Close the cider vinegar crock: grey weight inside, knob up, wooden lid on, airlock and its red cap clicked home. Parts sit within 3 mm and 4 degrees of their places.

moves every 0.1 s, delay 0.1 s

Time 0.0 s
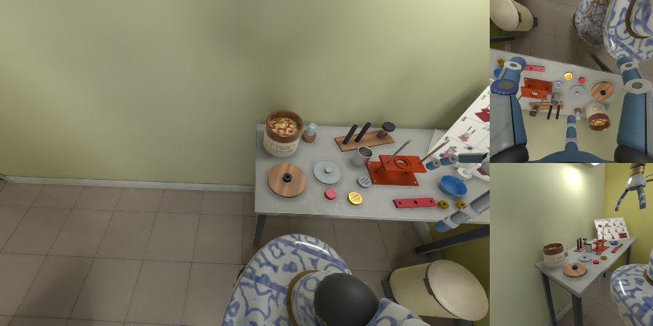C556 R607597290500600499407500537142t500418647i571541647m429541647e580546214

hold
B504501500
B513504500
B522506500
B525507500
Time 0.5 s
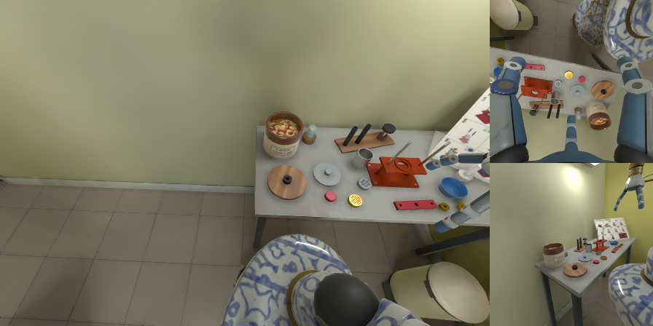C556 R607597290500600499407500537142t500418647i571541647m429541647e579546213

B520506500
hold
hold
hold
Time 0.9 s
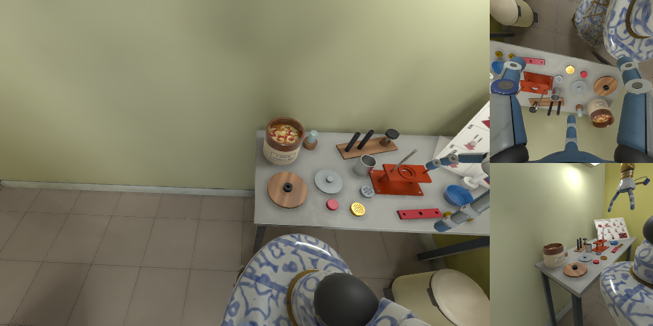C556 R607597290500600499407500537142t500418647i571541647m429541647e580546214

hold
hold
hold
hold
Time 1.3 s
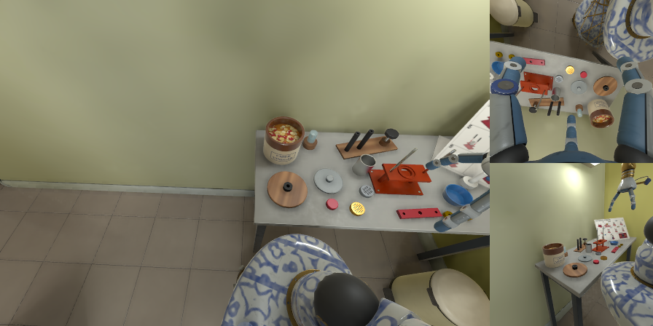C556 R607597290500600499407500537142t500418647i571541647m429541647e580546214

hold
R497506508t500503500i497499500m503498500
R493514517t500509500i493496500m507496500
R490525527t500512500i490494500m510494500
R488534533t500510500i491494500m509495500
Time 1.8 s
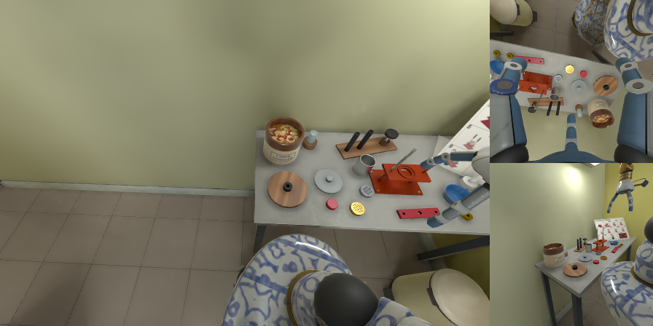C556 R606600293500600499407500537140t500422647i568539647m433539647e580545217

R487539535t500508500i491495500m509495500
R486540536t500506500i491495500m509495500
R486541535t500505500i491495500m509495500e502494536
R486541535t500505500i491495500m509495500e506497538
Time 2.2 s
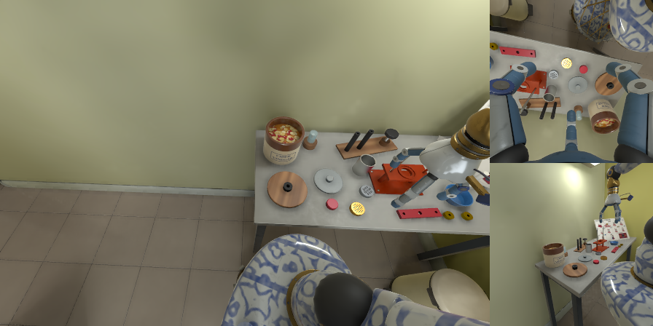C556 R601615307500600498407500537114t500434647i556532647m444532647e580541230

R487542534t500507500i491495500m509495500
R487542534t500508500i491494500m509494500
R487543534t500508500i490494500m510494500
R487543534501500500500t500508500i490494500m510494500
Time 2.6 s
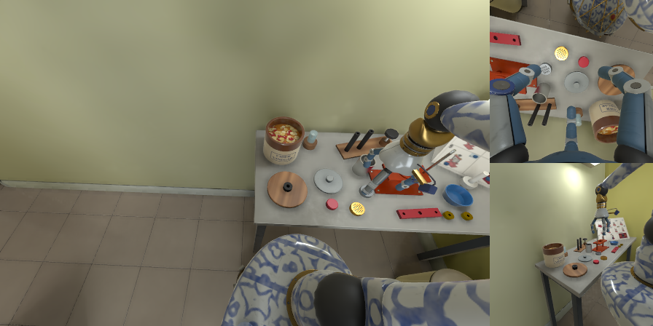C556 R595635323500600499407501537090t500443647i544525647m456525647e587543252

R487543533t500508500i490494500m510494500
R487543533t500508500i489494500m511494500
R487543532t500509500i494497500m506497500
R487543531t500512500i495497500m505497500
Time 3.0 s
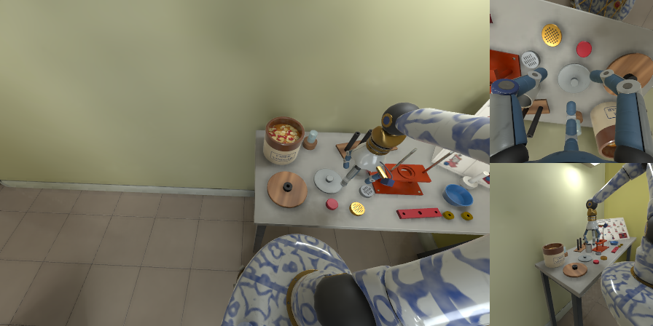C556 R590651336500600499407500537069t500451647i534519647m466519647e595550265

R489538526t500512500i496498500m504498500
R492531520t500503499i495497498m505497498
R495521512t500512496i482490493m518490493
R498512507t500504500i499500500m501500500
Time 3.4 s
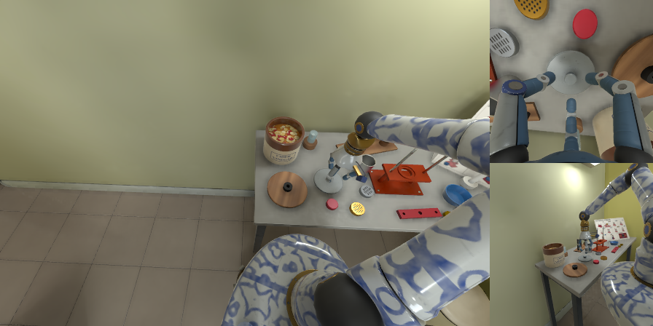C556 R586667347500600499407500537052t500464647i528516647m472516647e600560280

R499505502t500510498i491495497m509495497
Rt500499502i508505503m492505503
hold
hold
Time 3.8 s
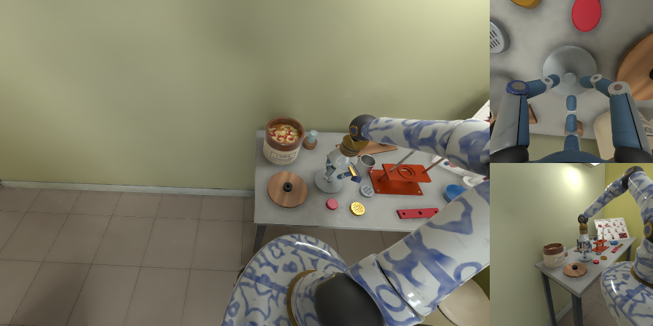C556 R585670348500600500407500537034t500471645i520512644m480512644e600563283

Ri504502501
hold
hold
R501506500t500502499i498499499m502499499
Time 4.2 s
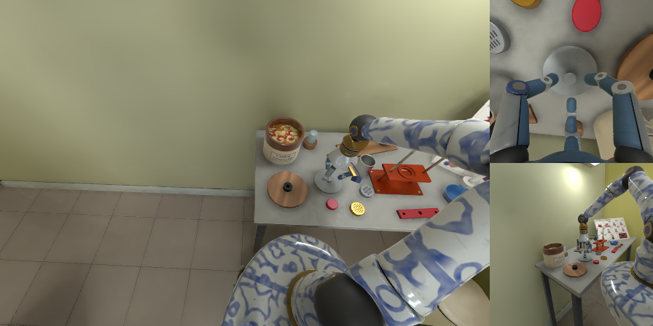C556 R585670348500600500407500537047t500468647i527516646m473516646e600562283

R503512500t500508497i490494497m509494497e511513502
R503515500t500503499i498498499m502498499e515517502
R502514500t500508498i491494497m509494497
R500511500t500497502i503502502m497502502
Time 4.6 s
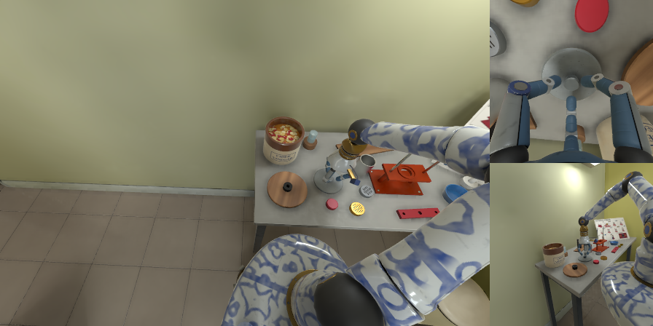C556 R586675348500600500407500537036t500473645i522513645m478513645e604567284

R500507500
hold
hold
hold
Rt500506500i496497500m504498500
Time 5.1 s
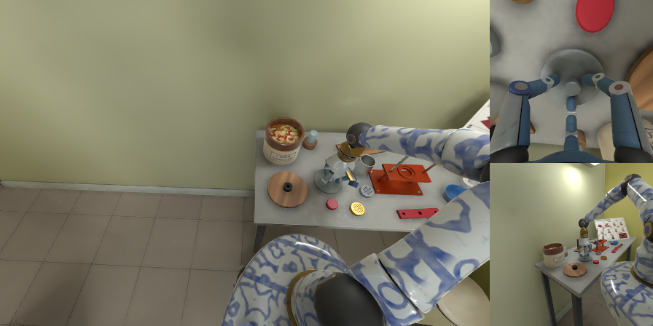C556 R586678348500600500407500537041t500471647i525514647m475514647e605569285

hold
Rt500506500i495497500m504497500
Rt500506500i495497500m504497500
Rt500506500i495498500m504497500
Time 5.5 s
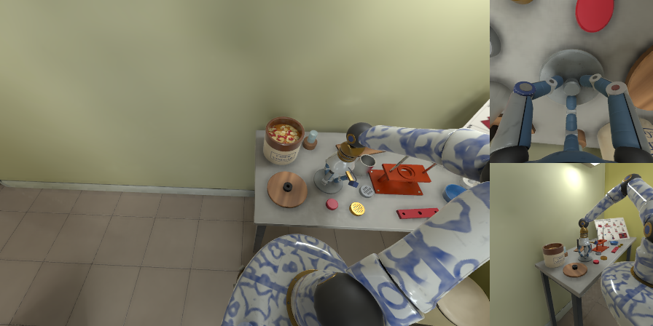C556 R586678348500600500407500537031t500477647i520512647m479512647e605569285

Rt500506500i495498500m504498500
Rt500503500i498499500m505498500
Rm501500499
Rt500506497i492495496m507496497
Rt500511495i486492493m512493494
Ri487492493m512493494
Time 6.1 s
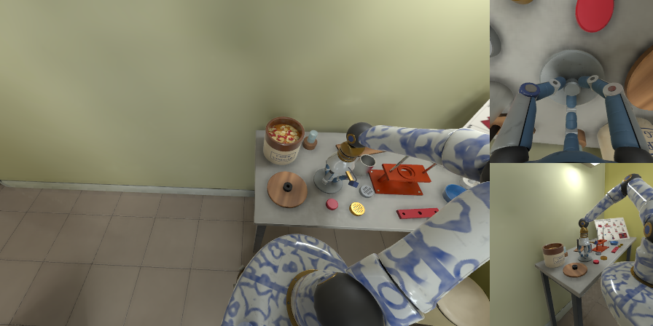C556 R586678348500600500407500537022t500482647i517510647m483510647e605569285

hold
R500495500
R500487500
R499474501
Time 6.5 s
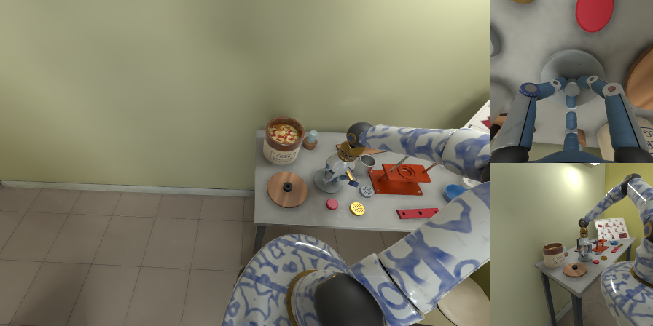C556 R586675348500600500407500537021t500483647i517510647m483510646e605568284

R497459502i487492493
R494451505t500511495i486491492m513492493
R491450508t500513494i484490491m515491492
R487452512i483490491
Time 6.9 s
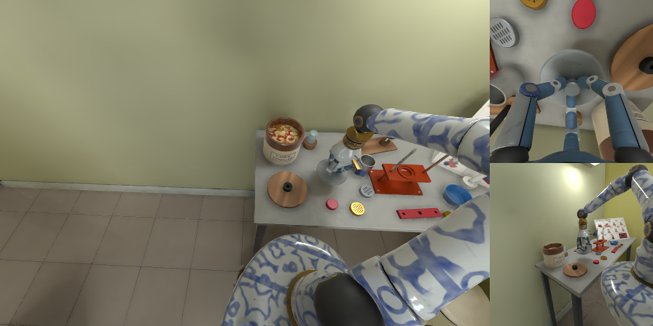C556 R584659350500600500407500537021t500483647i516510646m483510646e602562280

R482455516e484488504
R477460520e482492511
R473466524e483497518
R469473527e483502524
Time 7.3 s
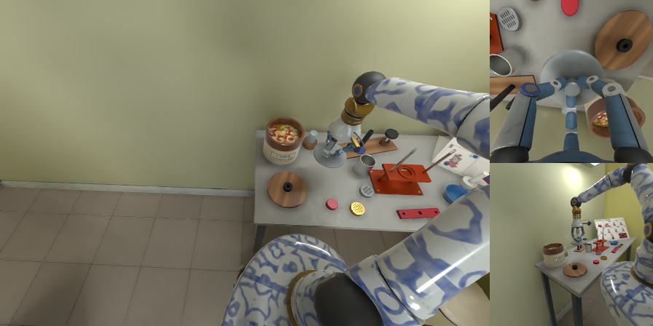C556 R576641357500600500407500537021t500483647i516510646m483509646e596557281

R465480529e482506529
R463487531500500500500e480509532
R462493532e478512534
R463498531
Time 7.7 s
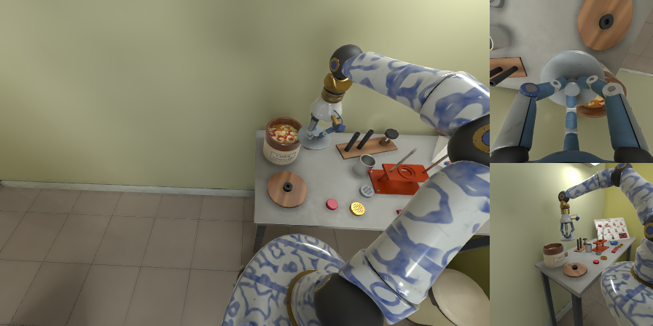C556 R561634370500600499407500537021t500483647i516510646m483509646e588559292

R466503528e485523532
R468506524500499500500e504549538
R477506517e520579541
R493503511502502501500e521572528
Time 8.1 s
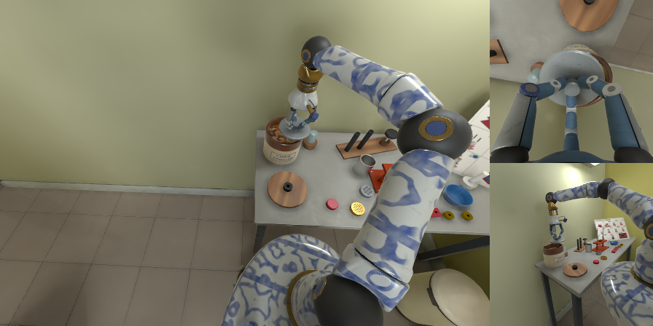C556 R547635381500600498406501535021t500483647i516510646m483509646e583571308

R503500504e511535510
Re504509502
hold
hold
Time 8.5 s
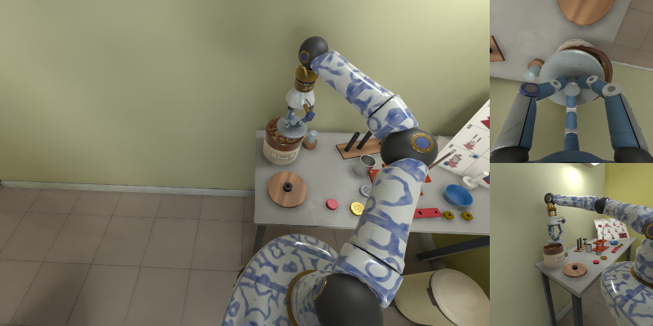C556 R546636383500600500407500537021t500483647i516510646m483509646e588590315

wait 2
R500499500
R500500500
R500505500e500497499
R500511500e500494497
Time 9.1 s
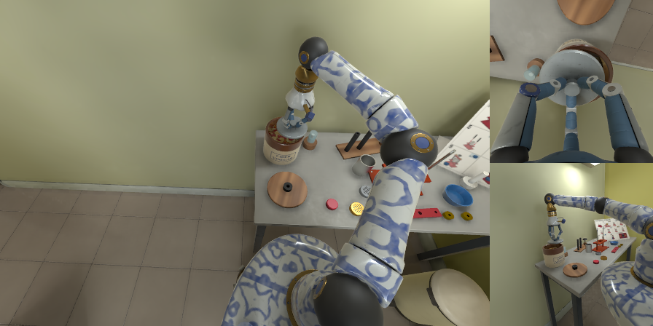C556 R546636383500600500407499537021t500483647i516510646m483509646e588591315

R500517500e501494497
R499520500e501496498
R500518500e502500499
R500514499i484490491m516490491
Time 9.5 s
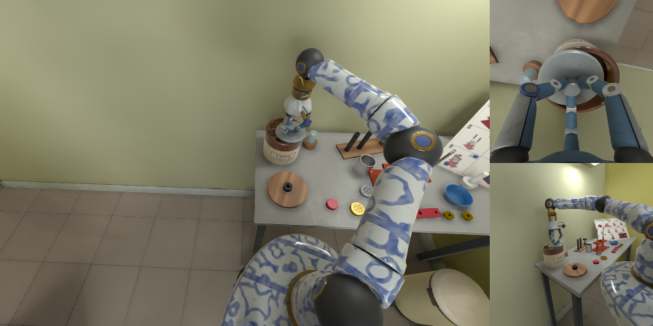C556 R546644384500600501407500537020t500485645i516511647m483511647e589589314

R501514499t500508496i485487490
R501513498
R502508497i484488491m520486489
hold
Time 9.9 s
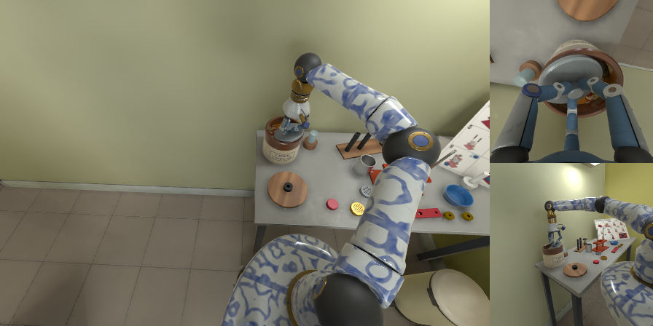C556 R546646384499600501407499537019t500493640i514513646m479514648e589589315

hold
hold
hold
hold
R504503495e503498499
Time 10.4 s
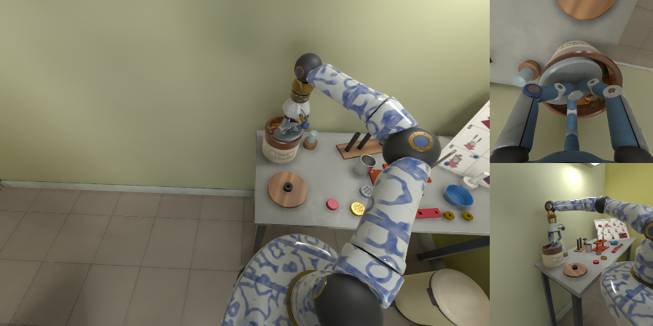C556 R546646384499600501407498537019t500494640i512514646m477515649e589589314

R504495495e502491499
R504486496e502484499
R504480496e502480499
R502480499t500507497i487492492m520490490e501479500
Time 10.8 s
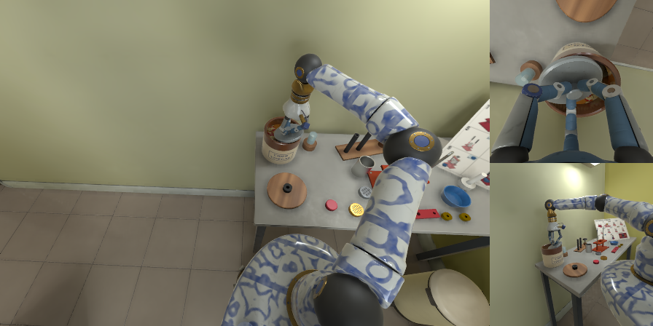C556 R546647384499600500407499537019t500490642i513510646m478512648e589589314

R500486500e500485501
Ri486496493m518490491
hold
hold
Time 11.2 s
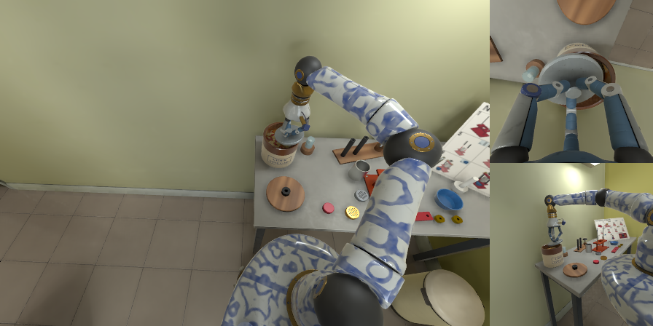C556 R546649383500600500407500537019t500489643i514509646m478512648e590590314

Rt500509495m518489491
hold
R501499500
R503499500t500509495i486495493m517488491 B500500502
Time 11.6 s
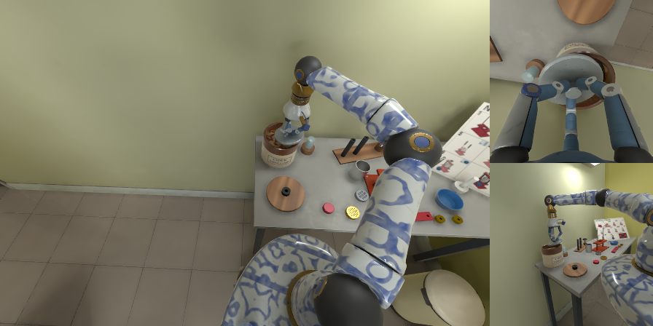C556 R546648383500600500407500537019t500489643i514509646m478512648e590590314

R505499499500501500500 B500500505
R507499499500502500500 B500500507
R510498499500502500500 B500500509
R513498499500502500500 B500500511
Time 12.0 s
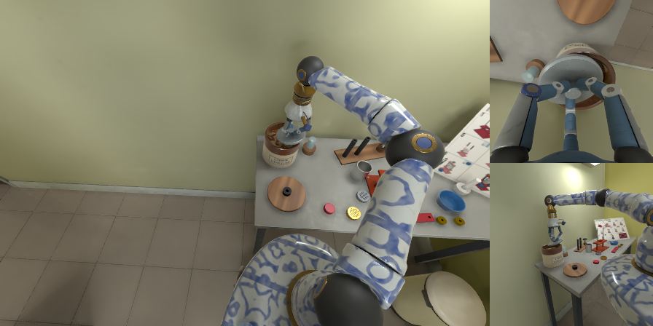C556 R548648383500600500408500538019t500490643i513510646m477511648e591590314

R515499499500503500500 B500500514
R517499499500504500500t501510495m518490492 B500500516
R518499498500504500500 B500500518
R520499498500504499500 B500500519
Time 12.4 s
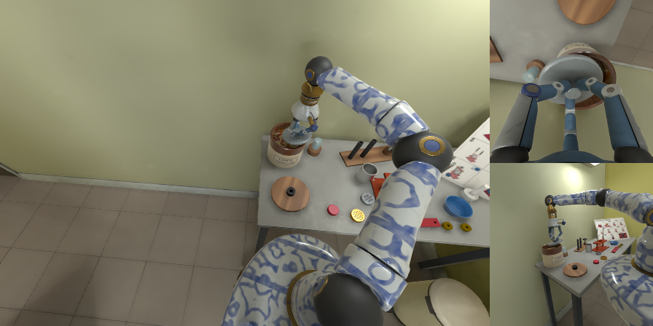C556 R555648383499600500409499542019t500490643i513510646m477511648e594590311

R522499497500504499500 B500500520
R523498497500504500500 B500500522
R524498496500504500500 B500500523
R525499496500505500500 B500500524
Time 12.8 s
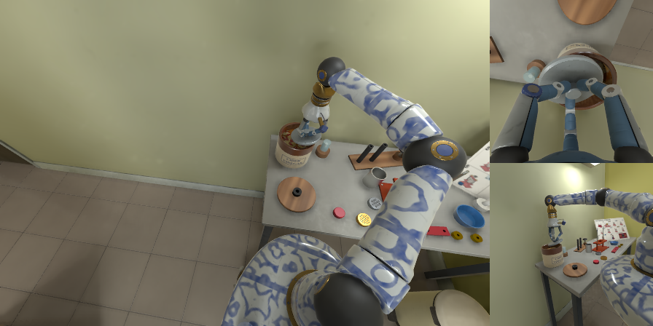C556 R564648382500600500412500548019t500491643i512511646m476511648e598589308

R525499495500505500500 B500500524
R525499495500505500500 B500500524
R525499494500505500500 B500500524
R525499494500505500500i488493494 B500500524
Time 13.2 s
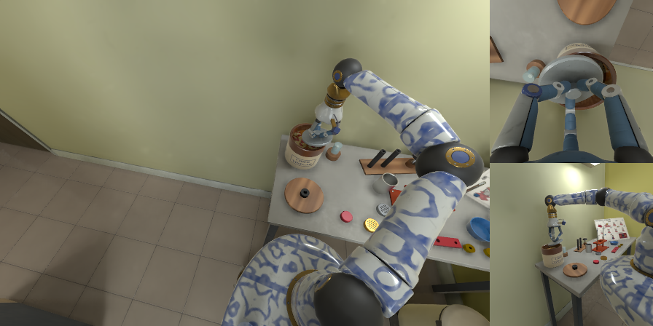C556 R574648380500600500416500554019t500491643i512511646m476511648e603589304

R524498494500505499500 B500500523
R523498494500504499500e510502490 B500500522
R521499493500504500500 B500500521
R520499493500504500500 B500500520
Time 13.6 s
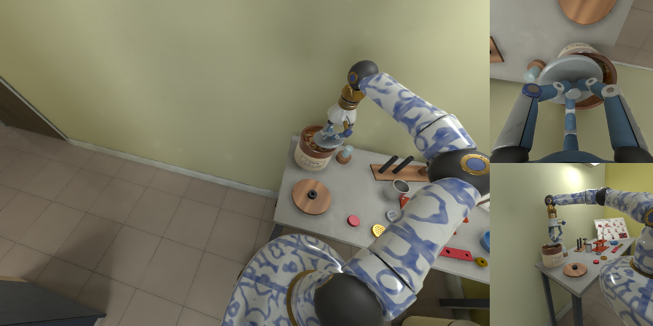C556 R584648377500600500420500559019t500491643i513511646m476511648e607589299

R518499494500504500500 B500500518
R517499495500503500500 B500500517
R515499495500503500500 B500500515
R512499495500503500500 B500500513
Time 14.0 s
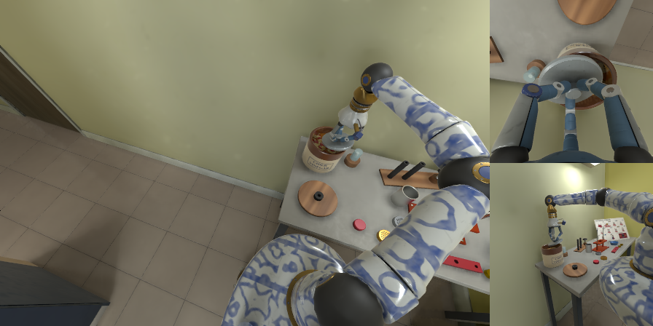C556 R592648375500600500423500564019t500491643i513511646m476511648e610590295

R510498496 B500500510
R508498497500501500500i489493493m519491492 B500500508
R505499497500501500500 B500500505
R502499498 B500500503
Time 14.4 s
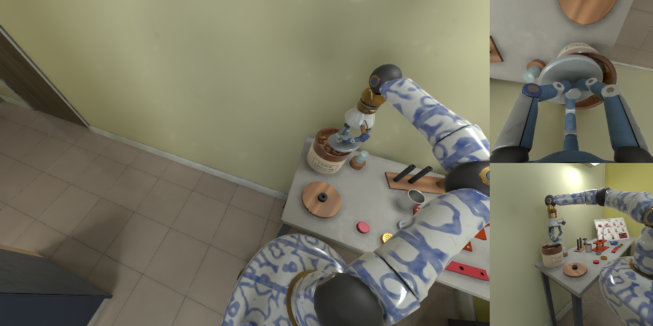C556 R597648373500600500425500566019t500491643i513511646m477511648e612589293

hold
hold
R500499500
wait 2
R497499503
R495499507
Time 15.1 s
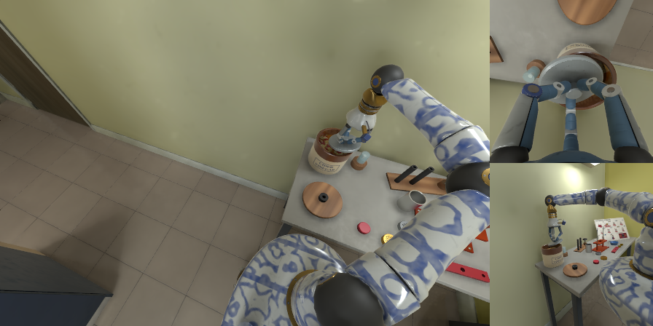C556 R598648373500600500425500566019t500491643i513511646m477512648e612589293

R493501511
R493504512
R493509509
R495513505e496501506
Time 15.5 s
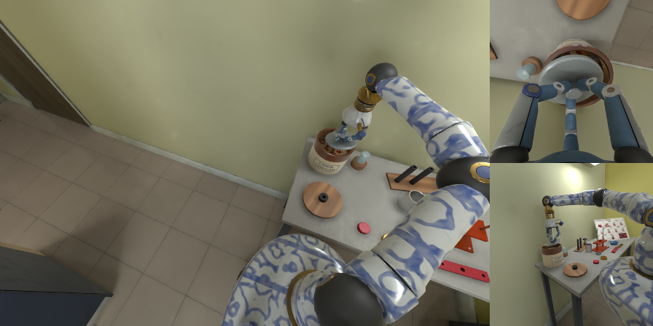C556 R595650377500600500425500566019t500491642i513511646m477512648e609591298

R498515502e498499502
R500515501e499499501
R500513500e501503500
R500509500500499500500
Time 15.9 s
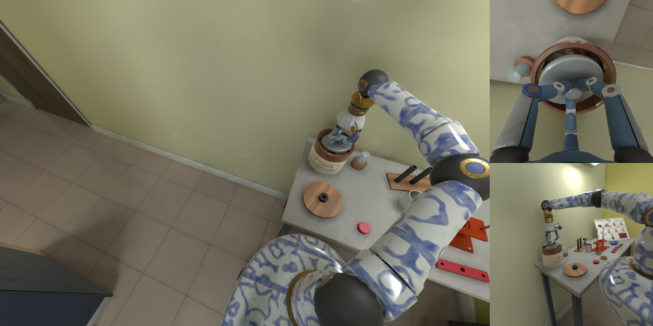C556 R594657378500600500425500566019t500491642i513511646m477512649e609592298

R500507500
R500506499i489494494m518489492
R500506499
R500505500
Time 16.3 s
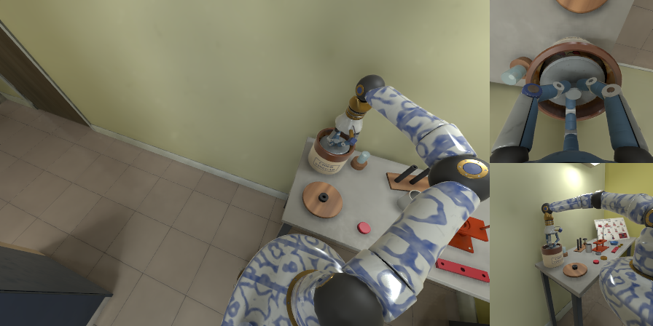C556 R594660378500600500425500566019t500490643i513511646m477511648e609593299

R500503500
R500502500
Ri489495495m517491493
hold
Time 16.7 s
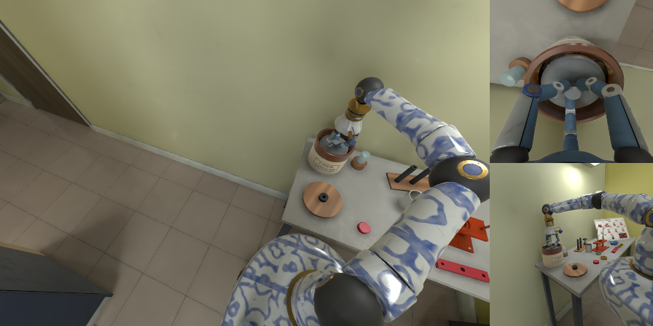C556 R594661378500600501425499566019t500489644i513510646m477511648e609593298

hold
R500499500500500500500
hold
hold
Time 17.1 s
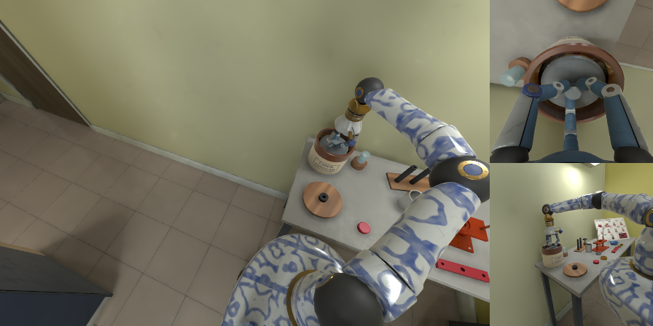C556 R594661378500600501425499566019t500489644i513510646m477511648e610593298

hold
R500499500500500500500
hold
hold
hold
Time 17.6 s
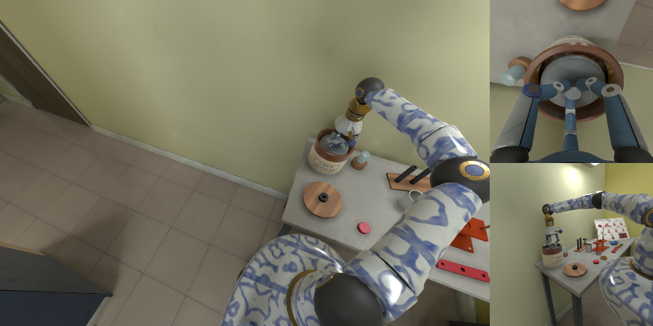C556 R594661378500600502425499566019t500489644i513510646m477511648e610593298

R500500500t500507496i492497497m512493496
Rt500502499i498499499m504498499
Rt500499500i501500500m499500500
Rt500499500i501501500m499501500
Rt500498500i501501500m499501500
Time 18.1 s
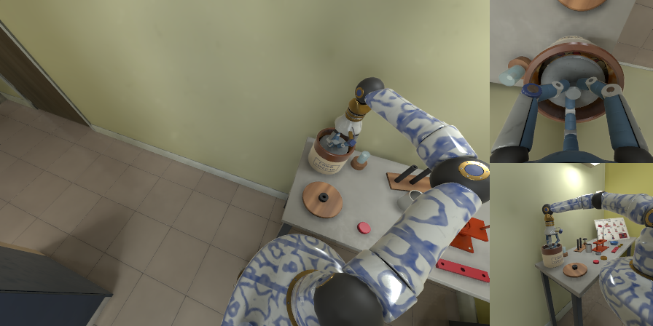C556 R594661378500600502425499566021t500488644i514510646m476511648e610593298

Ri502501499m498501499
Rt500492501i506503500m496503499
Rt500485501i511505500m493506498
Rt500482502i513506501m492506499
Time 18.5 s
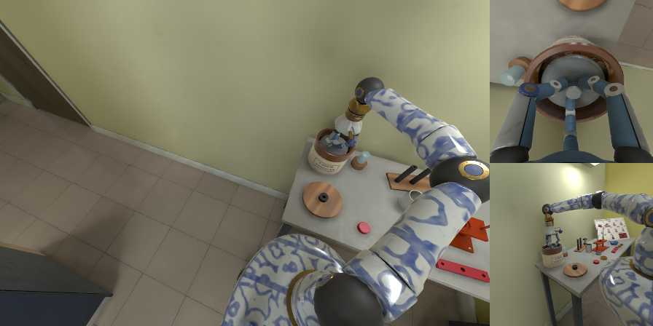C556 R594661378500600501425499566030t500483645i518512646m473513648e610593298

Rt500486501m496504499
Rm500501500
Ri503501500
R500498499t500498500
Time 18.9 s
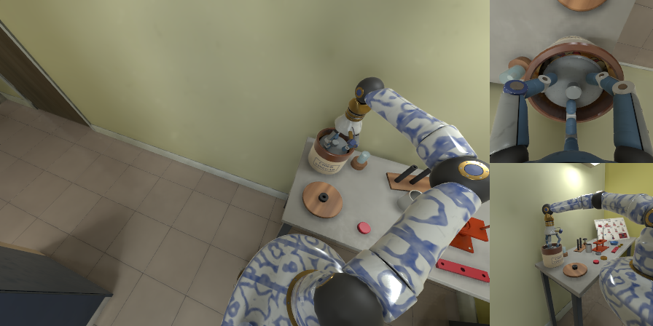C556 R594661378500600501425499566053t500466646i529518647m469518647e610593298

R500489499499500500500
R498479495
R493474479
R488474461
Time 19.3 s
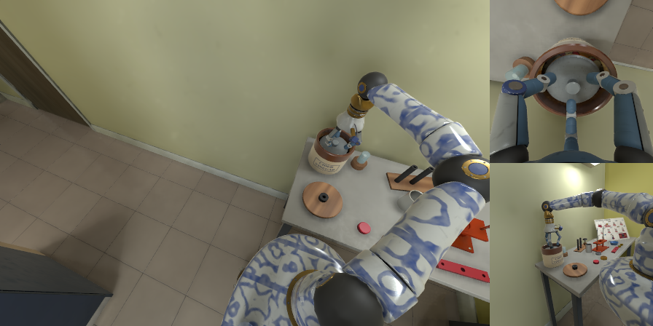C556 R593655376500600501425499566054t500465646i530518647m469517647e609591297

R486479450
R484488448
R483498447e513486461
R484507448e512492463
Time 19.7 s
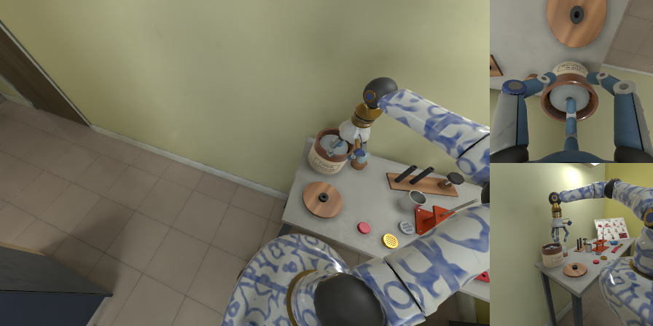C556 R587648356501600501425500566054t500465646i530518647m469517647e615580282

R485519452e511498469
R487531459
R489542468
R492547478
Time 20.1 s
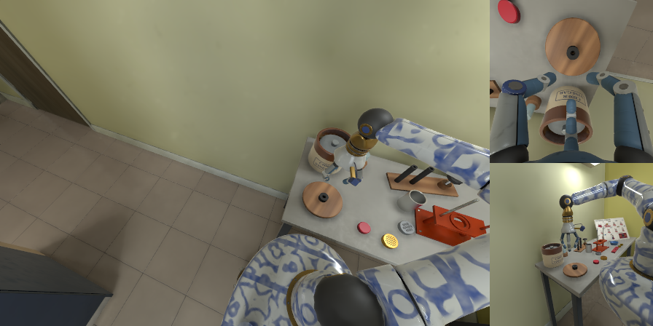C556 R581661336501600501425500566054t500465646i530518647m469517647e620580267

R495544487e508519504
R498535494
R499523497
R499513499
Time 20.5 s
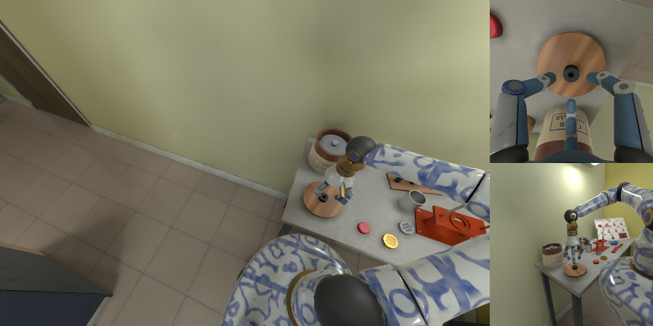C556 R579676332500600500425500566054t500465646i530518647m469517647e622585269

R500505500
hold
R500500500
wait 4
R501507500t500503500i498498500m503499500
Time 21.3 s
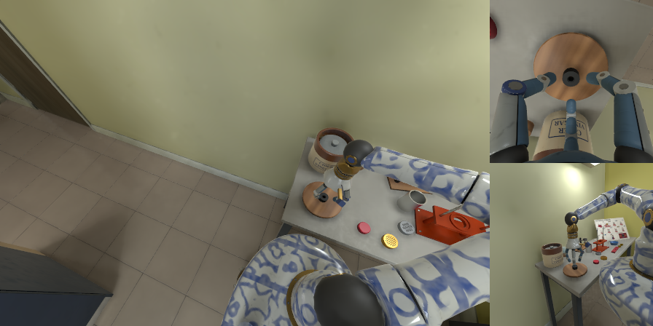C556 R579678332500600500425500566054t500465646i530518647m469517647e623587270

R501514500t500502500i496497499m504498499e498500505
R500517500t500507498i490494497m509495497e495496508
R500516500t500501500i498499500m501499500e497498507
R500512499t500505499i494497499m506497499
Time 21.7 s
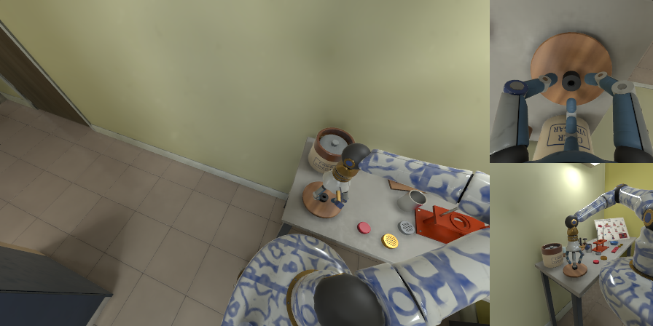C556 R580683332500600500425500566046t500468646i526515646m473515646e622586272

R500508499t500498501i504502501m497502501
R500504500i503502501
Rm496502501
hold
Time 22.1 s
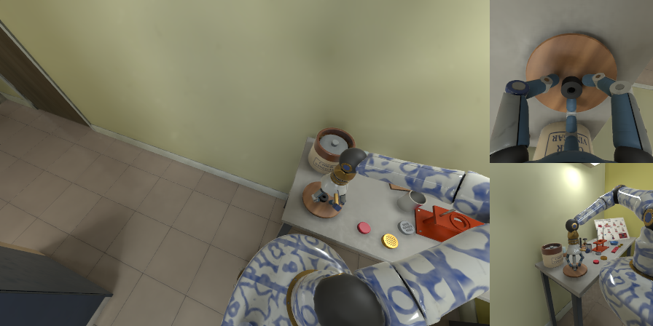C556 R580687332500600500425500566044t500469646i525515646m474515646e622588273

hold
Rt500504500i496497500m504498500
hold
Rt500504500i495497500
Rt500504500i495498500m504498500
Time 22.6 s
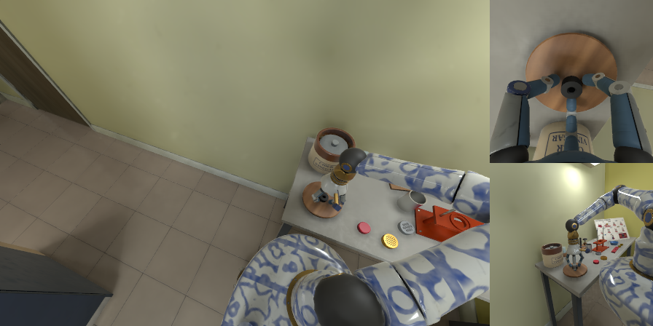C556 R580687332500600500425500566040t500471646i524513647m476514646e622588273

Rt500504500i495498500m504498500
Rt500504500i495498500m504498500
Rt500504500i498499500m504498500
Rt500504500i500500499m501499500
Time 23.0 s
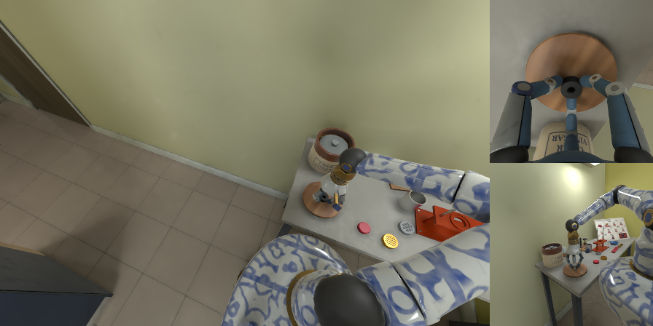C556 R580687332500600500425500566032t500476646i520512647m479512647e622588273

Rt500504500i500500499m499500500
Rt500502499i494497498m504497498
Rt500507497i486492495m512493495
Rt500512494i480488490m519489490
R500495500t500514493i480489489m520489489
R500486500m520490490
R501472501t500513494m520491490
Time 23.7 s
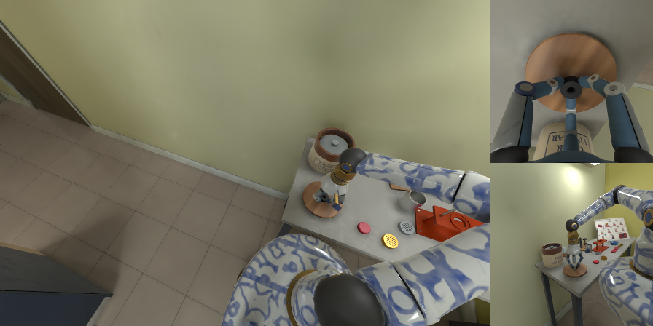C556 R580686332500600500425500566027t500479646i519510646m480510646e622587273

R501458502
R502449504
R502446506
R503447510e493483491
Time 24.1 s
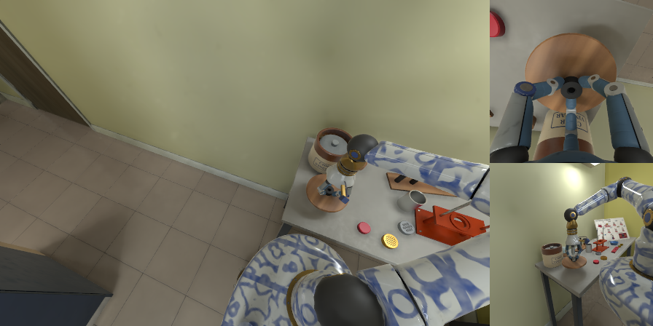C556 R580670333500600500425500566027t500479646i519510646m480511646e619579268

R504449514
R506452519
R508455525
R509461533
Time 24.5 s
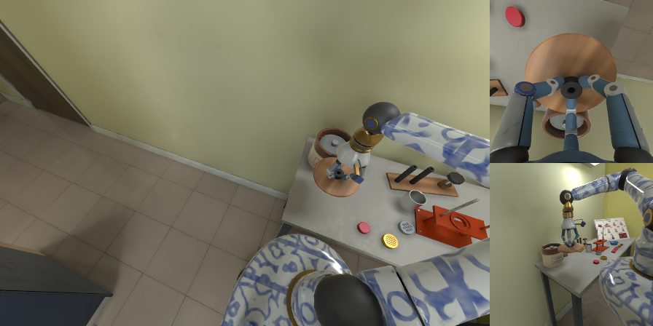C556 R582648339500600500425500566027t500479646i519510646m480511646e616571266

R511470540
R513483546e490509537
R513496549e490516542
R514508550500500499500e489521543
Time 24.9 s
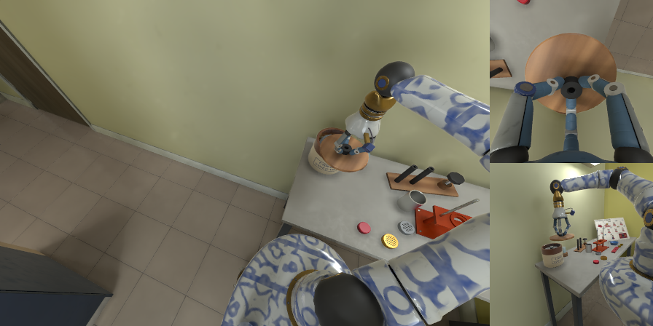C556 R586635355499600500425500566027t500479646i519510646m480511646e611571278

R513518548
R511524541
R509526531i480491490m520492490
R506522519
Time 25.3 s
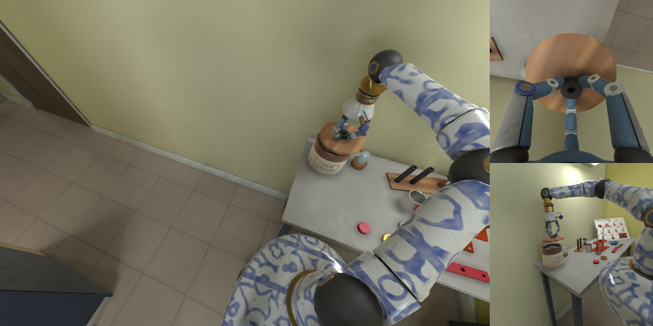C556 R592642376499600499425500566027t500479646i519510646m480511646e605583298

R503515510
R501509504
hold
hold
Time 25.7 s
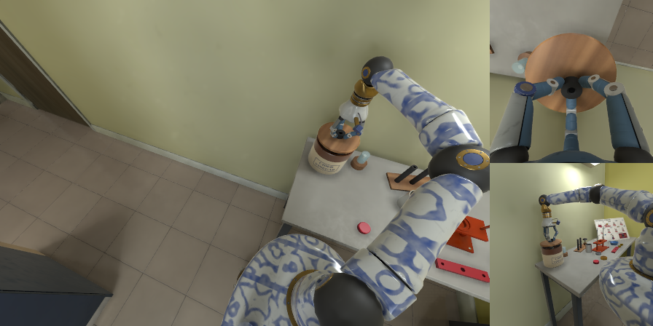C556 R593648380500600500425500566027t500479645i519511646m480511646e605586300

hold
hold
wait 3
R500502500
R500504500500500501500
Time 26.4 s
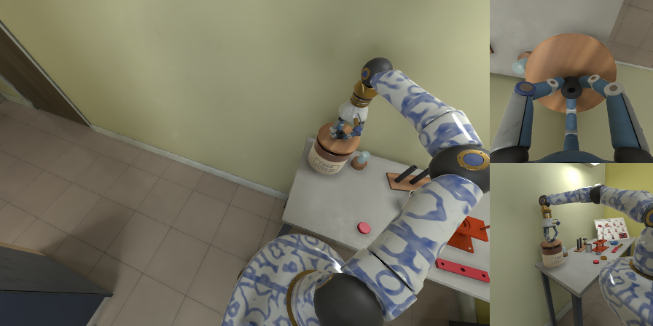C556 R593648380500600500425500566027t500479645i519511646m480511646e605586300

R500507500500500502500m521493490
R500508500500500502500
R500507500500500502500
R500505499
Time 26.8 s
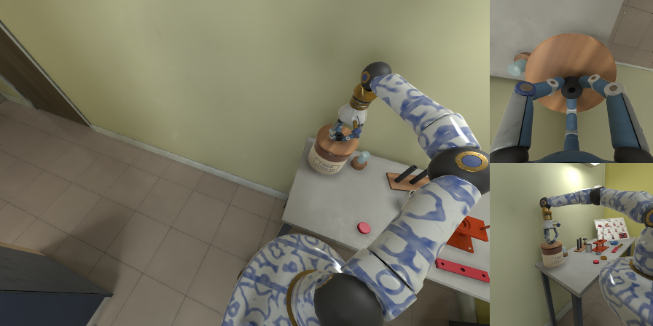C556 R593651380498600500425498566027t500480645i519511647m481512646e606588300

R500503499
R500502500
hold
Ri479492489m520492490
hold
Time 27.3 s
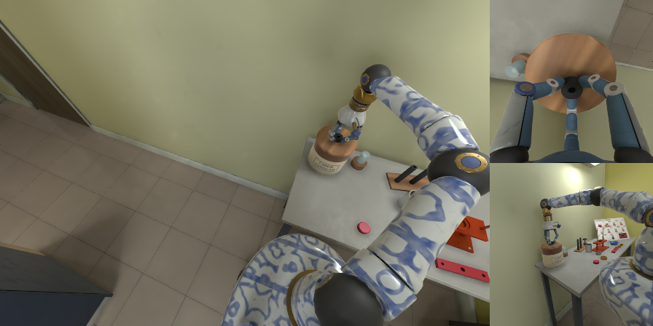C556 R593652380497600500425498566027t500480645i519511647m481512646e606589300

hold
R500501500t500506498i489495496m511496496
Rt500499500i500499500m501500500
Ri501500500m499500500
Rt500498500i501501500m499501500
Rt500498500i501501500m499501500
Rt500497500i502501500m498501500
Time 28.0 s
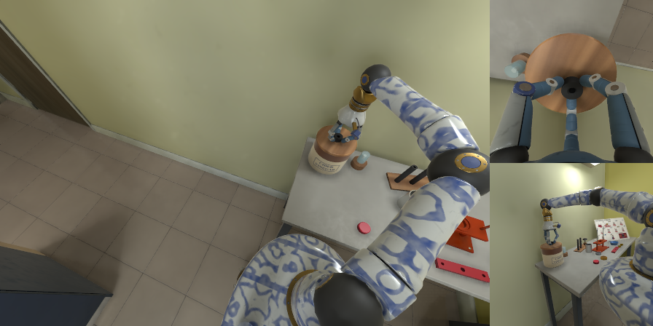C556 R593653380497600500425498566031t500478646i521512647m479513646e606589300

Rt500491500i509505499m492505500
Rt500490501i509506500m488506500
Rt500491501i507505500m488507500
Rm490505500
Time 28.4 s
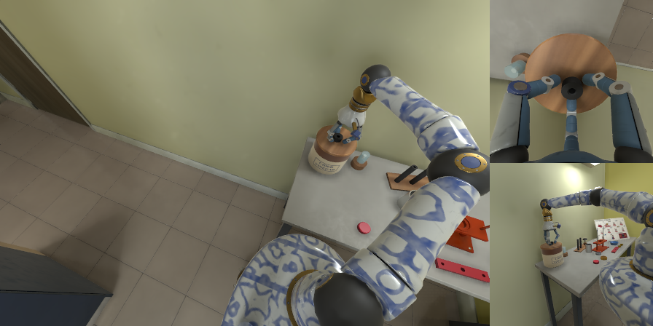C556 R593653380497600500425498566045t500470646i527515647m474516646e606589300

Rt500496500m496502500
Rm501499500
R500494500m504498500
R501484500m501499501
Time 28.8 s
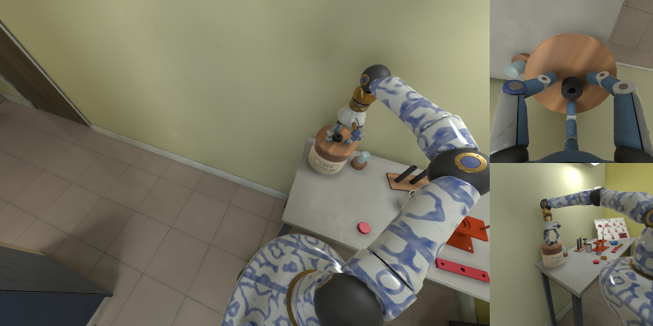C556 R593653380497600500425498566057t500465646i530518647m466520646e606589300

R510478498500496500500i499499499m501500500
R527479495500489499500t500505499i493496498m505497499
R542485493500485499500t500501501i501500500m502499500
R548493493500484499500t500502500i497498499m504497499
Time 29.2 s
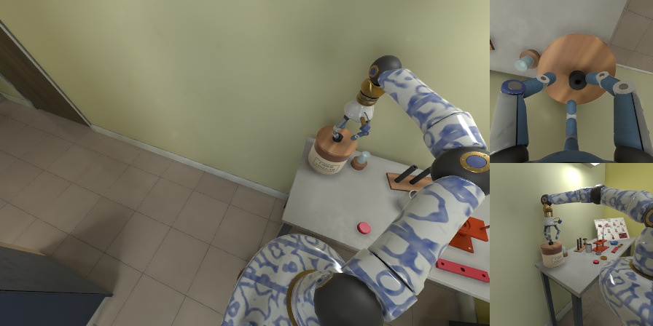C556 R601644379498600500418498558051t500466646i527516646m470518646e607586298

R548504493500484499500t500498501i504502501m499500501
R546515493500484499500
R540525494501483499500
R531535495501483499500
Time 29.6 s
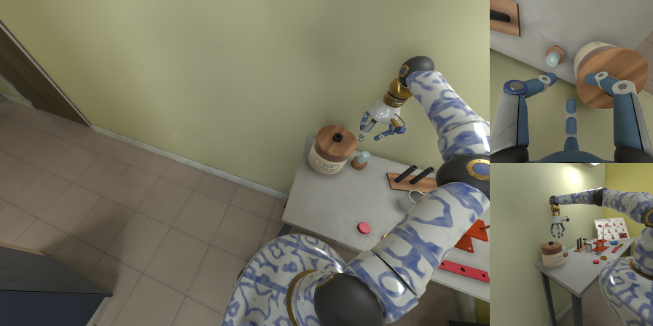C556 R619646376498600499408498539052t500466647i529517646m470517647e610590296

R522538496500485498500
R512535498500488498500e505513499
R505526499501492499500e503505498
R501516499501495500500
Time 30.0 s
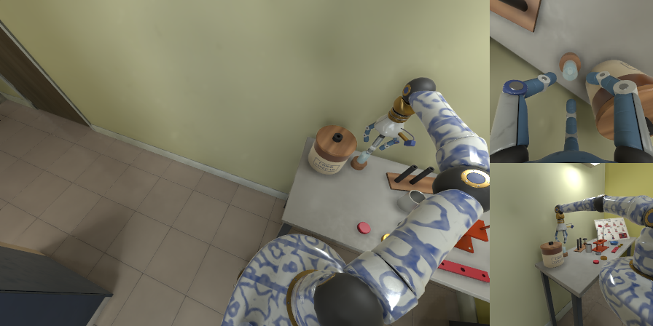C556 R629661375500600499402500518054t500465647i530517647m469517647e613598295

R500508500
R500503500
hold
hold
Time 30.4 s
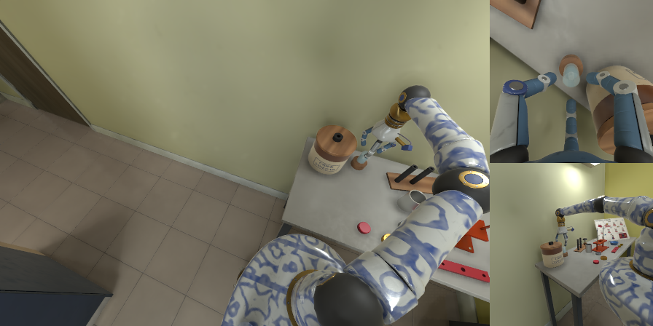C556 R629665375500600500401500514054t500465647i530517647m469517647e614599295

hold
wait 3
R500506500t500502499i498499499m503499499
R500512501t500507498i492495497m509495497e499501503
R500517502t500502499i498499499m503499499e498502504
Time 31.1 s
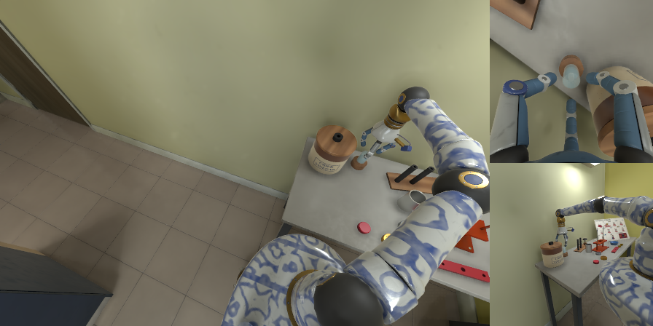C556 R629668375500600500401500514049t500467646i528516646m472516646e614599295

R499518501t500507499i492495498m508495498e499504503
R499518500t500498501i502501501m498501501
R500514500
R500509500t500497501i504502502
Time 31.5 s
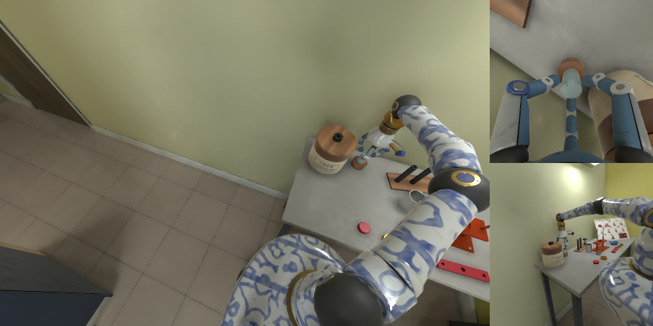C556 R629675375500600500401500514041t500470646i524514645m476514645e614601296

R500505500
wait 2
R500500500
hold
Rt500502500i497499500m501499500
Rt500505500i495498500m503498500
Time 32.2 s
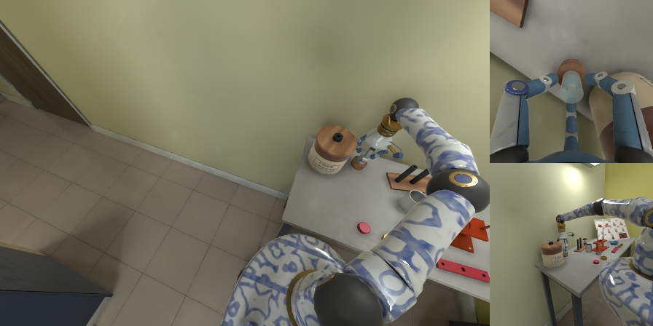C556 R629677375500600500401500514047t500468646i528516647m473515646e614602296

Ri495497500
Rt500504500i495497500m503498500
Rt500504500i495497500m503498501
Rt500504500i495497500m503498501
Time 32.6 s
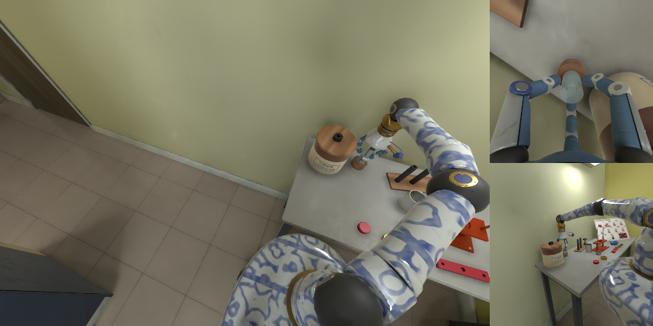C556 R629677375500600500401500514038t500473646i523513647m476514646e614602296

Rt500504500i495497500m504498500
Rt500504500i495497500m505497500
Rt500499500i500500499m503499500
Rt500511495i485491492m515492493
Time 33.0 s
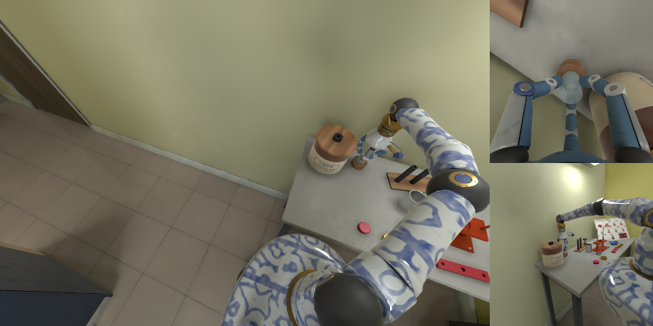C556 R629677375500600500401500514031t500476647i519511648m479512647e614602296

Rt500522488i472484481m528484482
Rt500523488i472484481
R500499500t500522489i473484482
R500494500
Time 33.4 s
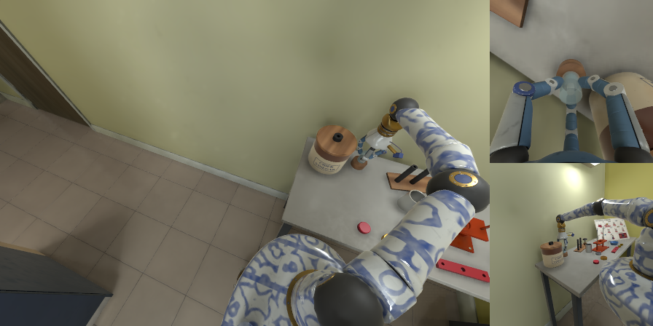C556 R629677375500600500401500514027t500478646i518510646m481511646e614602296

R500488500t500521490i474484483
R500480499
R500473500500501500500
R499461501500505500500
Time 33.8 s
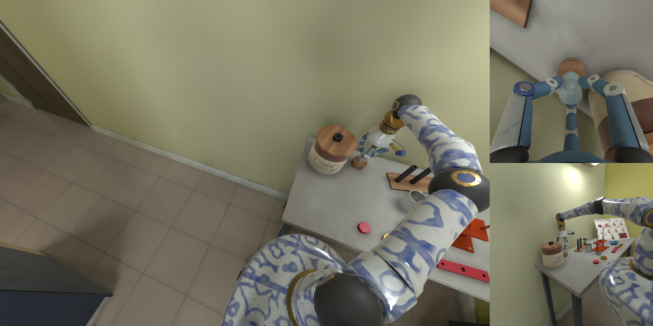C556 R629672375500600500401500514027t500478646i518510646m481511646e614600296

R497451501499509500500
R493446501499512500500
R490446501500513500500t500524488i470483480m529482480
R484448502500514500500t500527485i467481476m532481476
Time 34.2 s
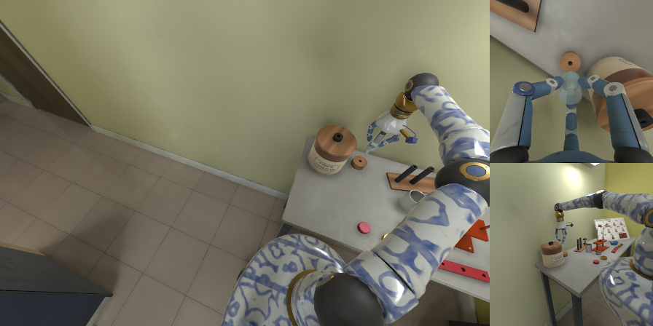C556 R628653375500600500403500525027t500478646i518510646m481511646e610591296

R478451503500514500500t500529483i465479472m535479472
R468458505500514500500
R460466506499514500500
R453481507499514500500
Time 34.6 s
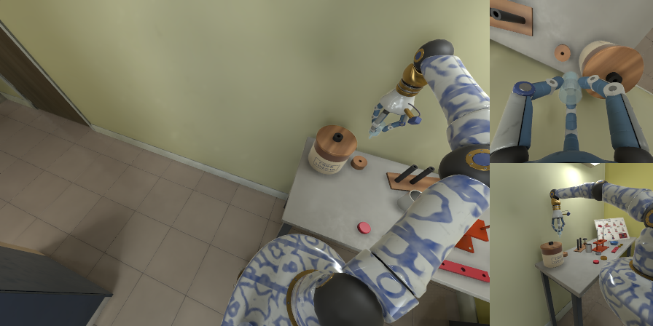C556 R618632377500600501411500545026t500478645i517510646m481511646e604581297

R450494507500514500500
R458505506500512500500
R467511504500509501500
R480512503500506501500
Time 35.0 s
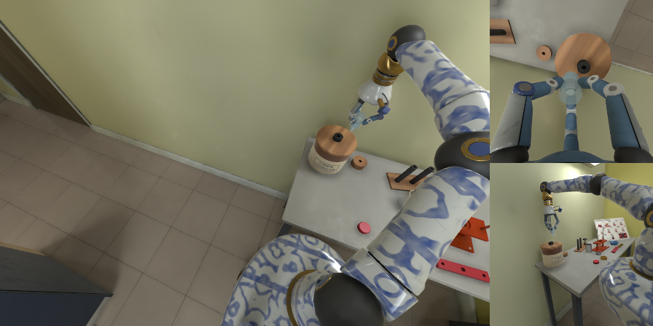C556 R599628380501600500421501562026t500478645i517510646m481511646e599576299

R491509501
R497505500t500527485i468480476m533481475
Rt500521489i474484483m527484482
Rt500521490i475484484m526484483
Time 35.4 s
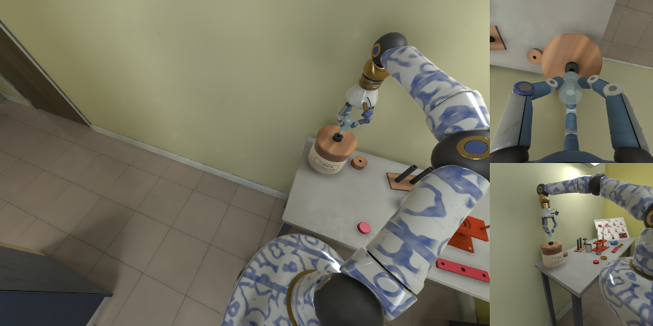C556 R593633380500600500425500566026t500478645i517510646m481511646e598576300

hold
hold
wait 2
R500501500
R499503501
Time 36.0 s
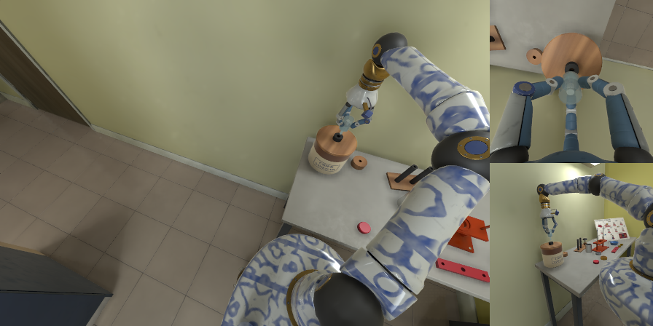C556 R593633380500600500425500566027t500478646i517510646m481511646e598576300

R499505501
R499505501
R499505500
R499505500
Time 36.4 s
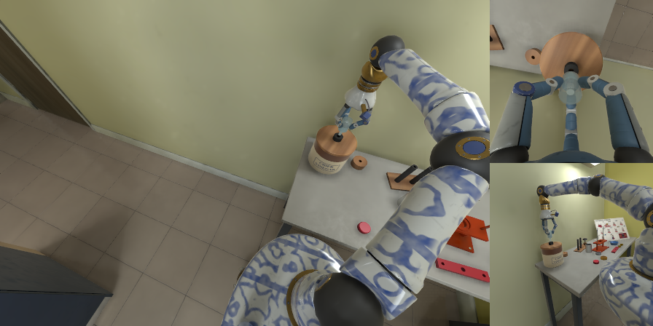C556 R593635381500600500425500566027t500478646i517510646m481511646e599577300

R500505500
R500505500
R500505500
R500504500
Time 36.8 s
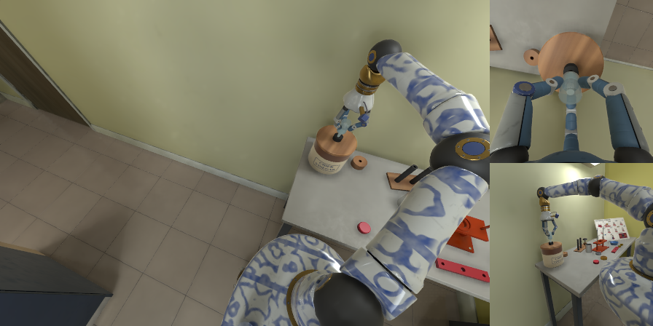C556 R593637381500600500425500566027t500478646i517510646m481511646e599578300

R500504500
R500505500
R500505500
R500505500
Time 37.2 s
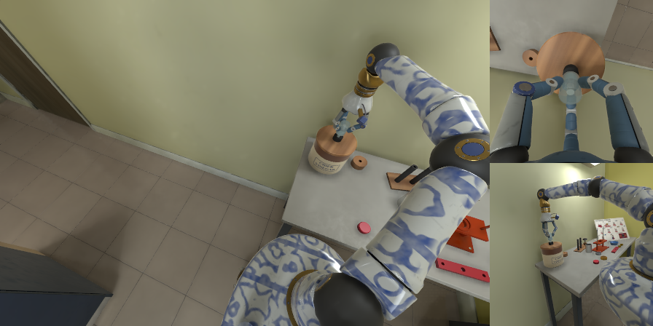C556 R593639381500600500425500566027t500478646i517510646m481511646e600578300

R500505500
R500506500
R500506500
R500505500
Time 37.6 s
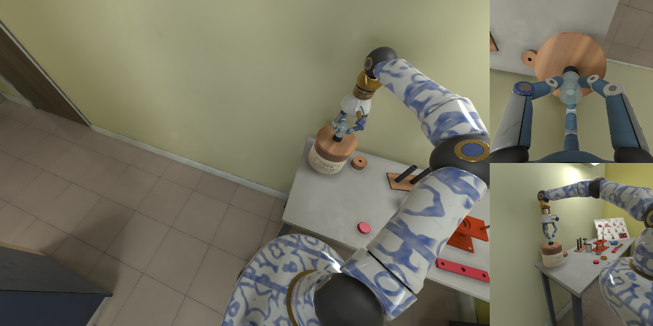C556 R593642381500600500424500566027t500478646i518510646m481511646e600579300

R500505500t500523488i473483482m527483481
R501507500t500526486i470481479m530481478
R501509500t500529484i467480475m533479475
R500510500t500530483i465479473m534479473
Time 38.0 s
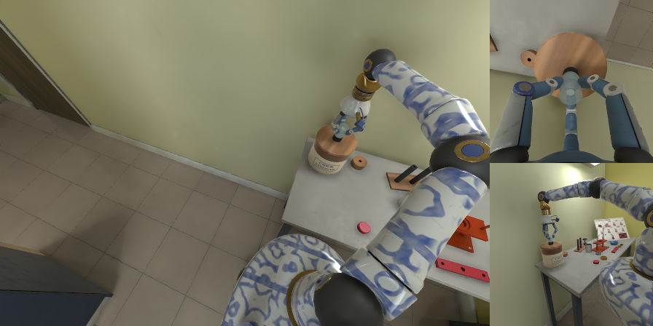C556 R593642381500600500425500566026t500478646i518510646m481511646e601579301

R500512501i464480472m535480473
R500513501
R500514501
hold
hold
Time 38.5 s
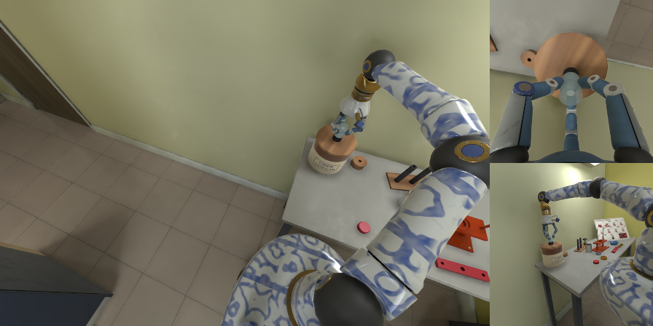C556 R593643381501600501425500566026t500478645i517510645m481511645e601580301

R500508501
R500502501
R500499501
R500497501
hold
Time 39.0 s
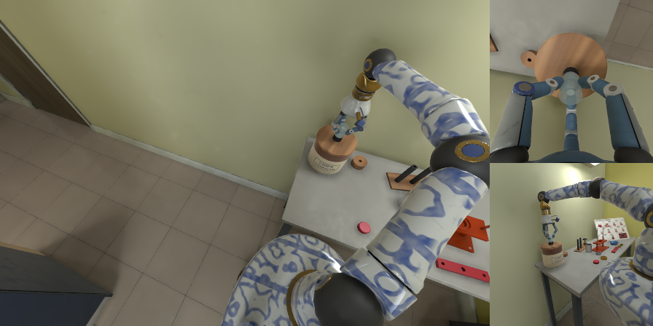C556 R593642381500600500425500566026t500478645i517510646m481511645e600579300

R500498500t500524488i470482479m530483480
Rt500521490i474485483m526485484
hold
hold
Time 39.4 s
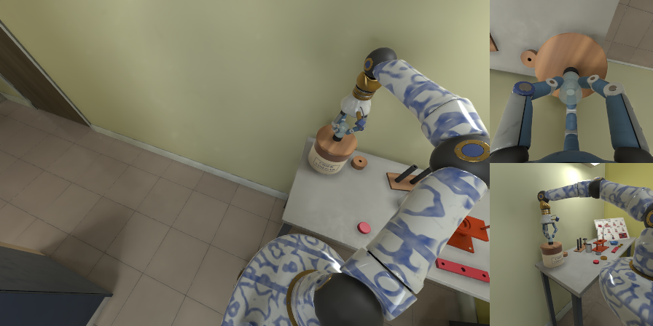C556 R593642381500600500425500566027t500478646i517510646m481511646e600579300

R500500499
R501502498
Rt500523489i472484481m528484482
Rt500521489i473485482m526485483
hold
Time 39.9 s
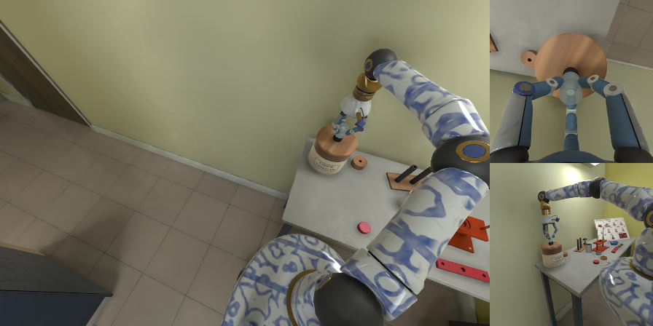C556 R593642380500600500424500566028t500477646i518511646m480512646e601579300

hold
Rt500511496i486492493m514492493
Rt500500501i500499500m501500500
Rt500499500i501500500m499500500
Rt500498500i501500500m499500500
Rt500498499i501500499m499500499
Rt500497500i502501500m498501500
Rt500491500i510506500m492504500
Rt500486500i515509500m486508500
Rt500489500i512507500m489506500
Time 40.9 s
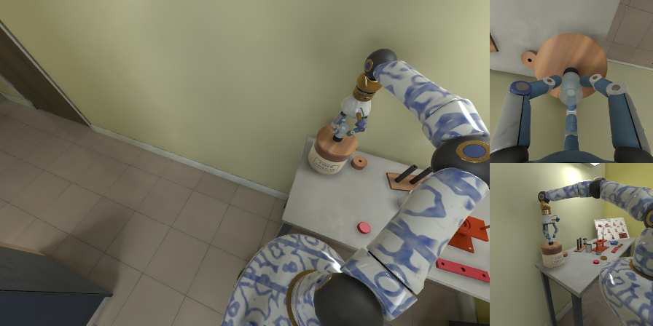C556 R593642380500600500425500566042t500470646i524514646m475515646e601579300

hold
hold
hold
R500493500
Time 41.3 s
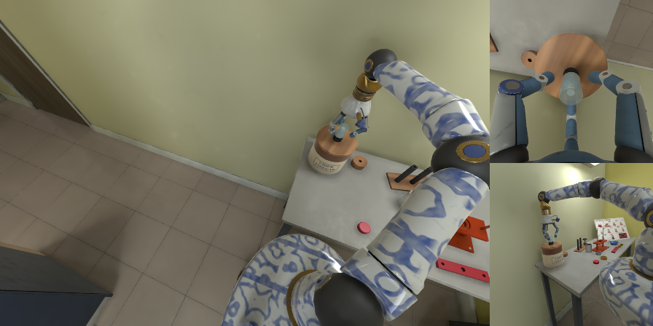C556 R593642380500600500425500566061t500462646i533519646m466520646e601579300

R500482500
R501470495500501500500
R503460486500503500500
R507467472500505500500e504474473
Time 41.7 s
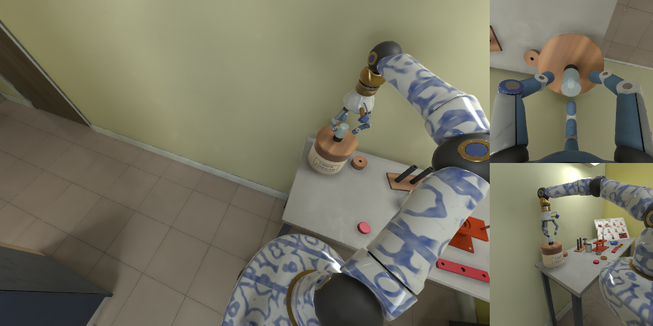C556 R593635380500600500425500566062t500462646i534520646m466520646e600577299

R511488458500505500500e514474458
R514509450500505500500
R514521449500505501500
R512527451499506501500
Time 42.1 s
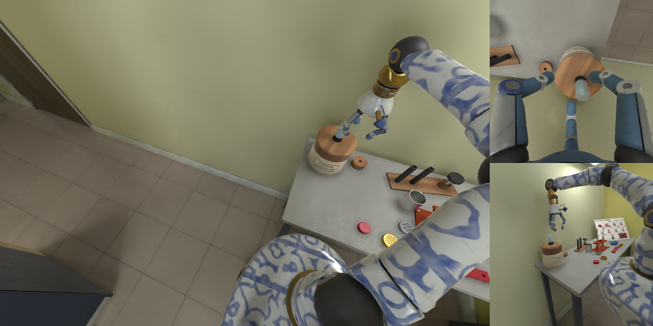C556 R597629364501600501430500571062t500462646i534520646m466520646e604566283

R511530453499506501500
R511532454499505501500
R511533455500505501500
R511534457500506500500
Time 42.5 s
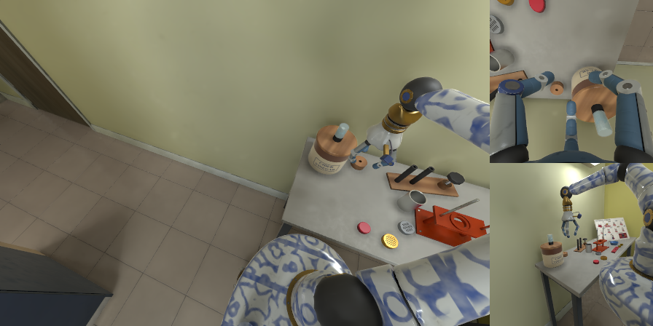C556 R602642344500600500436500577062t500462646i534520646m466520646e610563264

R511536457499506500500
R511537458499505500500
R511538458500505500500
R510538460500505500500
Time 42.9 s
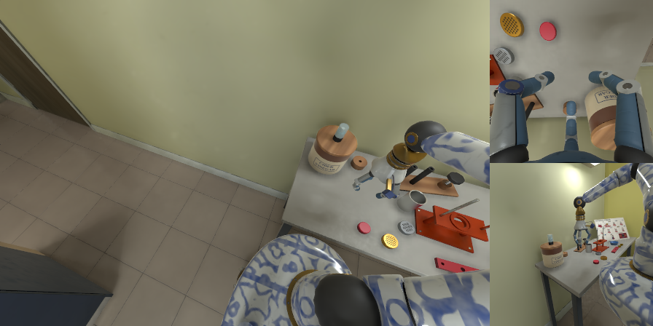C556 R607658325500600500443500582062t500462646i534520646m466520646e612564250

R509539461499506500500
R508538466499505500500
R507533473500504500500
R505524482500503500500
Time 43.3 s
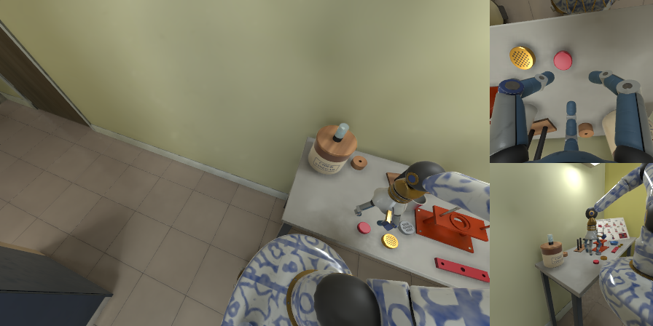C556 R611674309500600500449500586062t500462646i534520646m466520646e615566242

R503516490
R501509496
hold
hold
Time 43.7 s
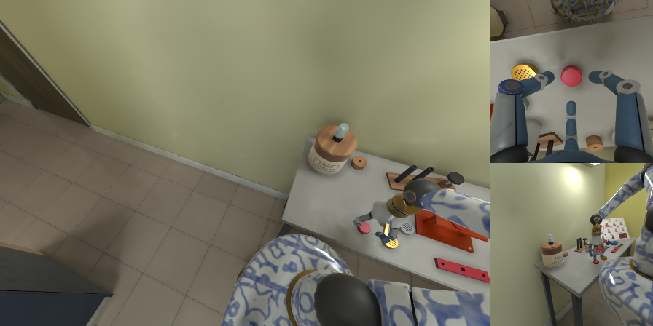C556 R612682304500600500451500587062t500462646i534520646m466520646e617569240

hold
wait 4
R500507499
R499514499t500507499i490494498m510495498
R499517499t500501500i499499500m501499500
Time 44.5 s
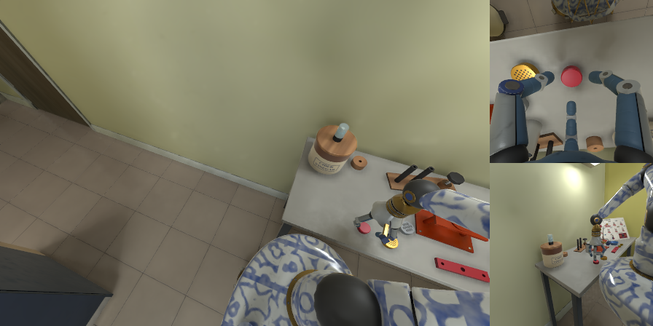C556 R612683303500600500451500587062t500462646i534520646m466520646e617570241

R499516499t500505500i493496499m507496499
R500512500t500499501i502501501m498501501
R500508500
hold
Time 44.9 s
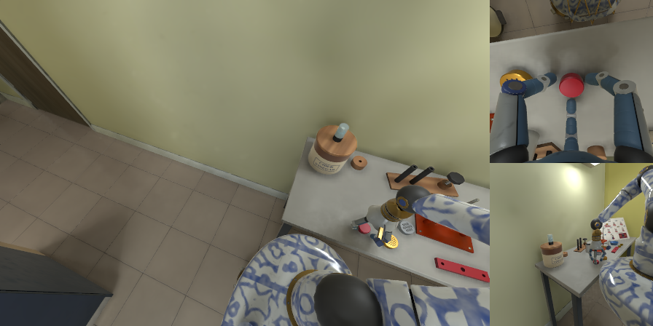C556 R612690303500600500451500587052t500465646i529517646m471517646e620574243

hold
hold
Rt500505500i496498500m504498500
hold
Rt500505500i496498500
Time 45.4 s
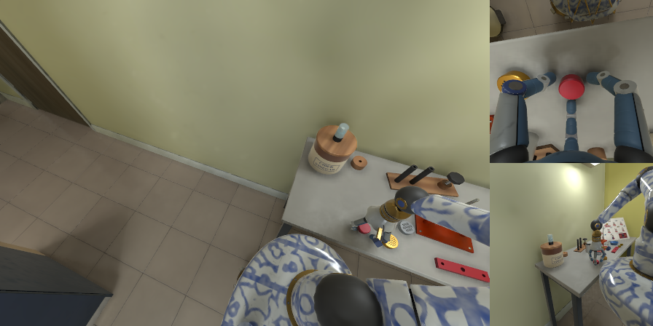C556 R612691303500600500451500587051t500467647i529517646m470517646e620574243

Rt500505500i496498500m504498500
Rt500505500i496498500m503498500
Rt500505500i496498500m503498500
Rt500505500i496498500m503498500
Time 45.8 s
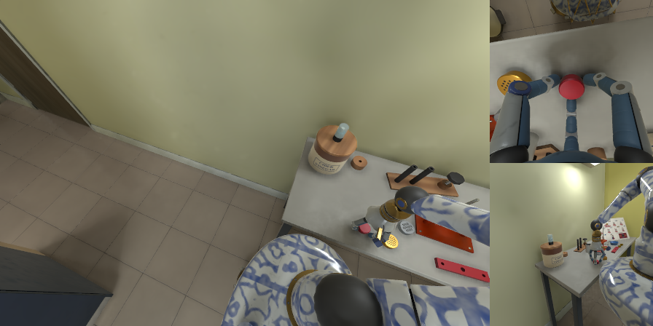C556 R612691303500600500451500587042t500472647i525515646m474515646e620574243

Rt500503499i496497499m504498499
Rt500511495i486491493m514492494
Rt500518491i477486487m524486488
R500495501t500521490i474485485m526485485
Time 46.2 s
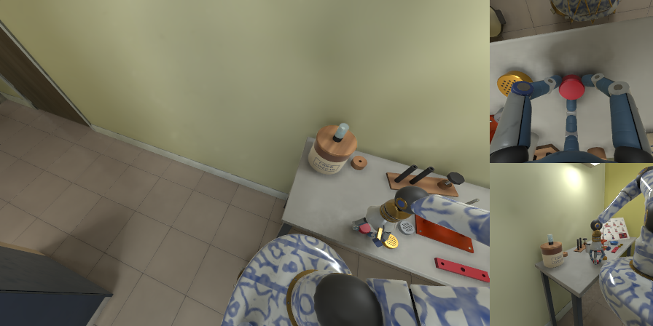C556 R612691303500600500451500587037t500475646i523513646m476514646e620574243

R500486502
R498473507500499500500t500519491m525485486
R496460516500497500500
R494453525500496500500
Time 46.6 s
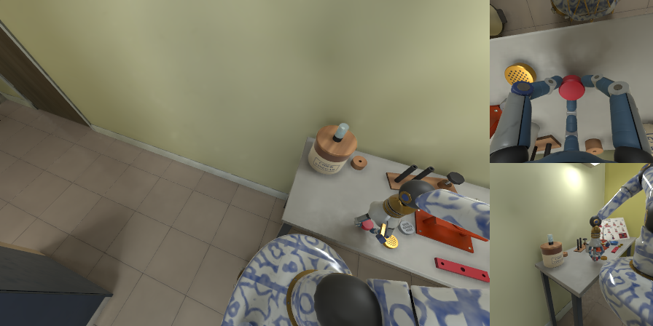C556 R611683305501600500450500587035t500476646i522513645m477514645e618571242

R493453531500495501500
R492455535500494501500
R491457538500494500500
R490460540500494500500
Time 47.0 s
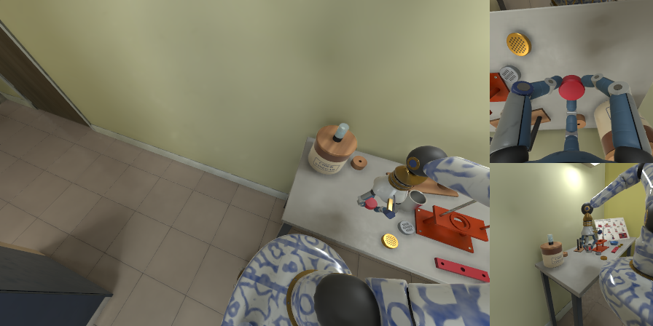C556 R608663319500600500444500583035t500476646i522513645m477514645e613564245

R489462542500495500500
R490463543500495500500
R489464544500494500500
R489466544500494501500
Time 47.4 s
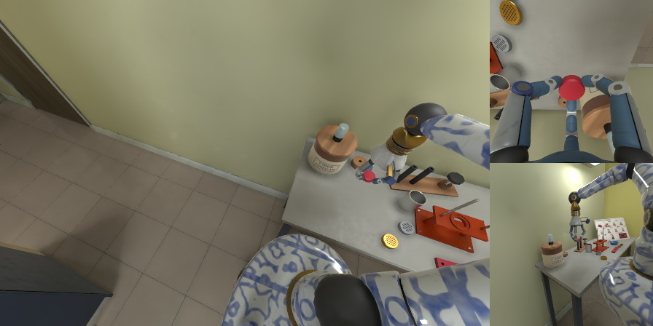C556 R604647336500600500438501578035t500476646i522513645m477514645e611562257

R489468546500495500500
R488470547501495500500
R488473548501495500500i475487487
R488477549500495500500
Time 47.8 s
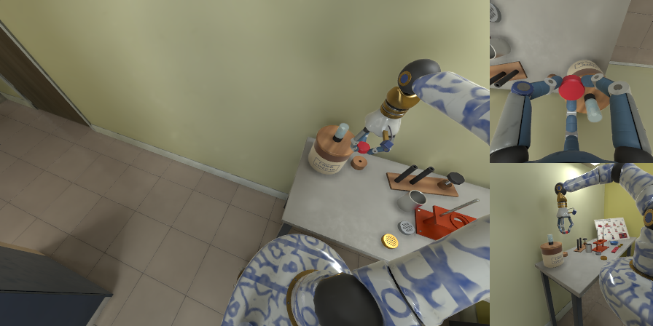C556 R599633356500600500431500573035t500476646i522513645m477514645e607564273

R488481551500495499500
R489491547501495499500
R491505537501496499500
R494513524501497499500
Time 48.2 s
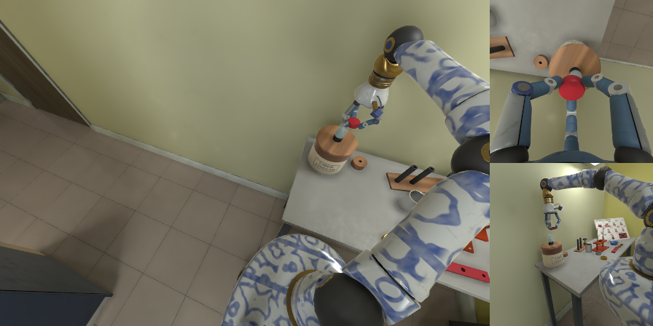C556 R594627376499600499426500567035t500476646i522513646m477514645e600571293

R498513512
R500509503
hold
hold
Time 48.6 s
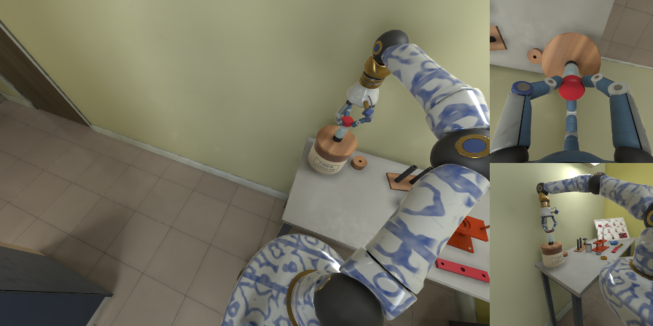C556 R593631381500600500425500566035t500476646i522513646m477514645e598575300

hold
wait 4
R500503500500500501500
R501505499500500502500
R501506499500500502500
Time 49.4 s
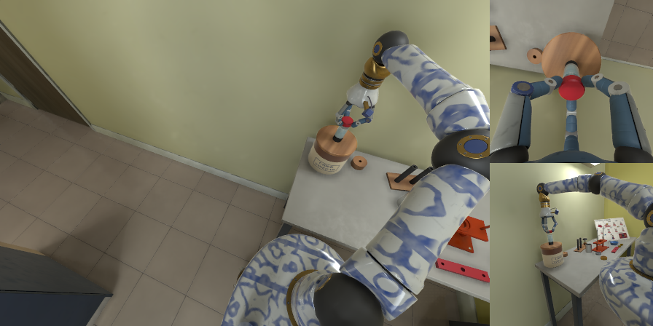C556 R593632381500600500425500566035t500476646i522513646m477514645e598575300

R501506499500500502500
R500506500
R500507500
R500507500
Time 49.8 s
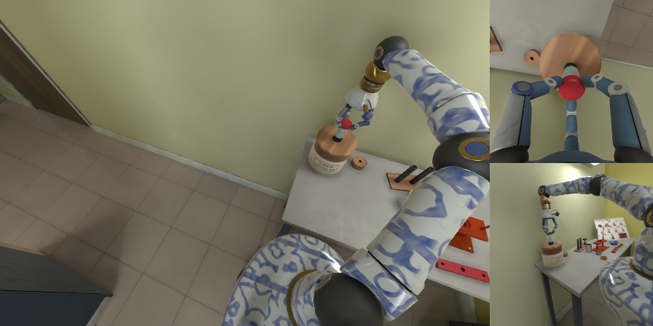C556 R593635380497600500425498566035t500476646i522513646m477514645e599577299

R500506500
R500505500
R500504500
hold
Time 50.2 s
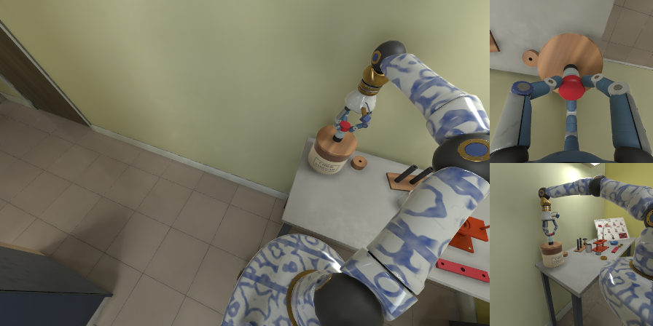C556 R593637380497600500425498566035t500476646i522513646m477514645e600578299

hold
Rt500510496i487493494m513492494
Rt500499500i499500500m501500500
Ri501500500m499500500
Rt500498500i501501500m499501500
Rt500498500i501501500m499501500
Rt500498500i502501500m498501500
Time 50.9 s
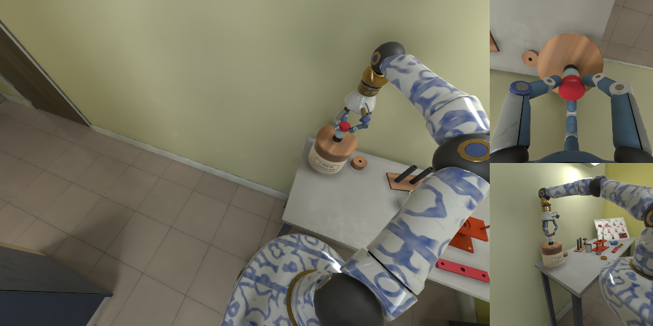C556 R593638380497600500425498566040t500473646i524515646m475515646e600578299

Rt500497500i503502500m497501500
Ri502501500m498501500
Rt500496500i502501500
Rt500497501m499500501
R500496500i502500501
R500489500t500498501
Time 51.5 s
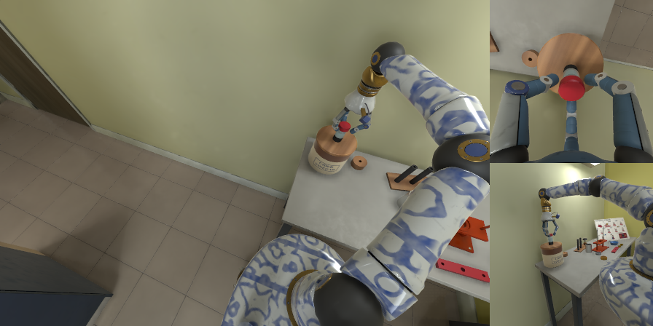C556 R593638380497600500425498566047t500469646i527516646m472516646e600578299

R500486500t500499500
R500488500
R500492500
hold
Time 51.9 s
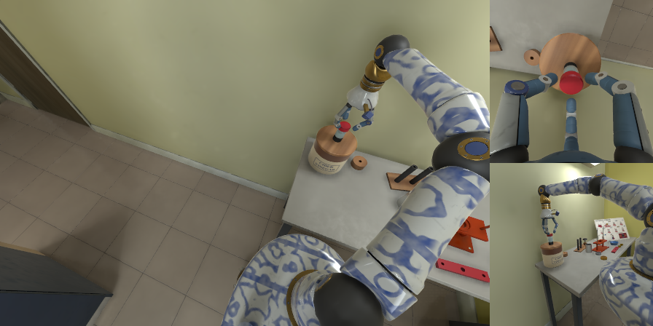C556 R593633380497600500425498566050t500467647i529516647m472516647e599576299

hold
hold
Rt500505500i495497500m505497500
hold
Rt500505500i495497500
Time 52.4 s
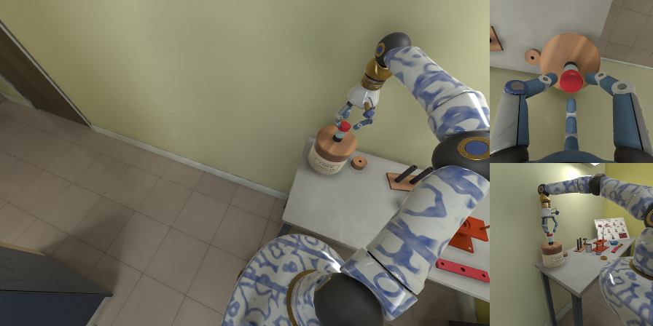C556 R593632380497600500425498566048t500468647i528516647m472516647e599576299

Rt500505500i495497500m505497500
Rt500505500i495497500m505497500
Rt500505500i495497500
Rt500505500i495497500m505497500
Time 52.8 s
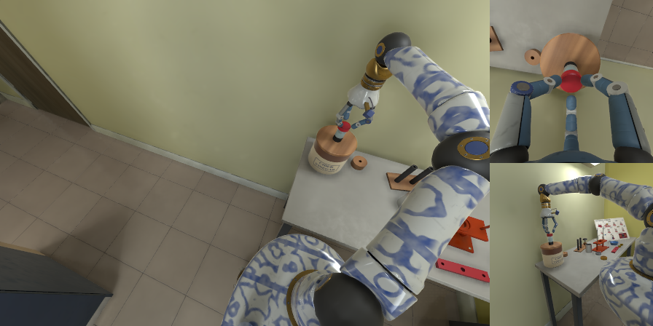C556 R593632380497600500425498566034t500475647i522512647m478512647e599576299

Rt500505500i495497500m505497500
Rt500505500i495497500m505497500
Rt500505500i494497500m505497500
Rt500505500i494497500m505497500
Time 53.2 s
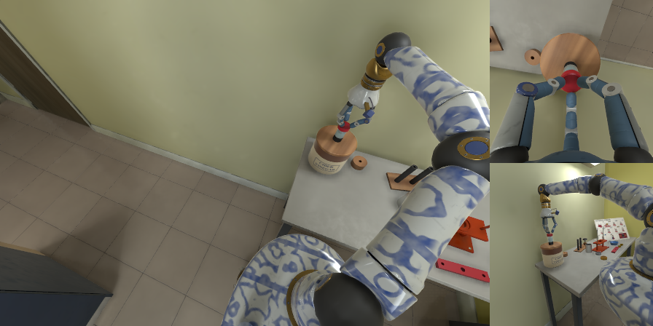C556 R593632380497600500425498566021t500481647i516509647m484509647e599576299

Rt500505500i494497499m505497500
Rt500505500i494497499m505497499
Rt500505500i495497499m505497499
Rt500505500i496497500m505497500
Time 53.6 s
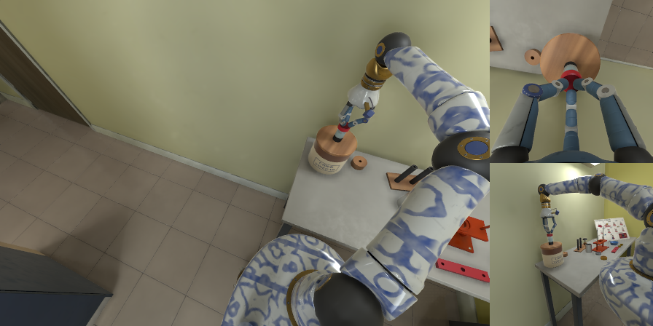C556 R593632380497600500425498566008t500487647i510506647m489506647e599576299

Rt500505500i496498500
Rt500505500i496498500m504498500
Rt500502499i498499499m502499499
R500500500t500505498i494496497m507496497
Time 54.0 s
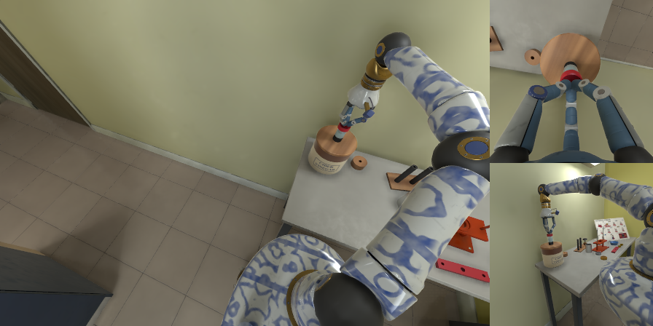C556 R593632380497600500425498566000t500492647i507504648m493504648e599576299

R500502500i493496496
R500505500t500505498m507496497
R500507500
R500510500t500508496i489494494m510494494
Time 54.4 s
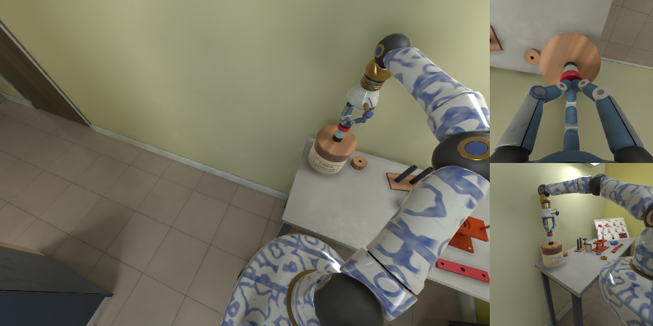C556 R593633381497600501425498566000t500492647i506503647m494503647e599576300

R500513500t500515491i480489486m520489486
R500515500t500522486i472484477m528484478
R500516500m527485478
R500516501
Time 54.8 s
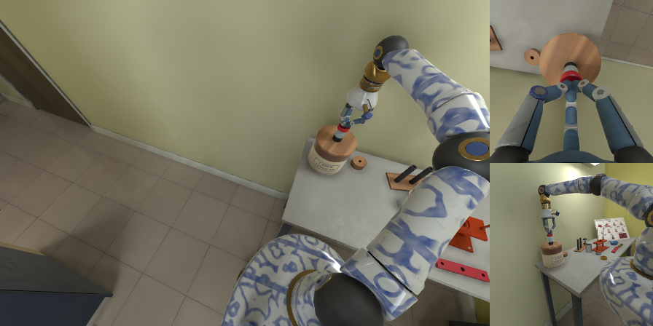C556 R593634381498600501425497566000t500494646i505503646m495503646e599577300

hold
hold
R500508501t500516490i478487483m522488483
R500499500t500498497i497498494m503498494
R498485494t500479500i519511500m481511500
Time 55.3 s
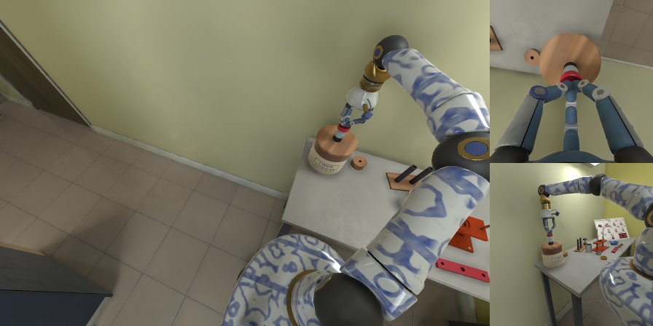C556 R593633381498600500425498566000t500494646i505503646m495503646e599576300

R496471487t500475501i527516501m473516501
R494465480t500473502
R493469479
R495475482i507504500
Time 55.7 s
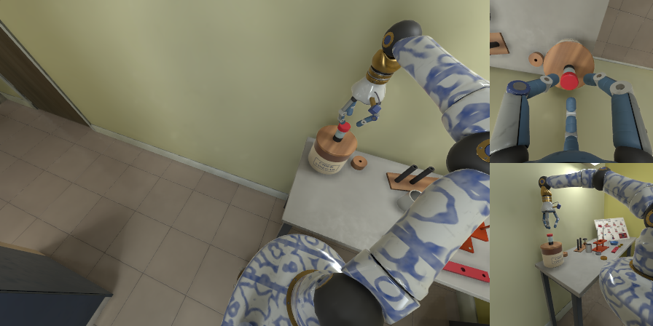C556 R591622374497600501425498566050t500467647i529516647m471516647e599571295

R496482487
R498490494
hold
hold
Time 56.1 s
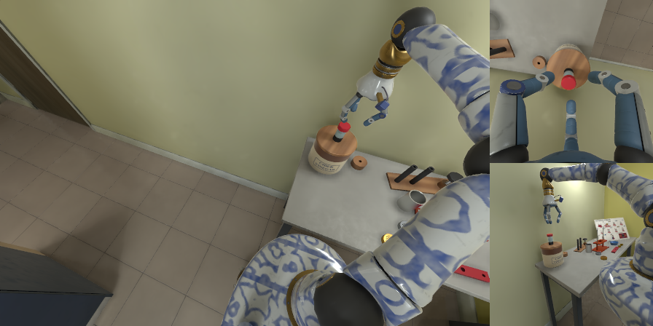C556 R590616370497600500425498566060t500462647i533519647m467518647e599566290

hold
hold
hold
hold
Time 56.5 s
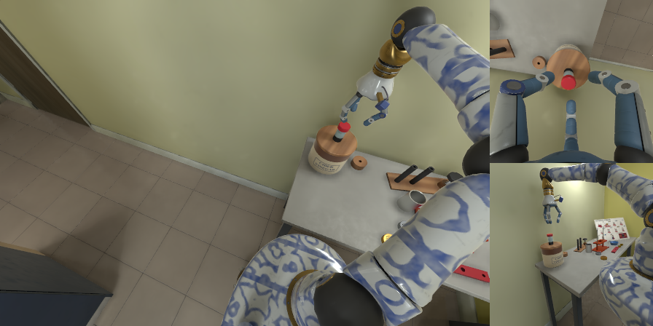C556 R590616370497600500425498566060t500462647i533519647m467518647e598566290

hold
hold
hold
hold
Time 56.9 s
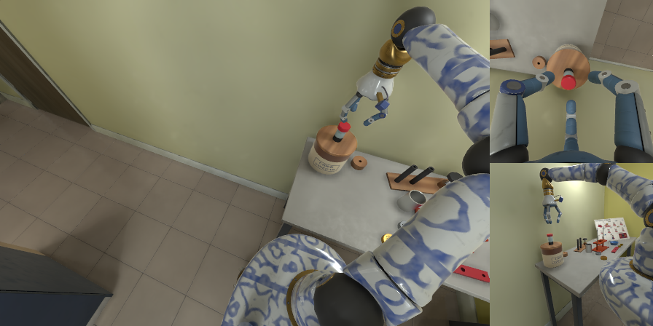C556 R590616370497600500425498566060t500462647i533519647m467518647e598566290

done
